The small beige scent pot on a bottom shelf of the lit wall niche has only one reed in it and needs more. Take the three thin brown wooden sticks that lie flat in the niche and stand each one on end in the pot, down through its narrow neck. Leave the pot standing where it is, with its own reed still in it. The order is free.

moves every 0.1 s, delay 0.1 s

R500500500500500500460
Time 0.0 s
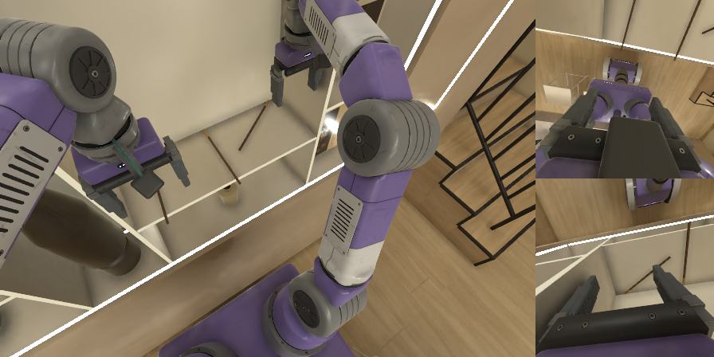C558 R516608377500600500415500447094e537565307 L453594301500600500585500553094e437557231

R498502500500503500460 L497503497501502500500
R496505500500506500460 L492508493502506500500
R493508499500510500500 L487514489504511500500
R489511500499514500460 L483519486506515500500
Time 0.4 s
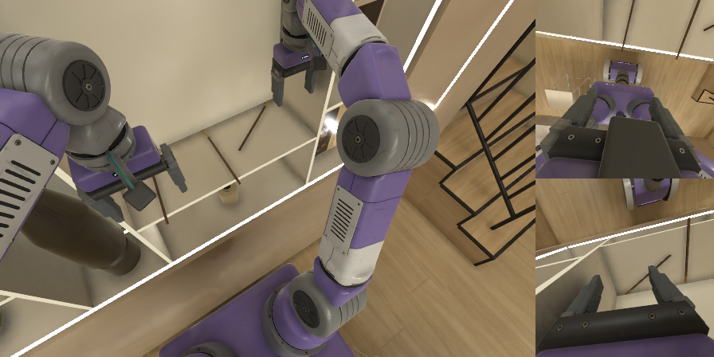C558 R514609377500600500412500452073e537565307 L451596299500600502588499548094e436557228

R486513501499517500500 L480521483506517500500
R485514503500517500500 L479522482506517500500
R485514504500517500500 L479524482507517500500
R485515503500518500500 L479525482507517501500
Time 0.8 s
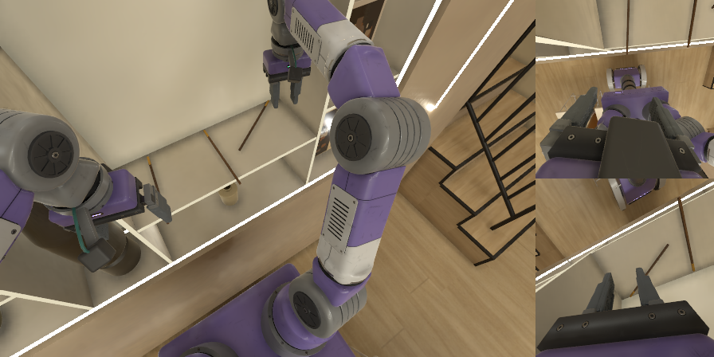C558 R509615378500600499403500475040e535566308 L442606292502599511597495524094e431559215

R486515500500518500500 L480526481507517501500
R489516496500517501500 L480527481507517500500
R490516496500517501500 L480527481506517500500
R488515498500517501500 L481527481506517501500
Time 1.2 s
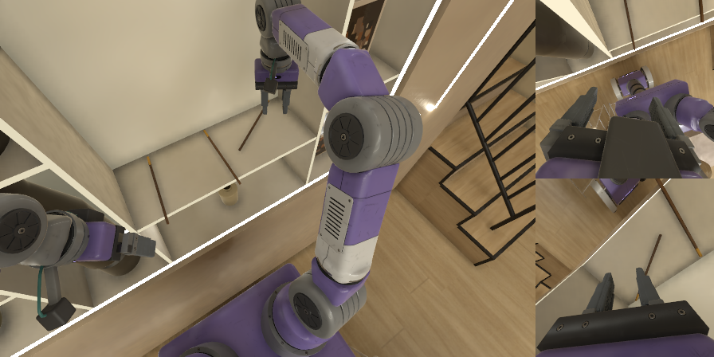C558 R503622377499600499400499501040e533566309 L433617284506598521600494499094e427563199

R483514505500517500500 L482527482507517501500
R478512512500517500500 L483527482508516500500
R476510517500515500500 L485525484507515500500e491518474
R478508518501512499500 L487523486506514501500e491517479
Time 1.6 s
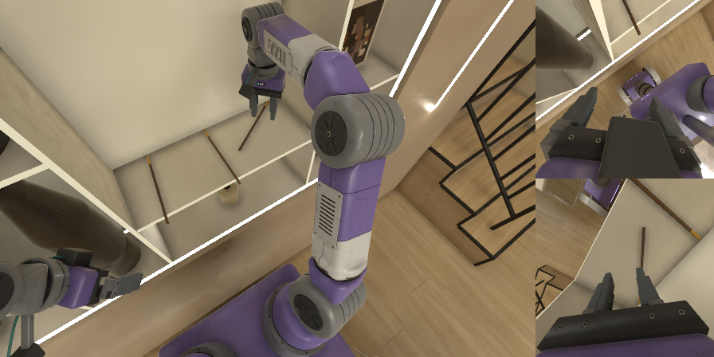C558 R495627380499600499403499526040e529567312 L426629277511595529596496474094e424570186

R482508515501509499500 L490518489505511501500
R487508511501506500500 L493513491504508501500
R493505507501504500500 L496508495502505500500
R498502503 L498504498
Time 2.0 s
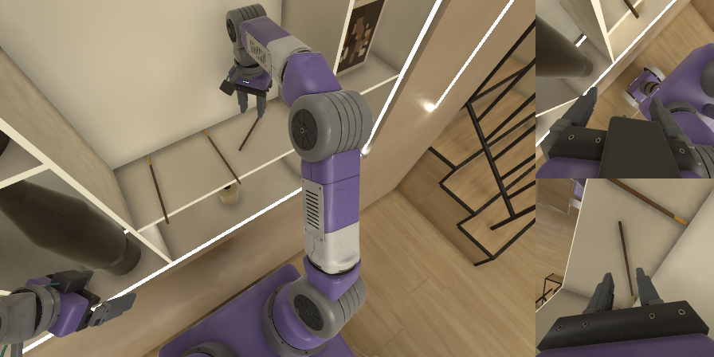C558 R488631386500600500407500538040e521572318 L422636272515593534591500459094e422576178

R500501501 L499501499500501500500
R500501500
hold
hold
R500502500500500500480
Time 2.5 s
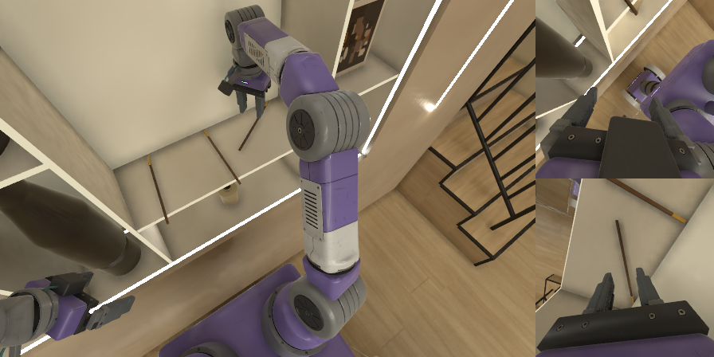C558 R488631386500600500408500539040e521572319 L421637272516593534590500457094e421577178

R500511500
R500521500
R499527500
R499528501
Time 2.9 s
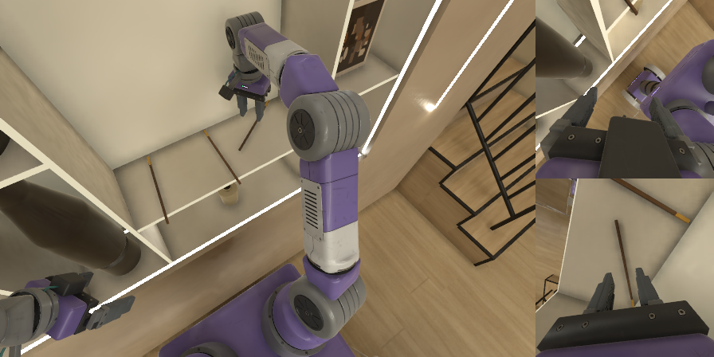C558 R488636386500600500408500539032e521573319 L421637272516593534591500458094e421577178

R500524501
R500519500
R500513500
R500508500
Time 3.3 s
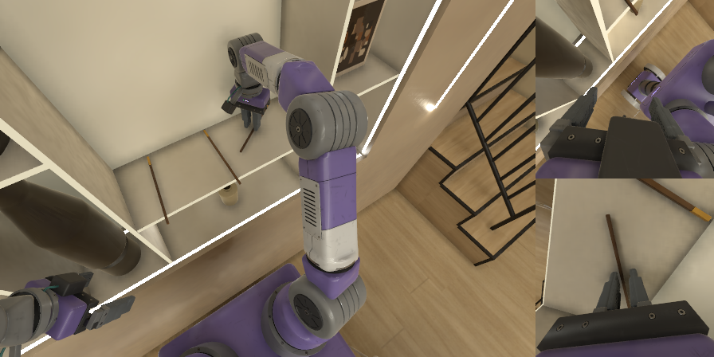C558 R488646387500600500408500539020e520574320 L421637272516593534591500458094e421577178

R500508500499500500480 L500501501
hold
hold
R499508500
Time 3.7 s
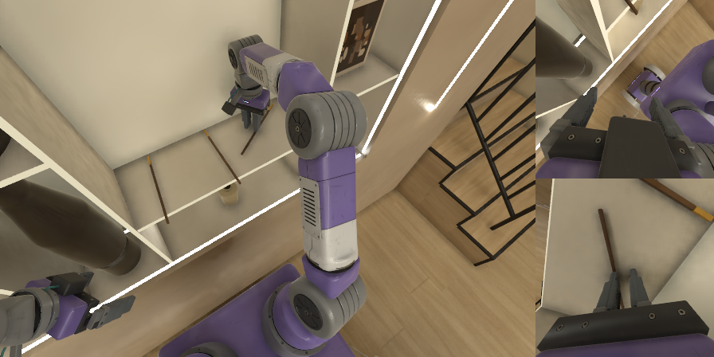C558 R488646387500600500408500539017e520574321 L421637272516593534591500458094e421577178

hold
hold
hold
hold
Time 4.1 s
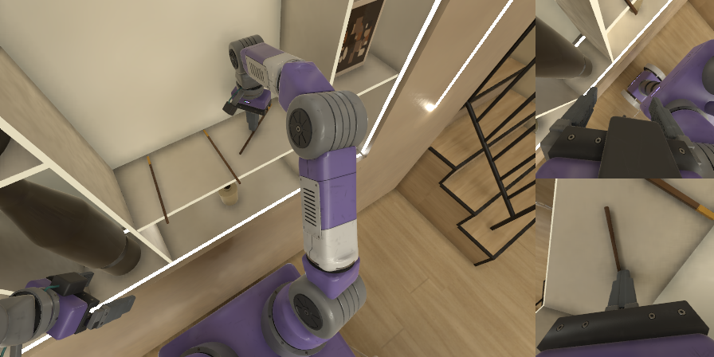C558 R489646387501600500408501539000e520574321 L421637272516593534591500458094e421577179

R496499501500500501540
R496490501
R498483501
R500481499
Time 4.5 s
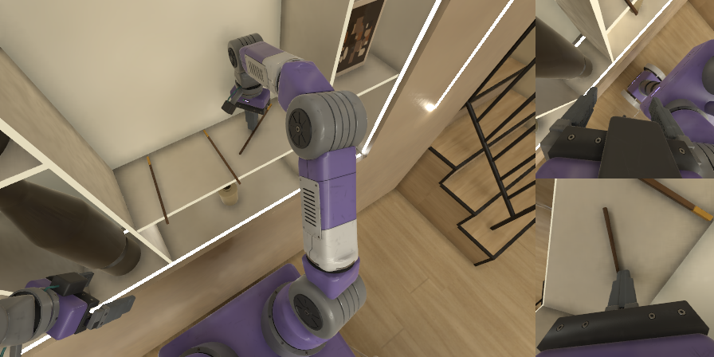C558 R488645386500600500408500539000e521574320 L421637272516593534591500458094e421577178

R501486499
R500491500
hold
R499498500
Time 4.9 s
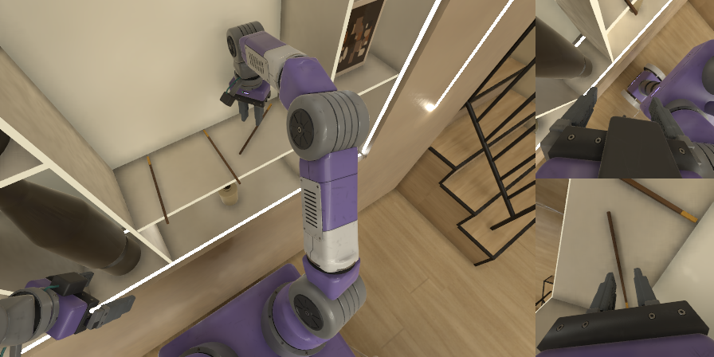C558 R488639387500600500408500539040e521573320 L421637272516593534591500458094e421577178

R500499500
hold
hold
hold
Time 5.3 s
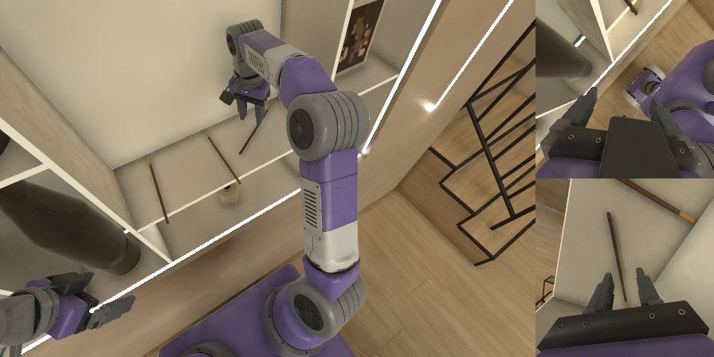C558 R488638387500600500408500539040e521573320 L421637272516593534591500458094e421577178

R502509496500501500480
R504517491500502500500
R504519490500502500500
R502518493500502500500
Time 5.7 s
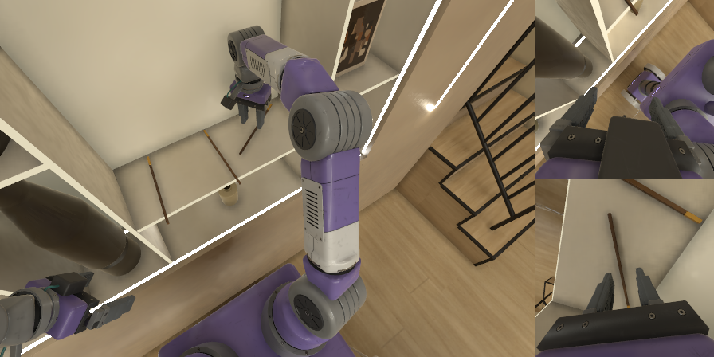C558 R489642385500600500408500540033e522572318 L421637272516593534591500458094e421577178

R501514496
R500509499
R500504500
R500502500
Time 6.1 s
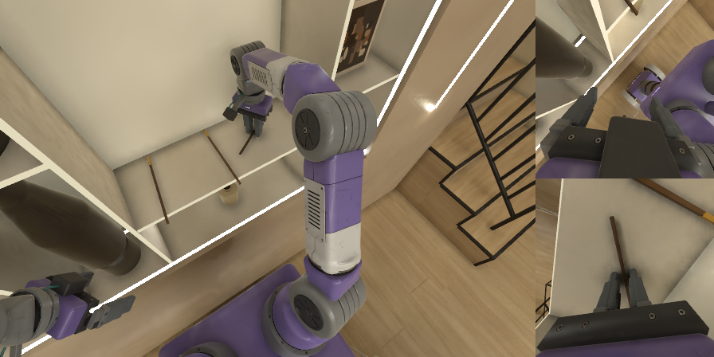C558 R489647383500600500409500542020e522572318 L421637272516593534591500458094e421577178

R500502500500500500480 L500500500
hold
hold
hold
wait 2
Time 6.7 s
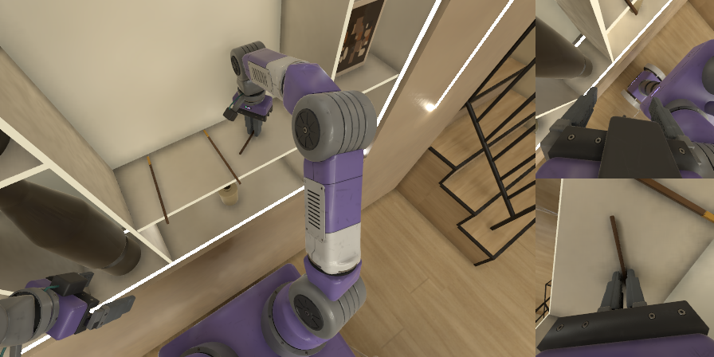C558 R489648383500600500409500542006e522572318 L421637272516593534591500458094e421577178

hold
hold
hold
R500493497499500501500
R503484491498501502500
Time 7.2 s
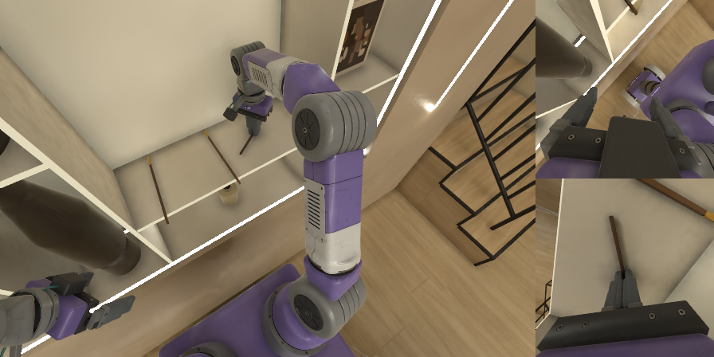C558 R489648383500600500409500542005e522572318 L421637272516593534591500458094e421577178

R509475480497503504500
R514472468495504507500
R518473460493505509500
R519476456491506510500
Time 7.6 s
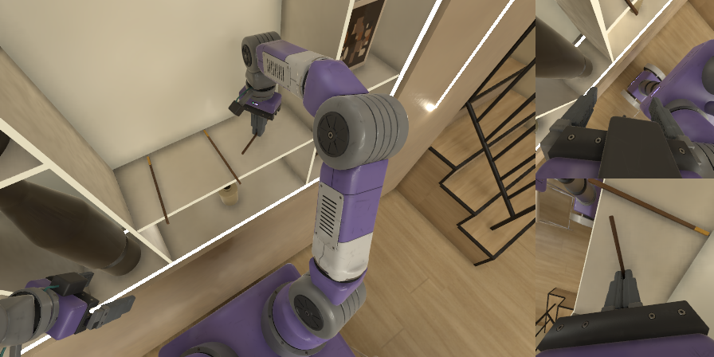C558 R494637373492600495411495546005e529567311 L421637272516593534591500458094e421577178

R519479455490507512500
R520482454489507513500
R519486456489507513500
R517491459489507514500
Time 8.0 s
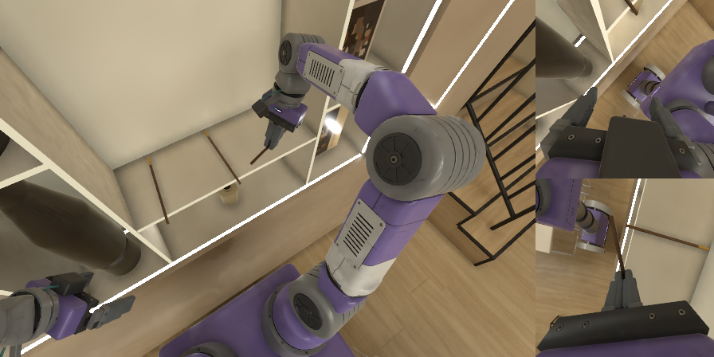C558 R502629353473595483418487556005e544562296 L421637272516593534591500458094e421577178

R513497466490507515500
R509503473490506515500
R505510481490505515500
R501516488491505516500
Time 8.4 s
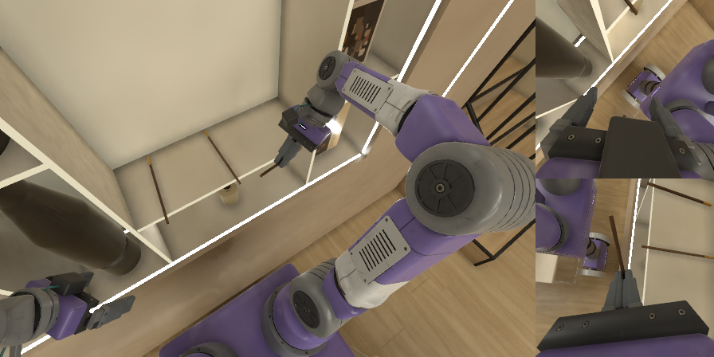C558 R506628340451583474428479566005e553561285 L421637272516593534591500458094e421577178

R497521494493506516500
R494525497494506517500
R492527499495506517500
R491529501496506517500
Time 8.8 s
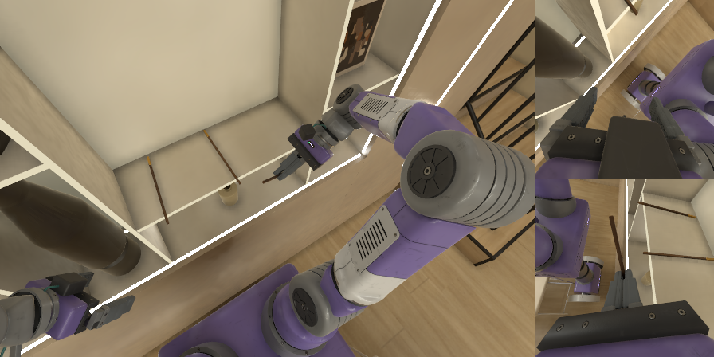C558 R505638337430565471440469574005e552562288 L421637272516593534591500458094e421577178

R489529500496506517500
R488528498497506517500
R487526498498507516500
R486524497499508516500
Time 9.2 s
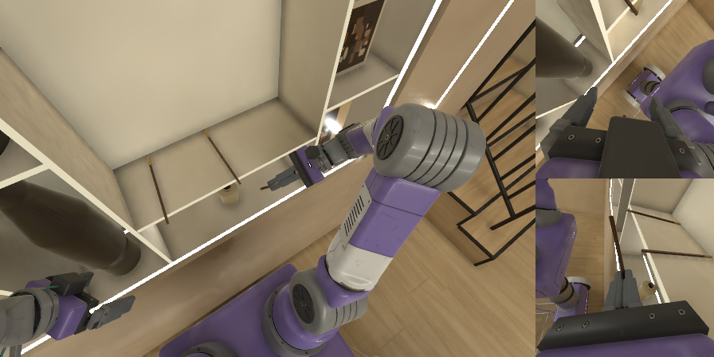C558 R500650336414544475456460581005e548565302 L421637272516593534591500458094e421577178

R483521497499508517500
R482518497500509517500
R481515498500510516500
R481513499500510515500
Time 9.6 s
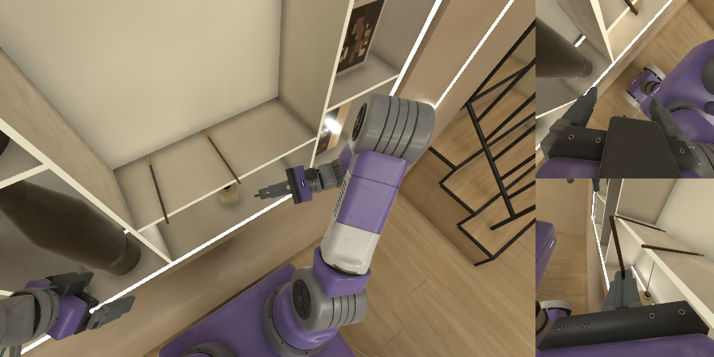C558 R493659335403521487478453585005e545574318 L421637272516593534591500458094e421577178

R480510500501510515500
R478508502501511515500
R477506503501511515500
R477505504501511515500
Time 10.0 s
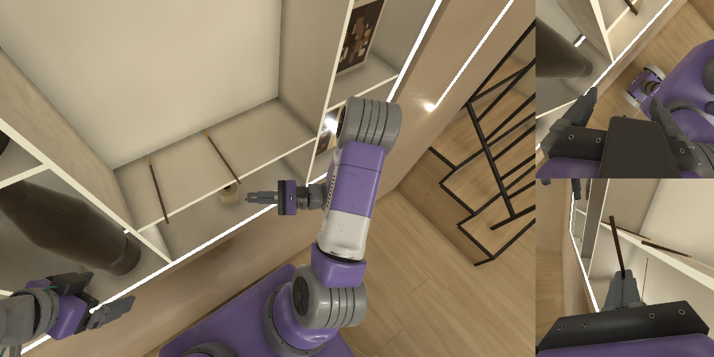C558 R483663336400499503503450586005e543587331 L421637272516593534591500458094e421577178

R477504506501511514500
R478503508500511513500
R479502511500509512500
R482502513501507509500
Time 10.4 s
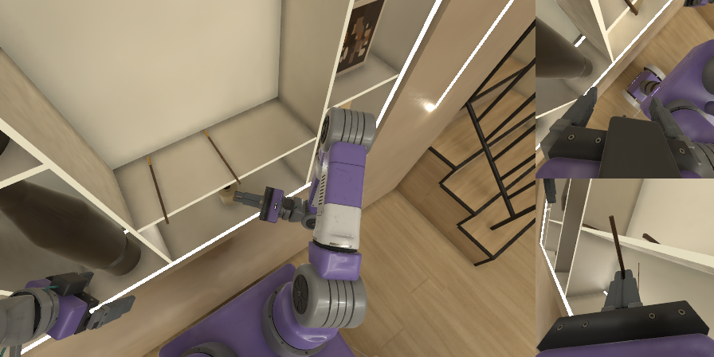C558 R474664339404478518527452583005e540602342 L421637272516593534591500458094e421577178

R487501512501505506500e500516506
R491500510e506508502
R496500507
R498500503
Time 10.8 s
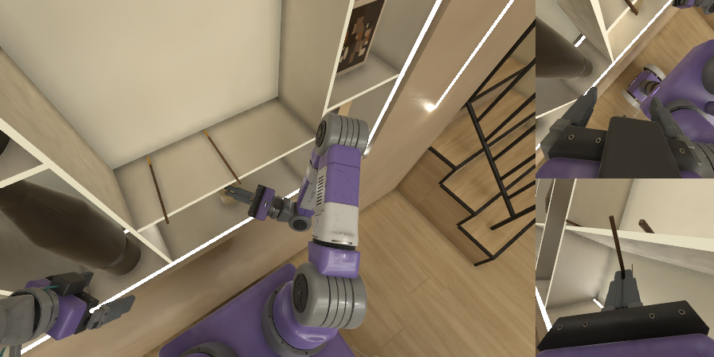C558 R468665344407471523535453581005e539610345 L421637272516593534591500458094e421577178

hold
R500500500
hold
hold
R499504502
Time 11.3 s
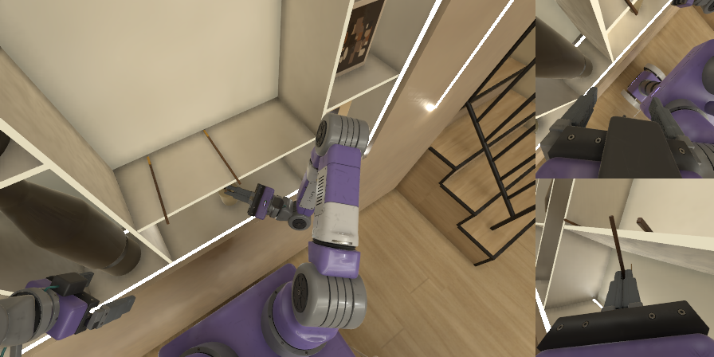C558 R468665345407471523535453581005e539610345 L421637272516593534591500458094e421577178

R499508505
R499510506
R499510506
R499510505
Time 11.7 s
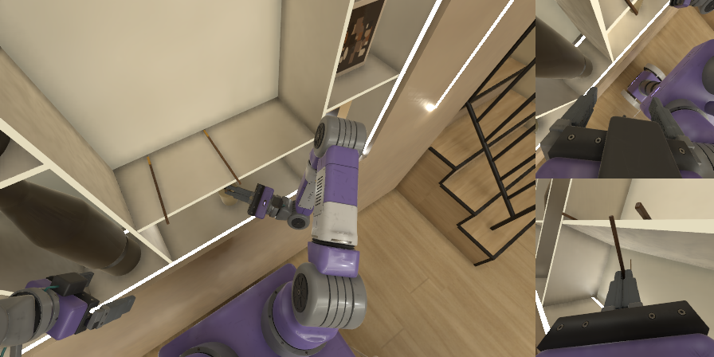C558 R468668346407471523535453581005e539613346 L421637272516593534591500458094e421577178

R499510506499500500500
R500507508496500500500
R499505511493500500500
R499504513491500501500
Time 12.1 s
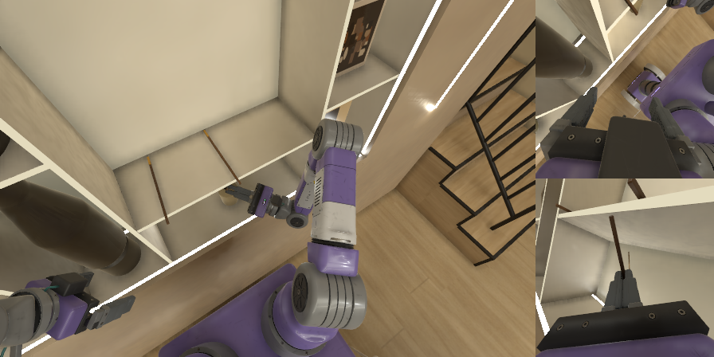C558 R468672349407472524535456583005e538616347 L421637272516593534591500458094e421577178

R498504514489499501500
R497504516486499500500
R494505517484500498500
R492506516483500495500
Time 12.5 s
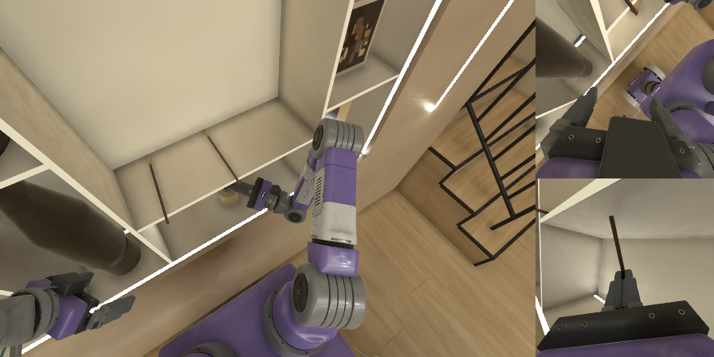C558 R467674356407476528534472590005e538616347 L421637272516593534591500458094e421577178

R491507515484500493500
R491510513485500491500
R491514511487501491500
R493515508490501491500
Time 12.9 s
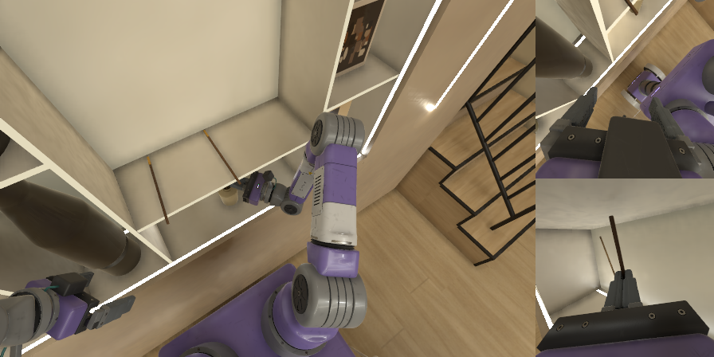C558 R463677362405493532532490594005e536610345 L421637272516593534591500458094e421577178

R495514505492500493500
R498512503494500495500
R499510502496500497500
R500506501
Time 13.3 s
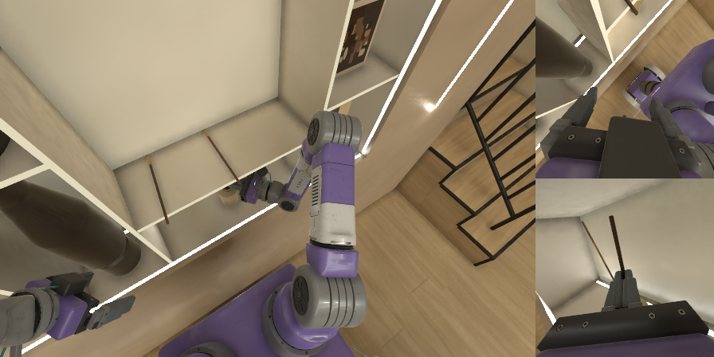C558 R461683364405505532532498595005e534607345 L421637272516593534591500458094e421577178

R500502500500500499500
hold
hold
R500500500500500500510
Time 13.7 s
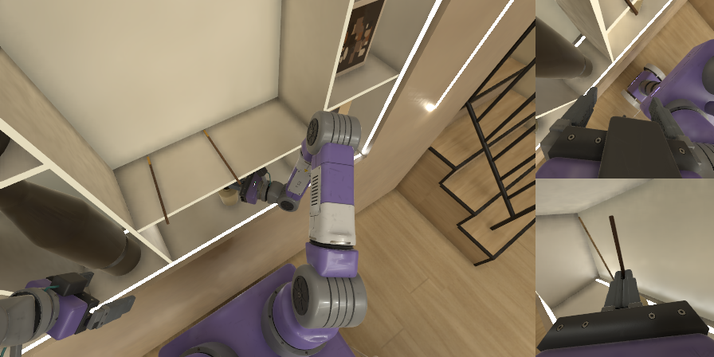C558 R461684364406506532532498595005e534608345 L421637272516593534591500458094e421577178

R500500500500500500508
hold
hold
R502500499
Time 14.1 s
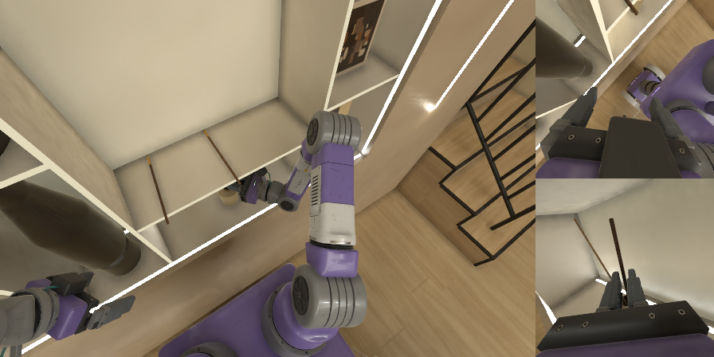C558 R461684364406506532532498595013e534608345 L421637272516593534591500458094e421577178

R513500496
R525500492500500500527
R532500489
R533500489
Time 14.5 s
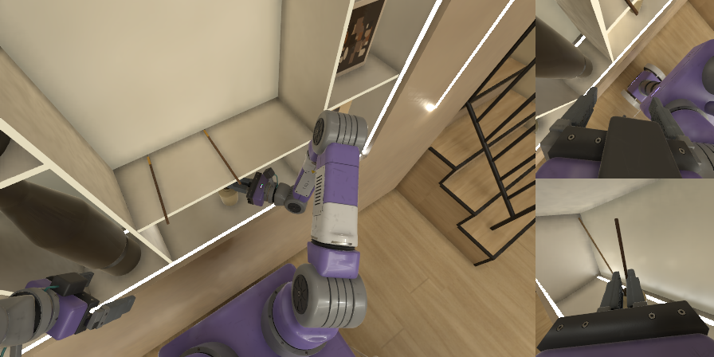C558 R468684362406506532532498595013e537607344 L421637272516593534591500458094e421577178

R526500492
R517500494
R509500497
R505500499
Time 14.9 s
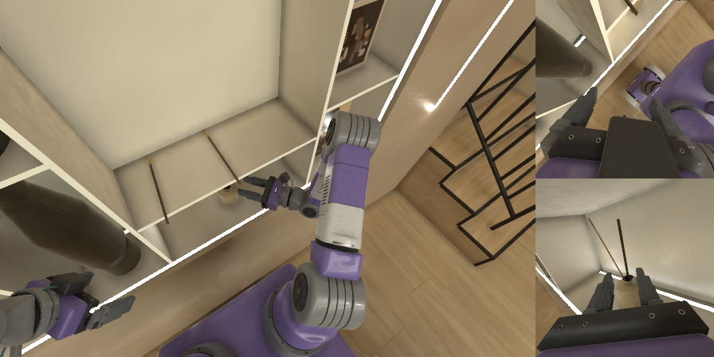C558 R478684358406506532532498595040e543606343 L421637272516593534591500458094e421577178

hold
hold
hold
R505497493501497499500
R510493485503494497500
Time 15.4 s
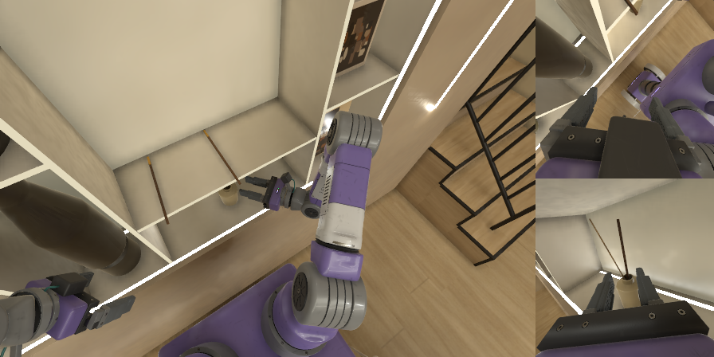C558 R479684358406506532532498595040e544606342 L421637272516593534591500458094e421577178

R511488479505490495500
R508485475507487493500e498474487
R505484473508486492500
R502483473508485492500
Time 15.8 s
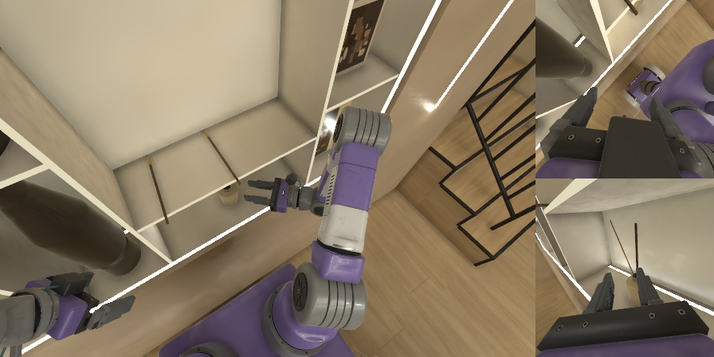C558 R483679350403511520519490598040e545598338 L421637272516593534591500458094e421577178

R501483474508484492500
R501483474508484492500
R500484475508485493500
R499484475508485493500
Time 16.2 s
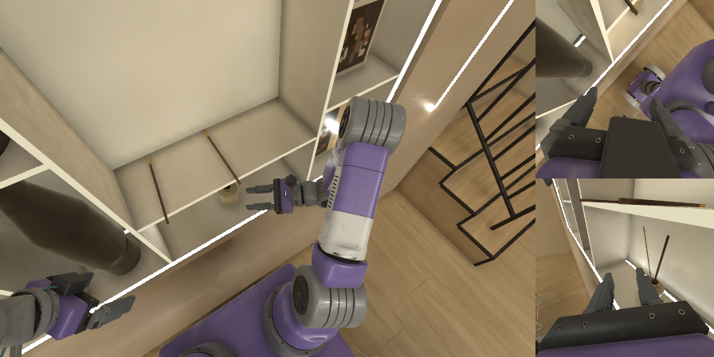C558 R483672339402522500495477597040e544585330 L421637272516593534591500458094e421577178

R499484476509485492500
R499484478509485492500
R497484479509485493500
R496485480509485493500
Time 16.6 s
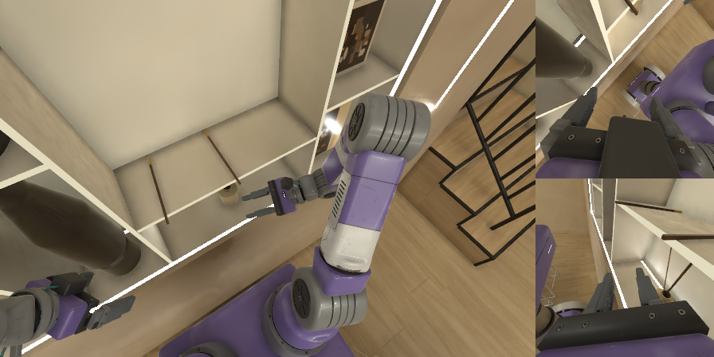C558 R483665329408534483471467590040e544574318 L421637272516593534591500458094e421577178

R494485482510485493500
R493485485510486493500
R491485487510486493500
R489485489510485494500
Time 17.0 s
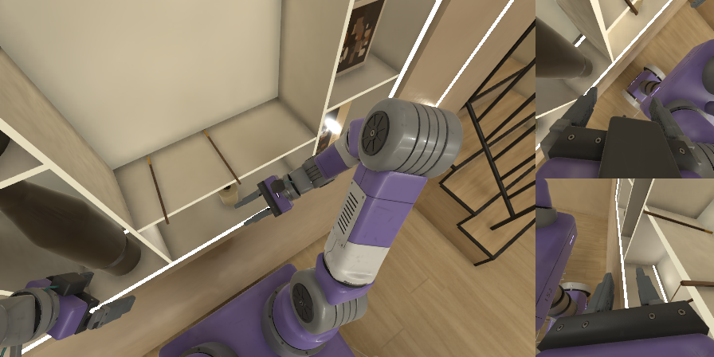C558 R481659321417547469449459575040e544566305 L421637272516593534591500458094e421577178

R487486493510485494500
R484486496510486494500
R482486498510486494500
R480487500510486494500
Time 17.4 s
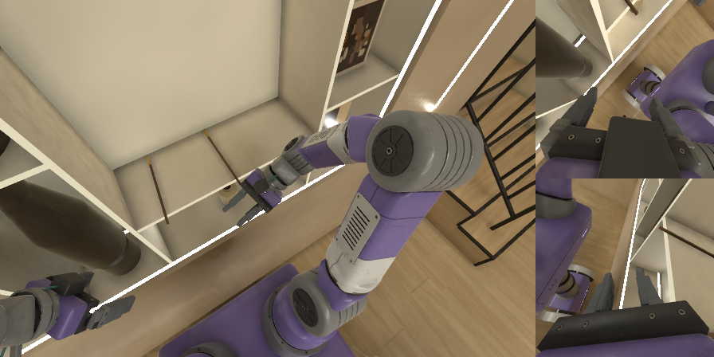C558 R475653317430560461430455556040e544563298 L421637272516593534591500458094e421577178

R478488503510486493500
R477488505510486493500
R476488507511486494500
R476488508511486494500
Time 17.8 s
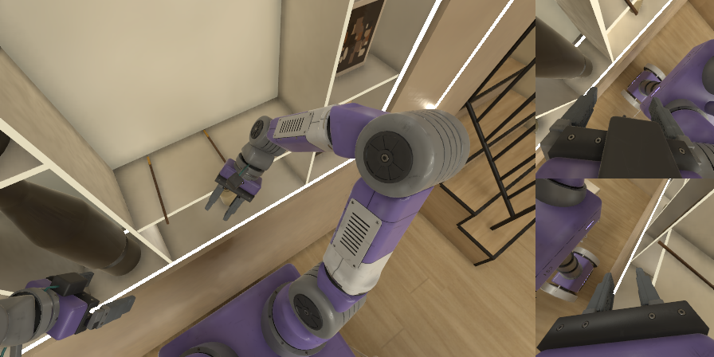C558 R466647318446572458416456532040e540562299 L421637272516593534591500458094e421577178

R476488508511487493500
R475489508511487493500
R475489508512488493500
R476489507512488492500
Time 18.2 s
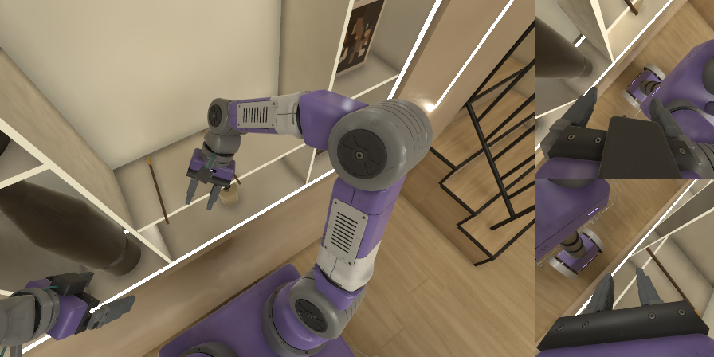C558 R456642322462584461408462507040e531562302 L421637272516593534591500458094e421577178

R477489507513488492500
R476490507513489493500
R476490507513489493500
R477490507513489492500
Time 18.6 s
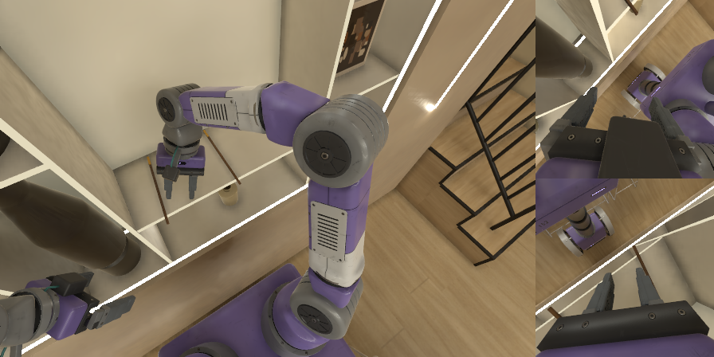C558 R445637325478594473405473485040e520563304 L421637272516593534591500458094e421577178

R477490507513490492500
R478491507513490493500
R480493508511491494500
R483494508509492495500
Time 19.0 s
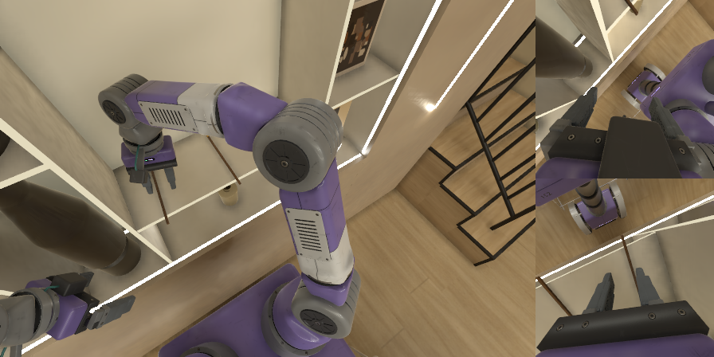C558 R436633328493599489407489466040e507566304 L421637272516593534591500458094e421577178

R487497507507495496500
R491499506505497497500
R495500504503498499500
R498500502
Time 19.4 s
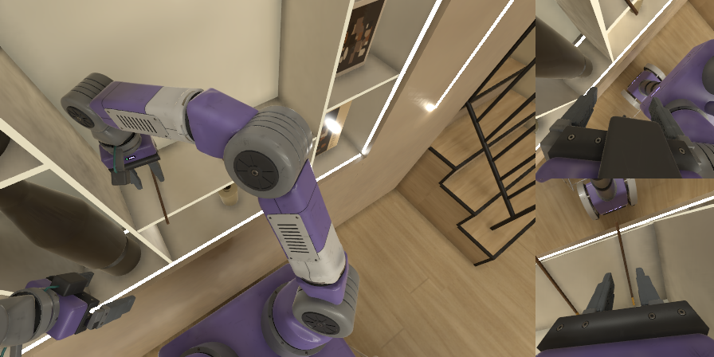C558 R430631331500600499409500458040e499568303 L421637272516593534591500458094e421577178

hold
hold
R500511500500500500480
R499521500
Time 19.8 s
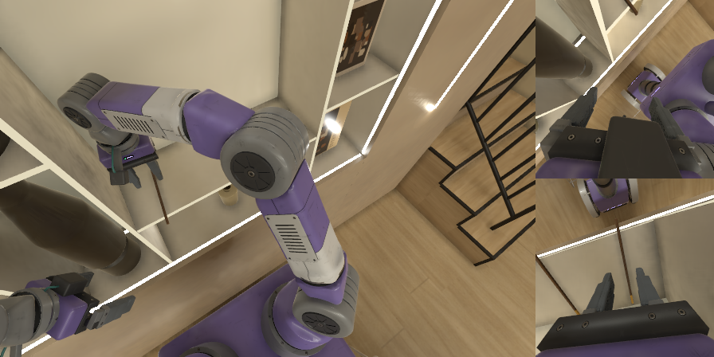C558 R429632332500600500410500457040e498568303 L421637272516593534591500458094e421577178

R500527500
R500527500
R500524500
R500519500
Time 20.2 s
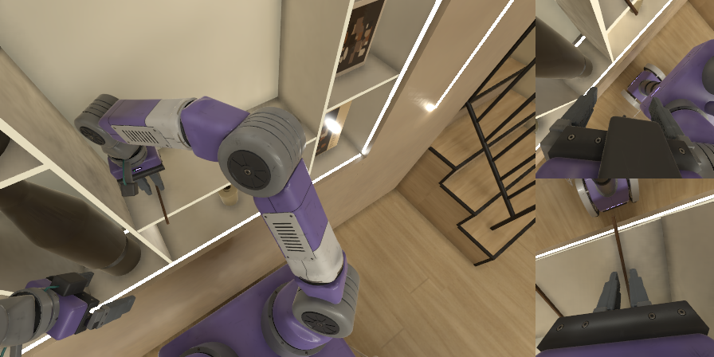C558 R429643332500600500410500457020e497569304 L421637272516593534591500458094e421577178

R500512500
R500507500
R500503500
hold
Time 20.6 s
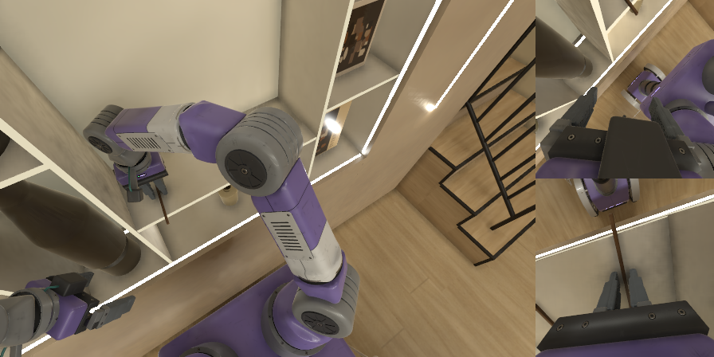C558 R429648332500600500410500457020e496570305 L421637272516593534591500458094e421577178

R500501500500500500480
hold
hold
hold
hold
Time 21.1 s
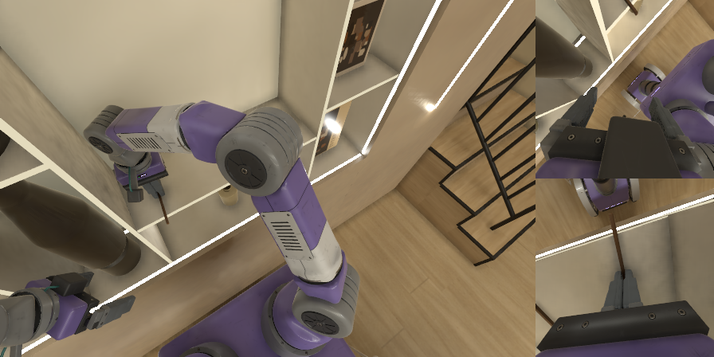C558 R429648332500600500410500457005e496570305 L421637272516593534591500458094e421577178

hold
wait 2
R502492497498500501500
R506482492496500502500
R514474483492500504500
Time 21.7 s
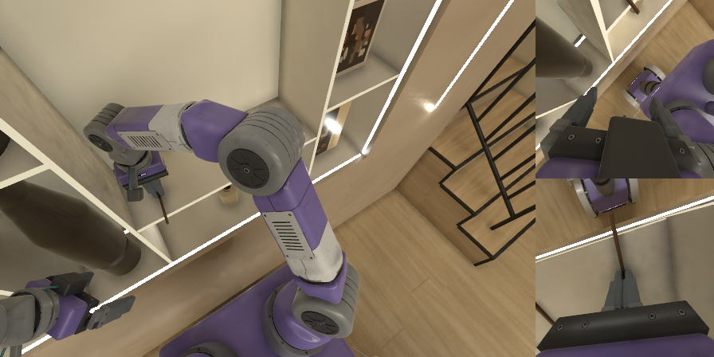C558 R430646331499600498410498457005e497570305 L421637272516593534591500458094e421577178

R522472474488501505500
R527472469485501506500
R529475466483501507500
R530480466482501508500
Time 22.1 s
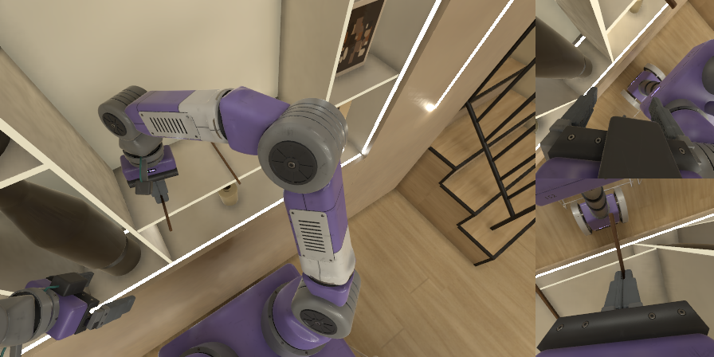C558 R439634320491598481410483460005e510564303 L421637272516593534591500458094e421577178

R530483467482501508500
R529485469482501507500
R529488470482502507500
R528492472482503507500
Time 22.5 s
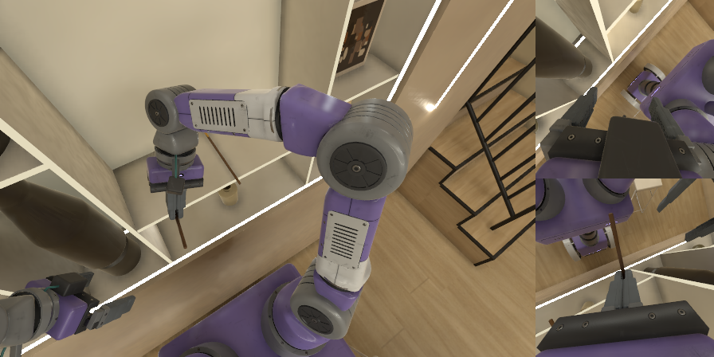C558 R451627306479588457413463468005e527561299 L421637272516593534591500458094e421577178

R528496475483504507500
R527503480483505507500
R525509485483506507500
R522516490484508507500
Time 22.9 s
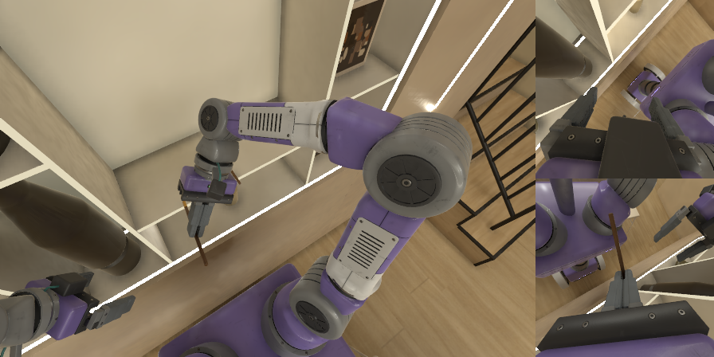C558 R463627296466572439416448485005e540560293 L421637272516593534591500458094e421577178

R520522496486510506500
R517528502487511506500
R514533506487512506500
R511536510488512507500
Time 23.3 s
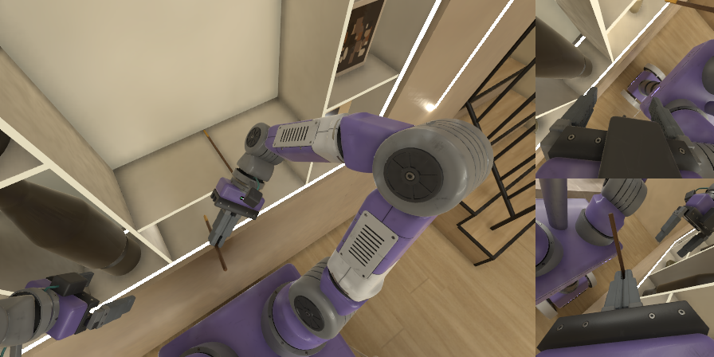C558 R471637295450553432422439510005e544560293 L421637272516593534591500458094e421577178

R509536513489513507500
R507534515490513507500
R505532516491514507500
R503528517492514508500
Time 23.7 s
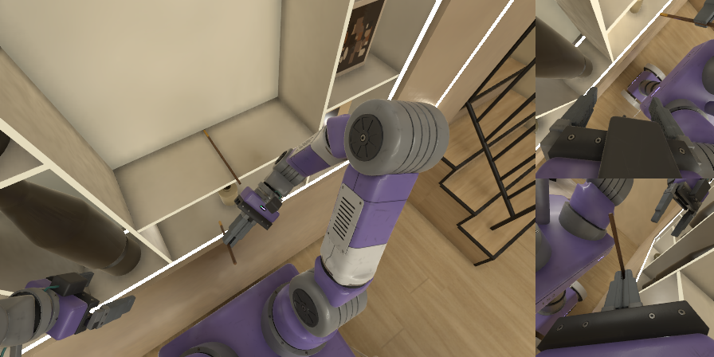C558 R475652300432536436433434535005e539565306 L421637272516593534591500458094e421577178

R501525518493514509500
R499521519493515509500
R497517519493515508500
R496514520494515508500
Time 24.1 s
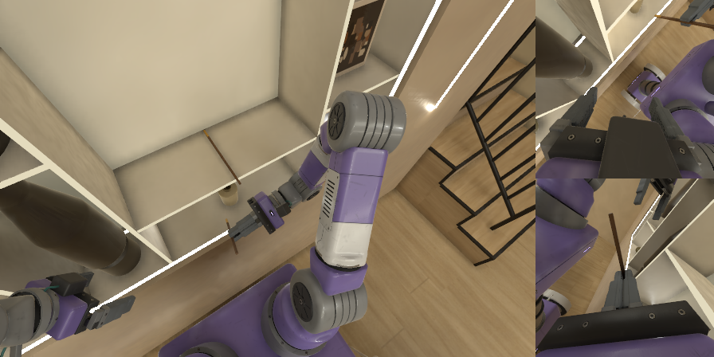C558 R475662308416519450452432555005e537577323 L421637272516593534591500458094e421577178

R495511520495516508500
R494508520495517508500
R493505520495517507500
R493504521495517507500e501521514
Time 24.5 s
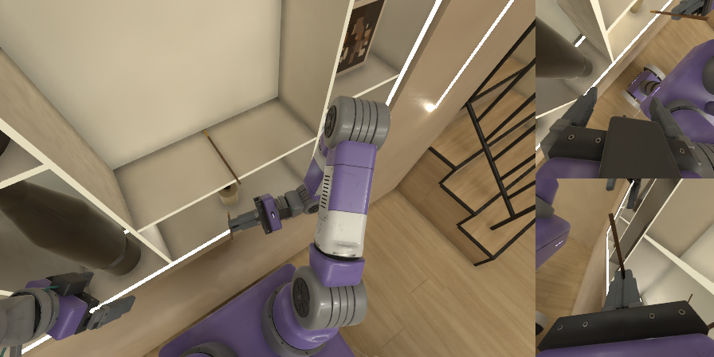C558 R473666317405505470475433569005e538588333 L421637272516593534591500458094e421577178

R492503522495517507500
R491501523495517507500
R491500523496516507500
R492499524496516507500
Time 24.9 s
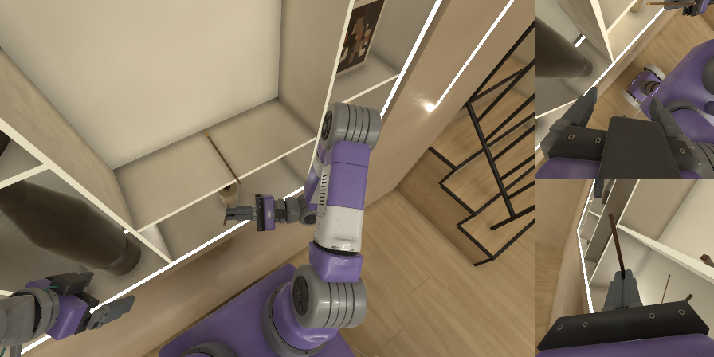C558 R469667327400493495500437577005e539597339 L421637272516593534591500458094e421577178

R492499526496516506500
R492499525496514505500
R492499523497511504500
R494499519498507503500
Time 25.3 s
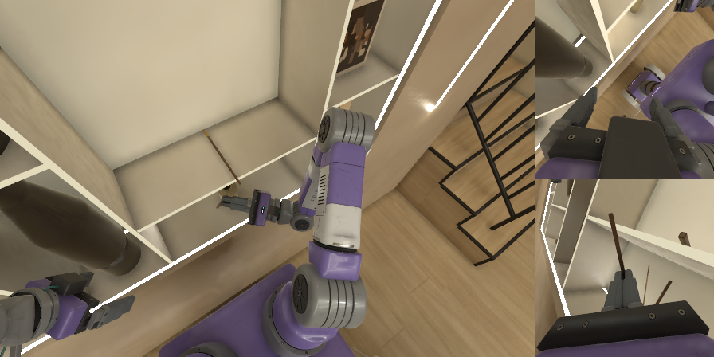C558 R466667337402485516522442578005e539603342 L421637272516593534591500458094e421577178

R496499514
R498499508500501500500
R499500503500501500500
R499500500
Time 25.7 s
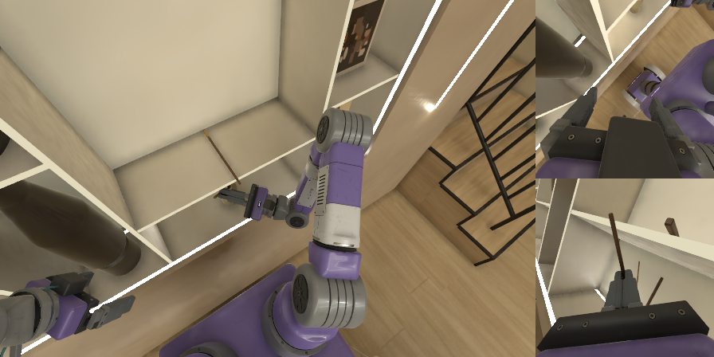C558 R464666343404484521527443578005e538604343 L421637272516593534591500458094e421577178

hold
hold
hold
R500504503
R500508506
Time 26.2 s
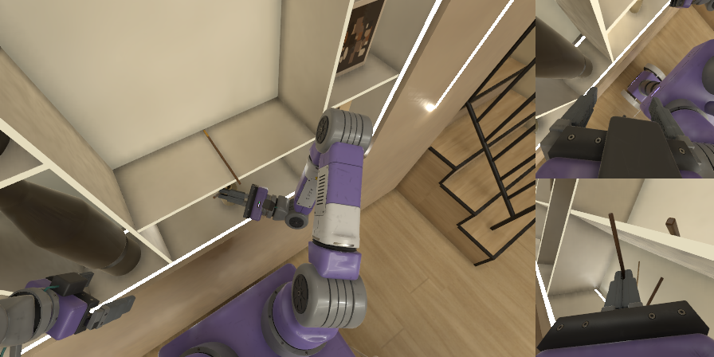C558 R464667343404484522527443578005e538605343 L421637272516593534591500458094e421577178

R501510507
R501510507
R501508508498500500500
R501506509495500500500
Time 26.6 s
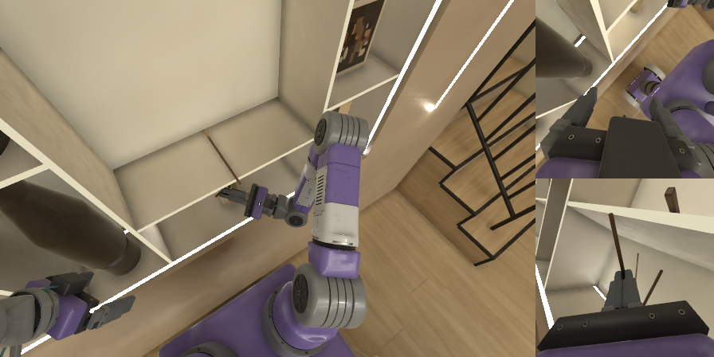C558 R464671346404483522527444578005e538608344 L421637272516593534591500458094e421577178

R501505511493500501500
R502504512492500502500
R502504513491499503500
R503504514489499503500
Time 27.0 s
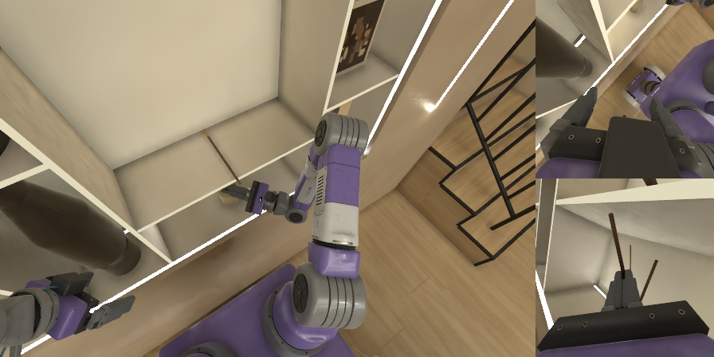C558 R465673350404484523528453584005e539610345 L421637272516593534591500458094e421577178

R502504517486499503500
R501505519483499502500
R498506520482500500500
R497508519482500498500
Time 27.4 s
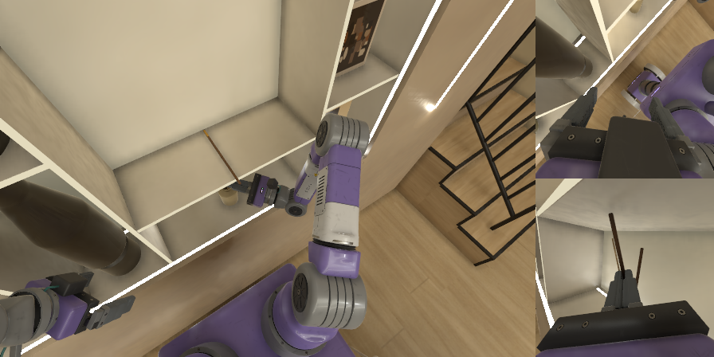C558 R465675358404485525528473592005e539611345 L421637272516593534591500458094e421577178

R495511517483500496500
R495513515484500495500
R496514511486501495500
R497514507489501495500
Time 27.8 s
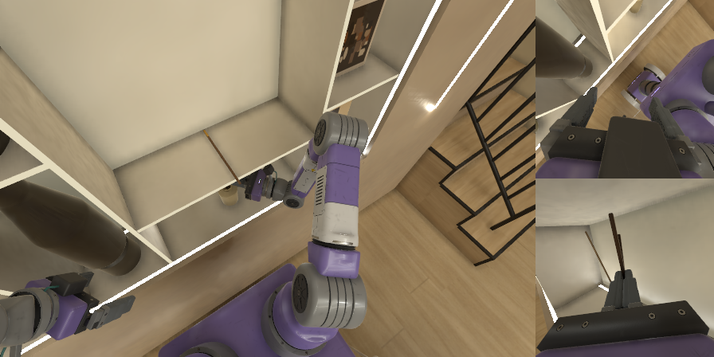C558 R463680365404497527527496596005e538609345 L421637272516593534591500458094e421577178

R498512504493500496500
R500510502496500498500
R500506501498500499500
hold
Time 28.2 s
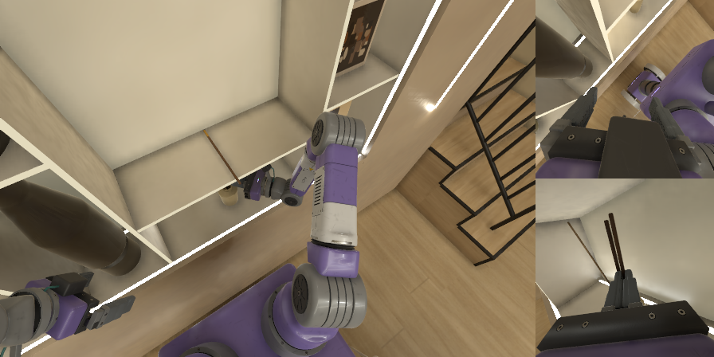C558 R463685366404504527527504596005e537609345 L421637272516593534591500458094e421577178

R500500500
hold
R500500500500500500510
R500500500500500500508
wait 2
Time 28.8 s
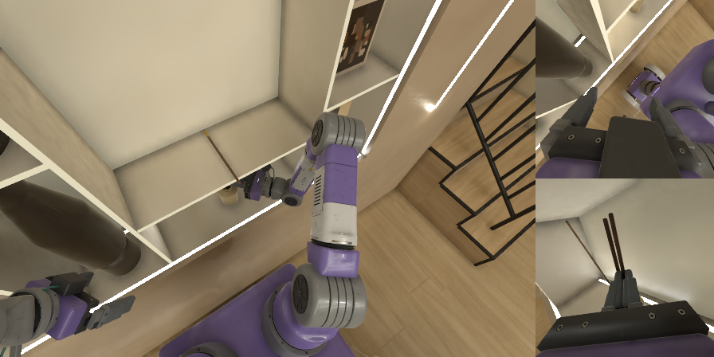C558 R463685366404504527527504596005e537609345 L421637272516593534591500458094e421577178

hold
hold
R502500499
R514500496
R526500493500500500527
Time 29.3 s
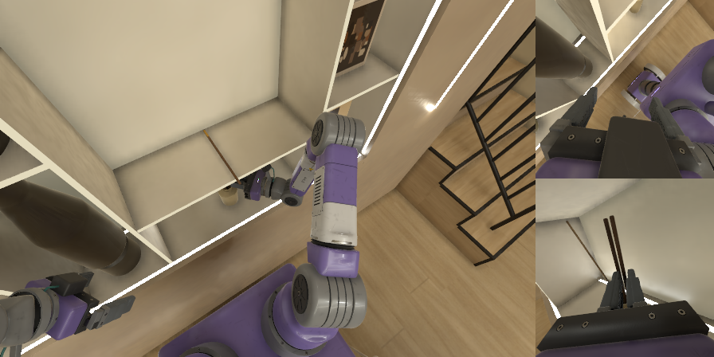C558 R463685366404504527527504596013e537609345 L421637272516593534591500458094e421577178

R533500492
R533500491
R526500493
R518500495
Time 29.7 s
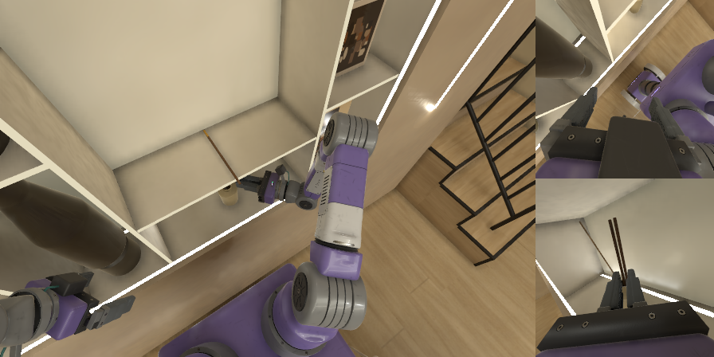C558 R476685363404504527527504596013e544608343 L421637272516593534591500458094e421577178

R509500497
R504500499
hold
hold
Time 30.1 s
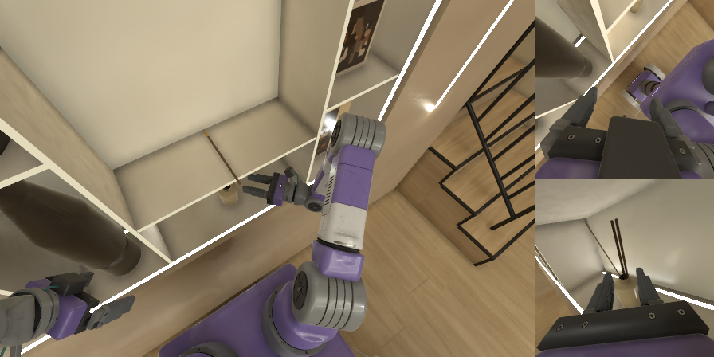C558 R481685361404504527527504596040e547608343 L421637272516593534591500458094e421577178

hold
R510497498e502497498 L509498509498498501460
R522495497500501500500e509495495 L519496518496496502460
R534493499501502501500e515494493 L529494528494493502460
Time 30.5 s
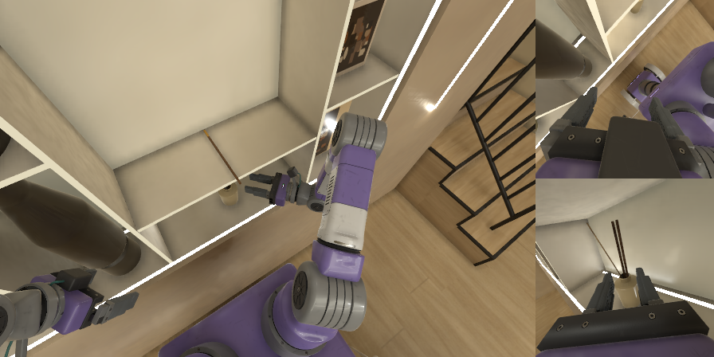C558 R484684361404504527527504596040e547607343 L424636275515594532591500459094e422576180

R541493500 L534493535492491502500
R544493502501501501500 L534493539491490502460
R544493504501501501500 L532493541492488501469
R544493505501501500500 L528493543492486500500
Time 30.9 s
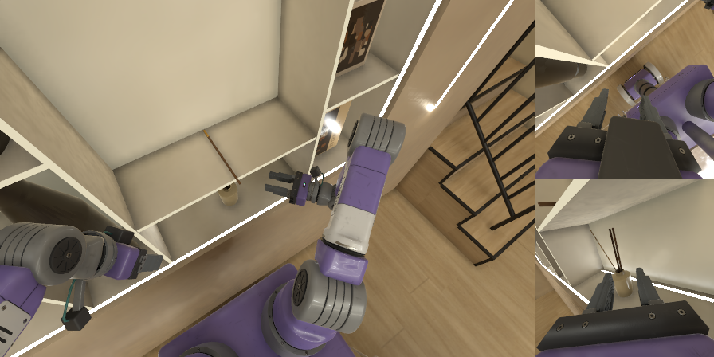C558 R501681361405503530530503595040e554605339 L438633289508597522596499473050e425564200

R543493506501501500500 L524493545492484499500
R543494507501501501500 L521494548493483499500
R543494508501501501500 L519496549494483499500
R543494508 L519497550495483500500
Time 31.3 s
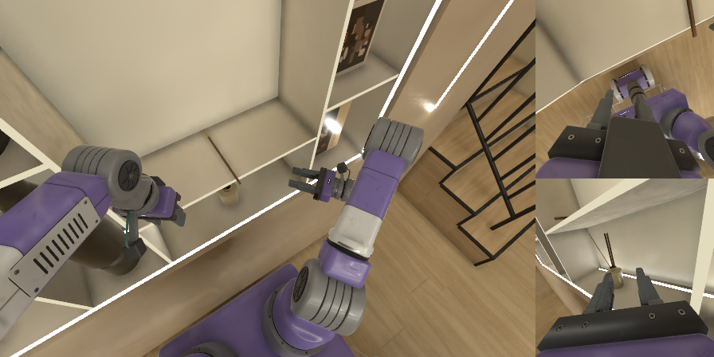C558 R520678363405502531531502595040e562604335 L448631309504599512600496497041e433558226

R544494508501501501500 L520498550496483500500
R544495509 L522499549497483500500e528511553
R544495509501501501500e522508489 L523499549497483500500
R543495510e527508484 L523499549497483500500
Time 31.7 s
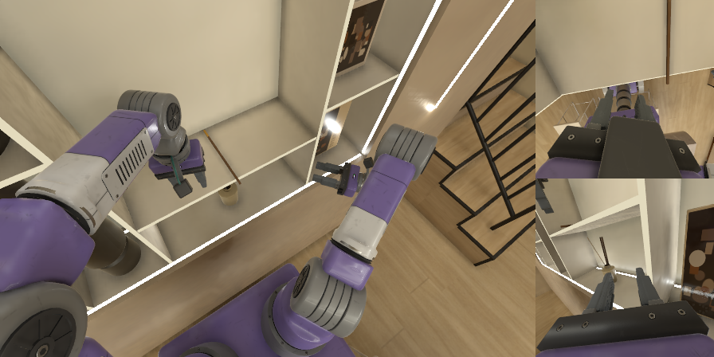C558 R539675367405501532532501595040e568606332 L457630330502600506597497522041e444561251

R542495509501501500500e528509482 L522499546497482500500
R536496508e523510485 L520500540498484501500
R530497507500501500500e519510487 L517501534499486501500
R522498506e514509490 L512503525499490500500
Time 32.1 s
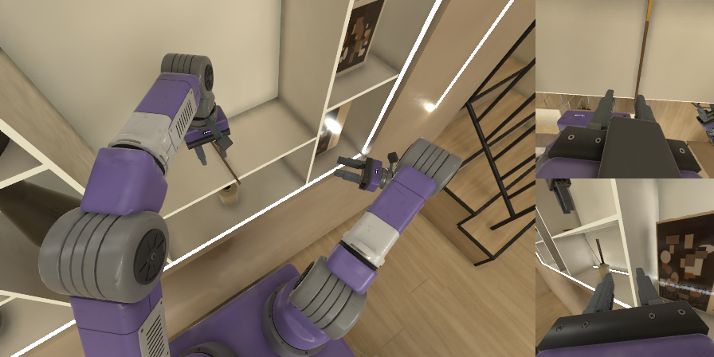C558 R556674371406500533533500594040e579610325 L467630348500600501589500546041e456571272

R516498504e510507493 L508505517499493500500
R508498502e506503495 L504503509
Re504501496 L501501503
R500500500 L500500500
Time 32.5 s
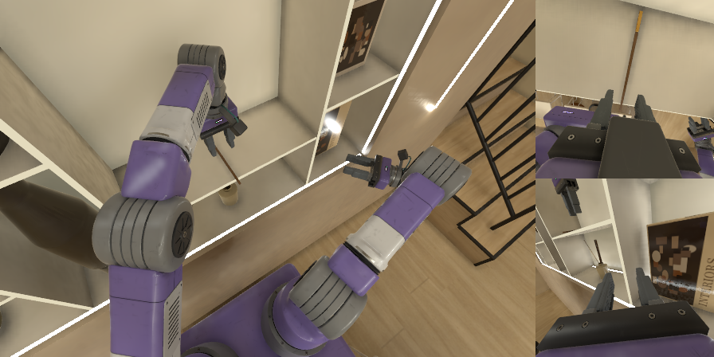C558 R562673372406500533533500594040e584613321 L470631355500600500584501553041e460580281

hold
hold
hold
R500500500 L500511500500500500480
L500521499
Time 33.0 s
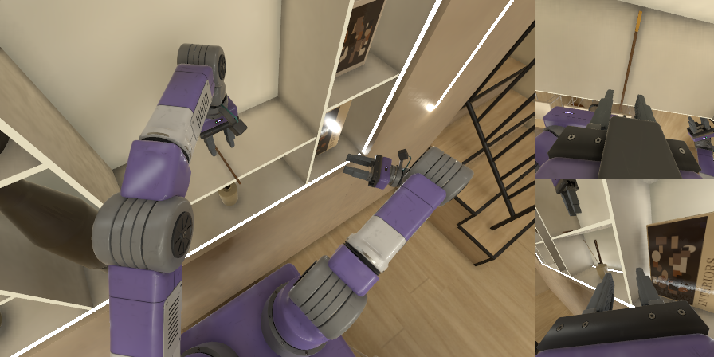C558 R562673372406500533533500594040e584613321 L470631355500600500585500553041e460580281

L500527499
L500527500
L500524500
L500518500
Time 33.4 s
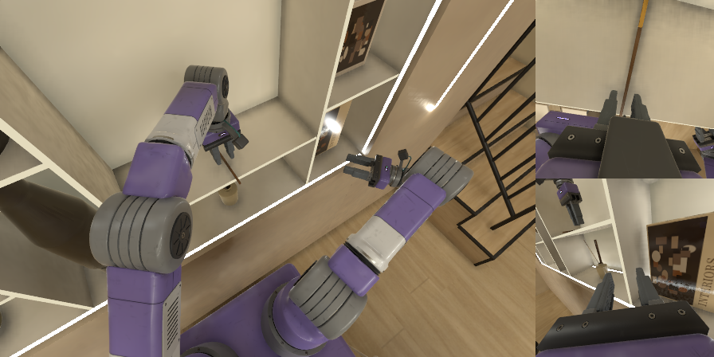C558 R562673372406500533533500594040e584613321 L470643355500600500585501553021e460580281

L500512500
L500508500
hold
hold
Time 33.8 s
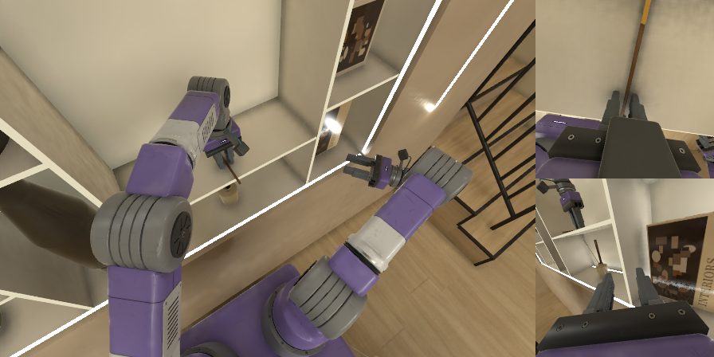C558 R562673372406500533533500594040e584613321 L470647355500600500585500553021e460580281

L500501500500500500480
hold
hold
hold
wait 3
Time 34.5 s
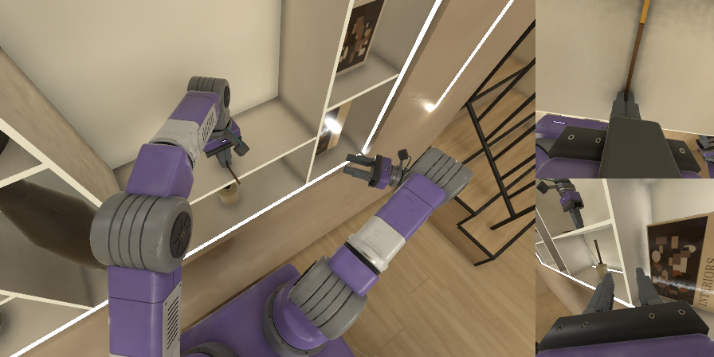C558 R562673372406500533533500594040e584613321 L470647355500600500585500553005e460580281

hold
L502493496500502501500
L504485490500504502500
L509480481500509505500
L513483473500514507500
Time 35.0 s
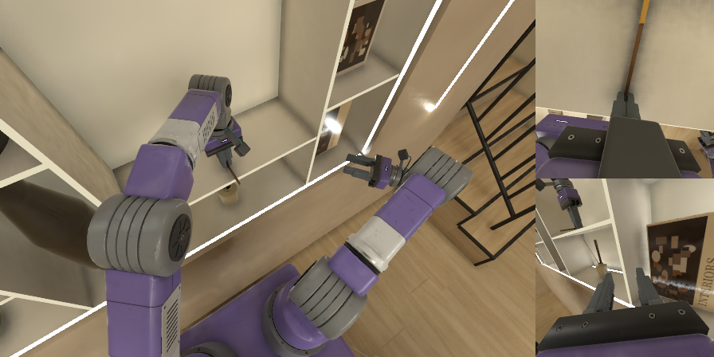C558 R562673372406500533533500594040e585613321 L471644353499600500586501551005e460578279

L516487469500516509500
L516491468500516509500
L515494468499517509500
L514496469499517509500
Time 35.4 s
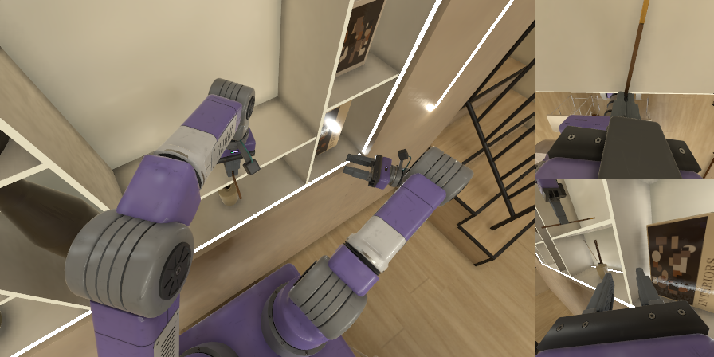C558 R562673372406500533533500594040e584613321 L477639340487599503594512531005e464569268

L513498470499517509500
L512500471499517509500
L511502472499516509500
L509503474498516510500
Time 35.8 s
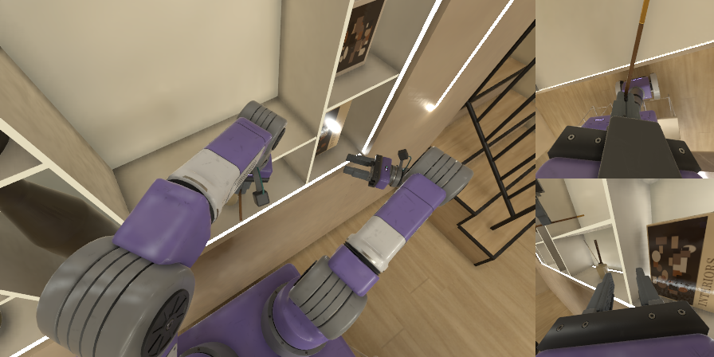C558 R562673372406500533533500594040e584613321 L483638327475597507597525506005e466564257

L507504476497516510500
L504506478496515511500
L501509482496514511500
L498511486496514512500
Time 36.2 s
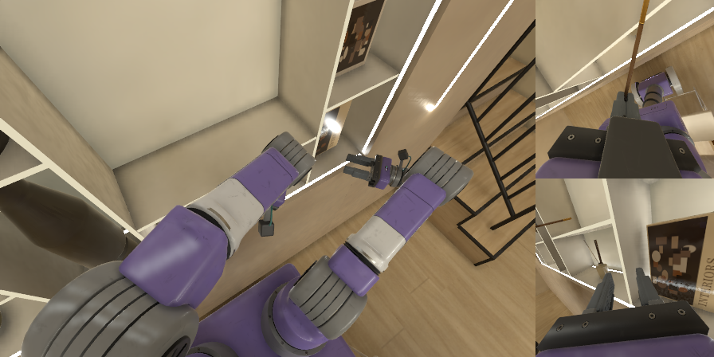C558 R562673372406500533533500594040e584613321 L485640317463592511590539482005e469562251

L494513490495513513500
L491515493494511514500
L488516498494510515500
L487516502494509516500
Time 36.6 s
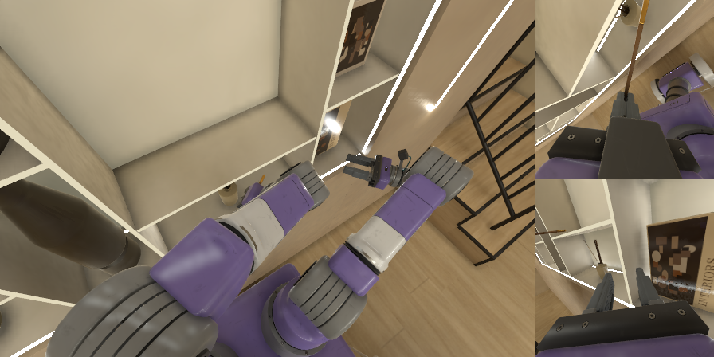C558 R562673372406500533533500594040e584613321 L483645312448584513576553463005e474563251

L486516506495508517500
L485516509496507517500
L485514510496506517500
L485513511497506518500
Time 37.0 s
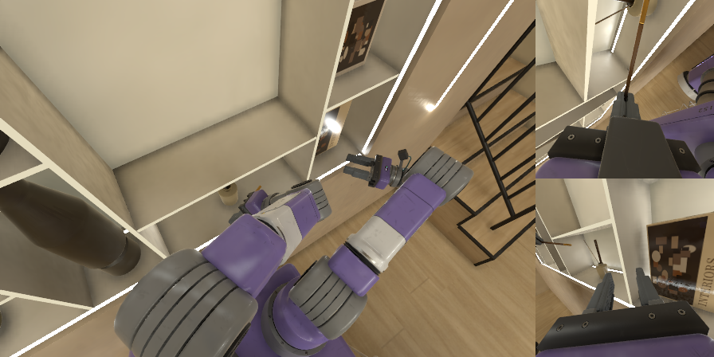C558 R562673372406500533533500594040e584613321 L477652314430570514556566450005e482568256

L485512512497506518500
L485512513497506518500e525521512
L485510513497506518500
L486510513497507518500
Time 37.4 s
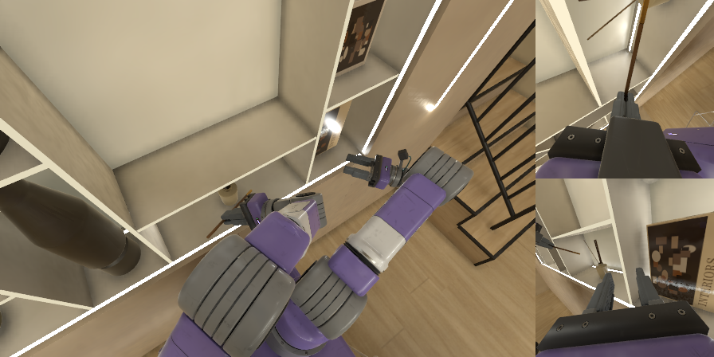C558 R562673372406500533533500594040e584613321 L471658319415550518532575443005e492577262

L485510512497507518500
L485509511498507517500
L485508511497507517500
L485508512497507517500
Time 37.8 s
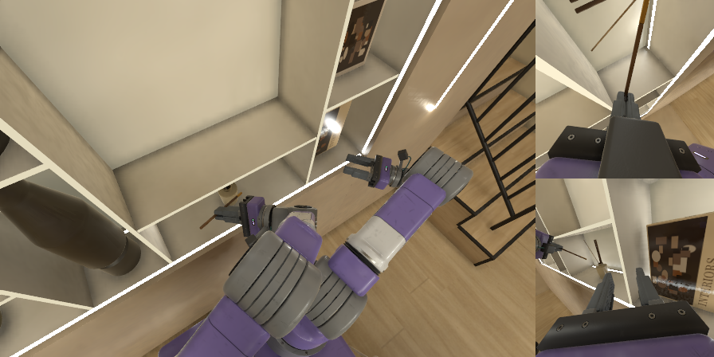C558 R562673372406500533533500594040e584613321 L464662325407527525506578438005e501587267

L485508513497507517500
L486508514497507516500
L488506516497506514500e504523513
L490505517497505511500
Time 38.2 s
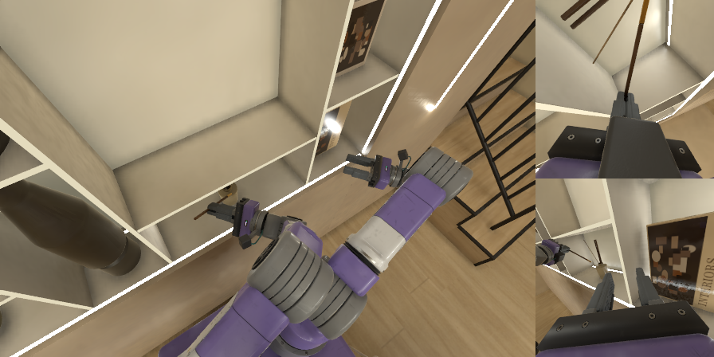C558 R562673372406500533533500594040e584613321 L458665330406505534480573435005e507599271

L492503516498504506500
L495501513499502503500
L498501508
L500500504
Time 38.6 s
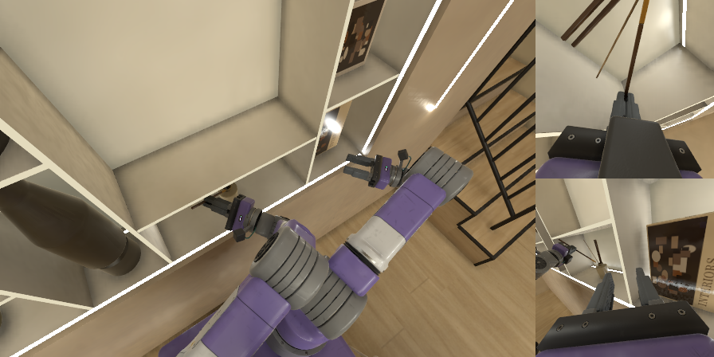C558 R562673372406500533533500594040e584613321 L455667337408496539469568434005e506605276

hold
L500500500
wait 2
L501501504499500500500
L502502508498501501500
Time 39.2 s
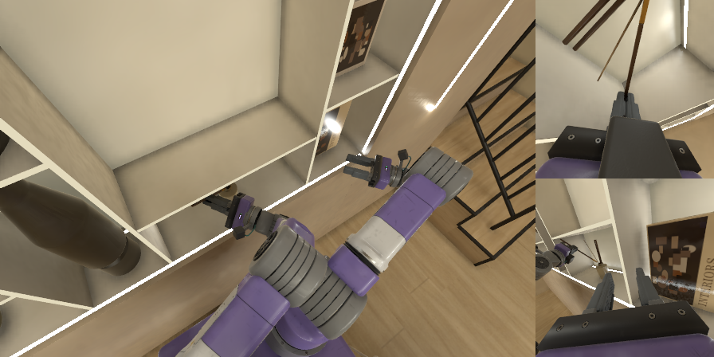C558 R562673372406500533533500594040e584613321 L454667338408495539469568434005e506605276

L503503511496501501500
L504503511495500501500
L505503511495500502500
L505503510494500502500
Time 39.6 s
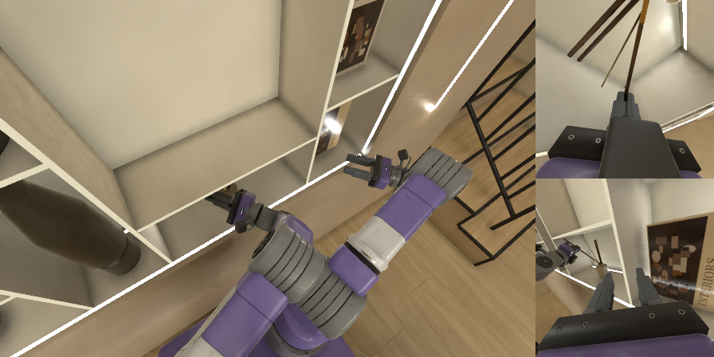C558 R562673372406500533533500594040e584613321 L456668342408496540467564431005e505607278

L506503510493501502500
L505503511493501503500
L503503511493501502500
L502502511493501500500
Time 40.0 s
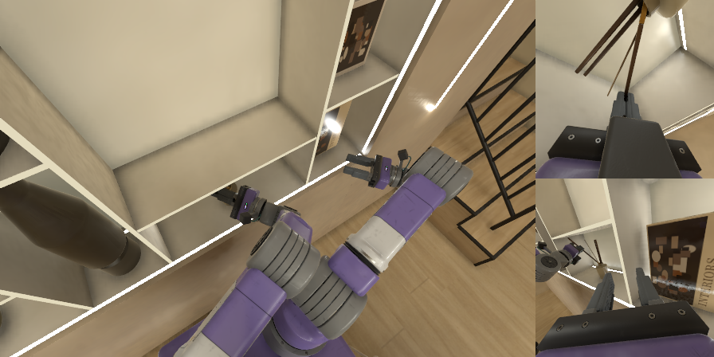C558 R562673372406500533533500594040e584613321 L458669346409497541465556425005e505610280

L501502510493501499500
L500502508494501499500
L499501505496501500500
L500501502498500500500
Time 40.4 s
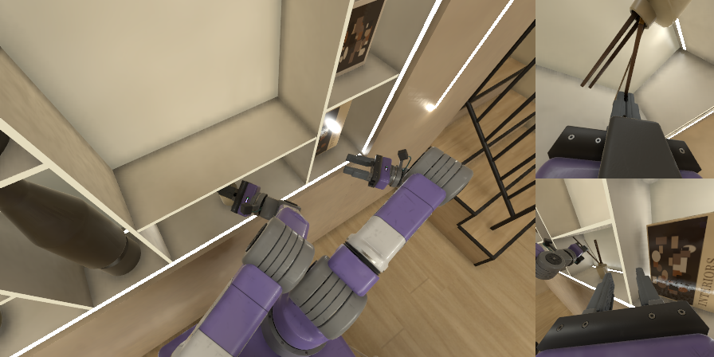C558 R562673372406500533533500594040e584613321 L459670351409501542464548420005e503610282

L500501501499500500500
L500500502499500500500
L500500502499500500500
L500500501
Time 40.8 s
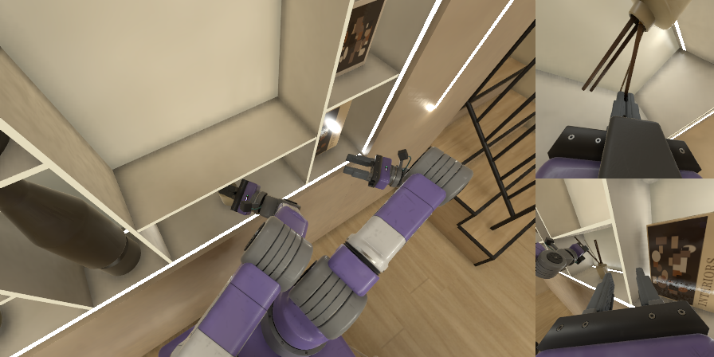C558 R562673372406500533533500594040e584613321 L458670352409502542464546419005e502610282

hold
hold
L500500501498500500500
L500501503497500499500
L500501506495501499500
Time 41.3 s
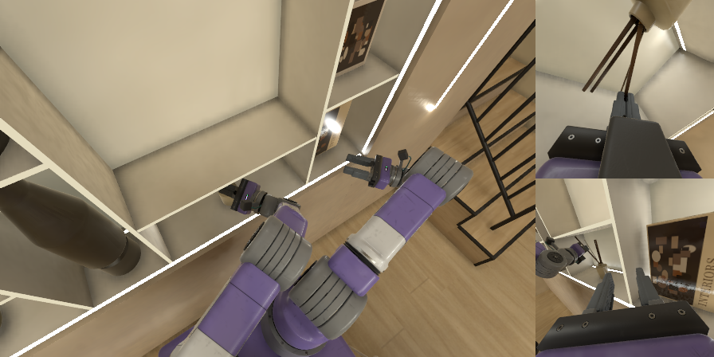C558 R562673372406500533533500594040e584613321 L458670352409503542464545418005e502610282

L500502508493501500500
L502503511489501502500
L504505514486501504500
L506508514486501506500
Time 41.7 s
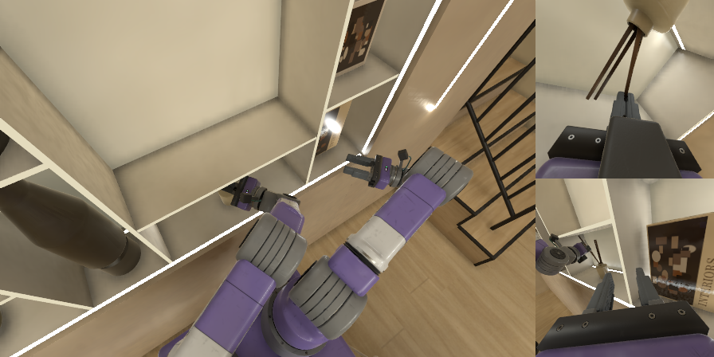C558 R562673372406500533533500594040e584613321 L459671355410507542463536414005e500610284

L507512512487501508500
L508516509489501508500
L507518506492500507500
L504516504496500505500
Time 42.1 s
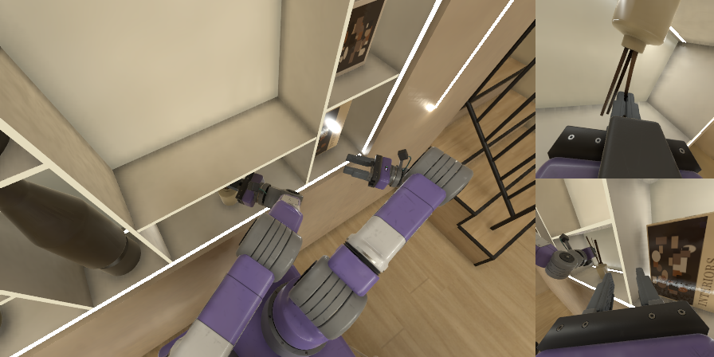C558 R562673372406500533533500594040e584613321 L462676360409506542459515410005e499618287

L503512502498500503500
L501506501
hold
hold
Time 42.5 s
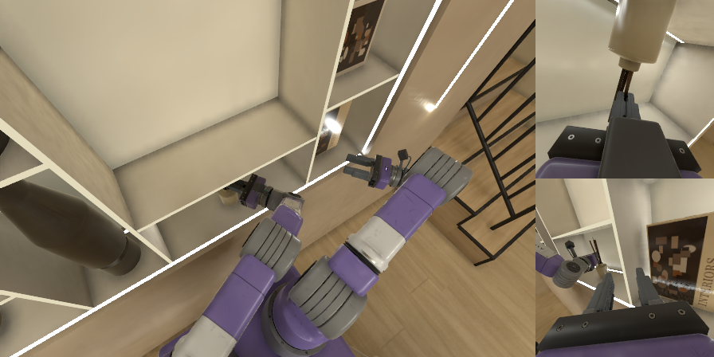C558 R562673372406500533533500594040e584613321 L463681362409503541459509409005e500625289

hold
L500500500500500500510
L500500500500500500508
hold
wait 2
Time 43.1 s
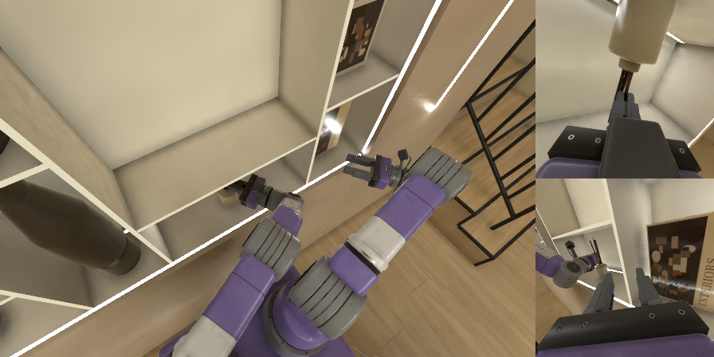C558 R562673372406500533533500594040e584613321 L463681362409503541459509409012e500625289

hold
L506500497
L516500491
L526500484500500500527
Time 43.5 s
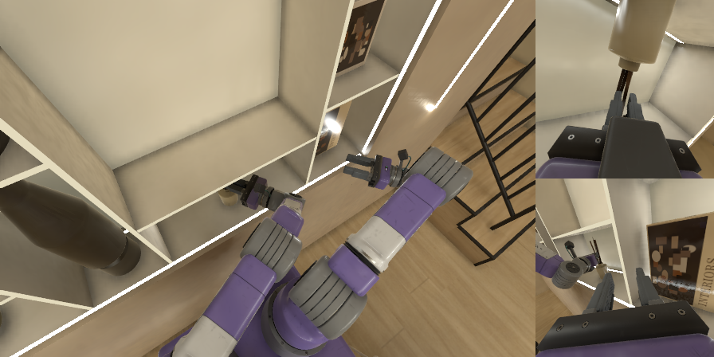C558 R562673372406500533533500594040e585613321 L465681361409503541459509409013e500625288

L532500478e512498491
L534500475e506495494
L530500476e501496498
L524500479e498498501
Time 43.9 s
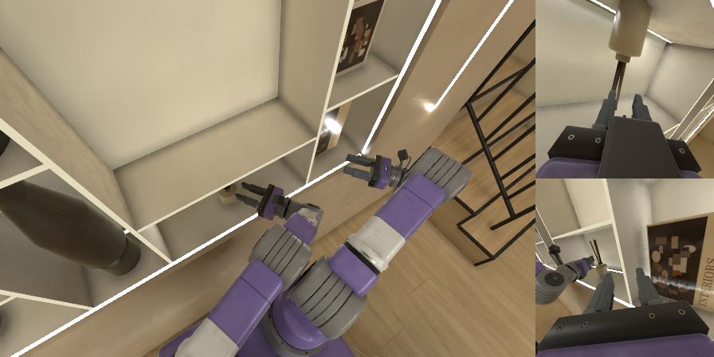C558 R562673372406500533533500594040e584613321 L478681351409503541459509409038e504624285

L519500483500500501500e497500502
L514499488e500500500
L509500492e499501501
L506500495e499501501
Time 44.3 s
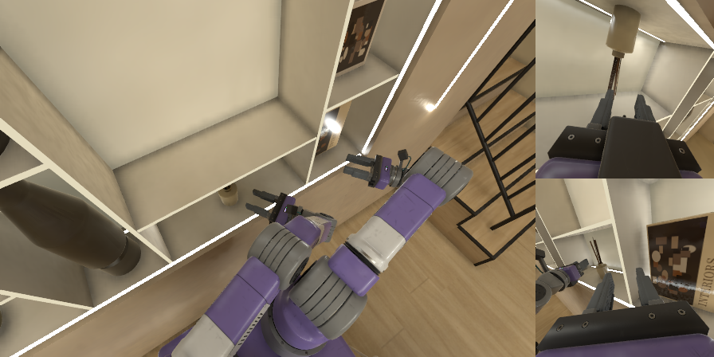C558 R562673372406500533533500594040e584613321 L486681344409502542459508409040e504624285

hold
L501500499
hold
hold
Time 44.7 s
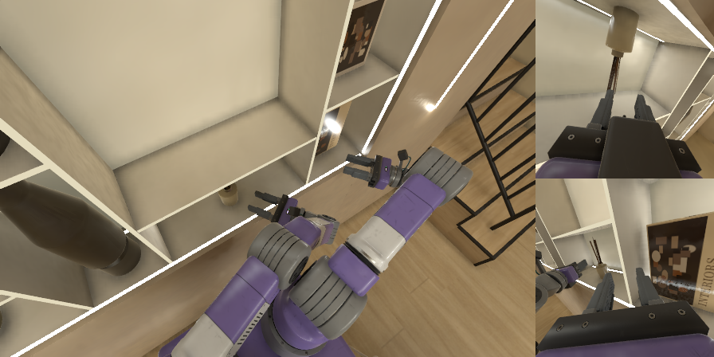C558 R562673372406500533533500594040e585613321 L487681343409502541459508409040e504624285

hold
hold
hold
hold
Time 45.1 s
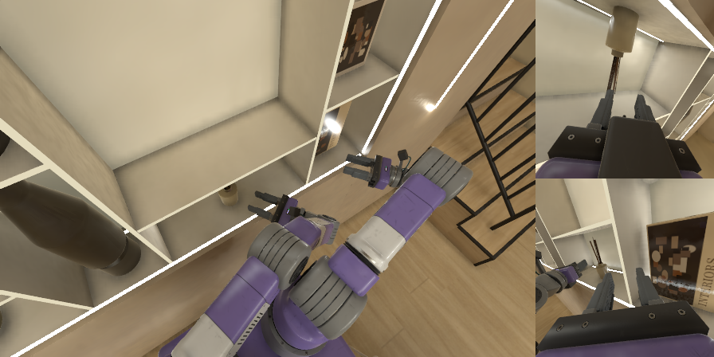C558 R562673372406500533533500594040e585613321 L487681343409502541459508409040e504624285

hold
hold
hold
hold
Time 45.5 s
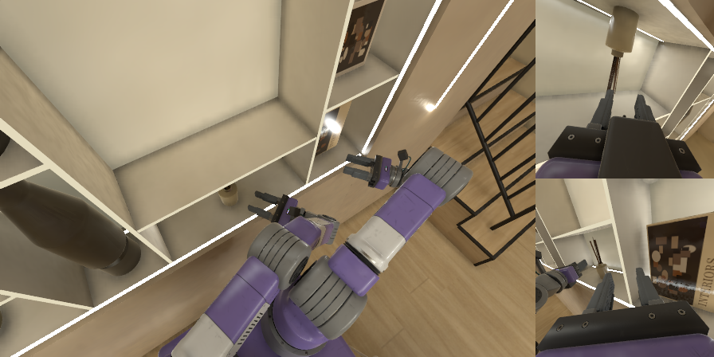C558 R562673372406500533533500594040e585613321 L487681343409502541459508409040e504624285

done
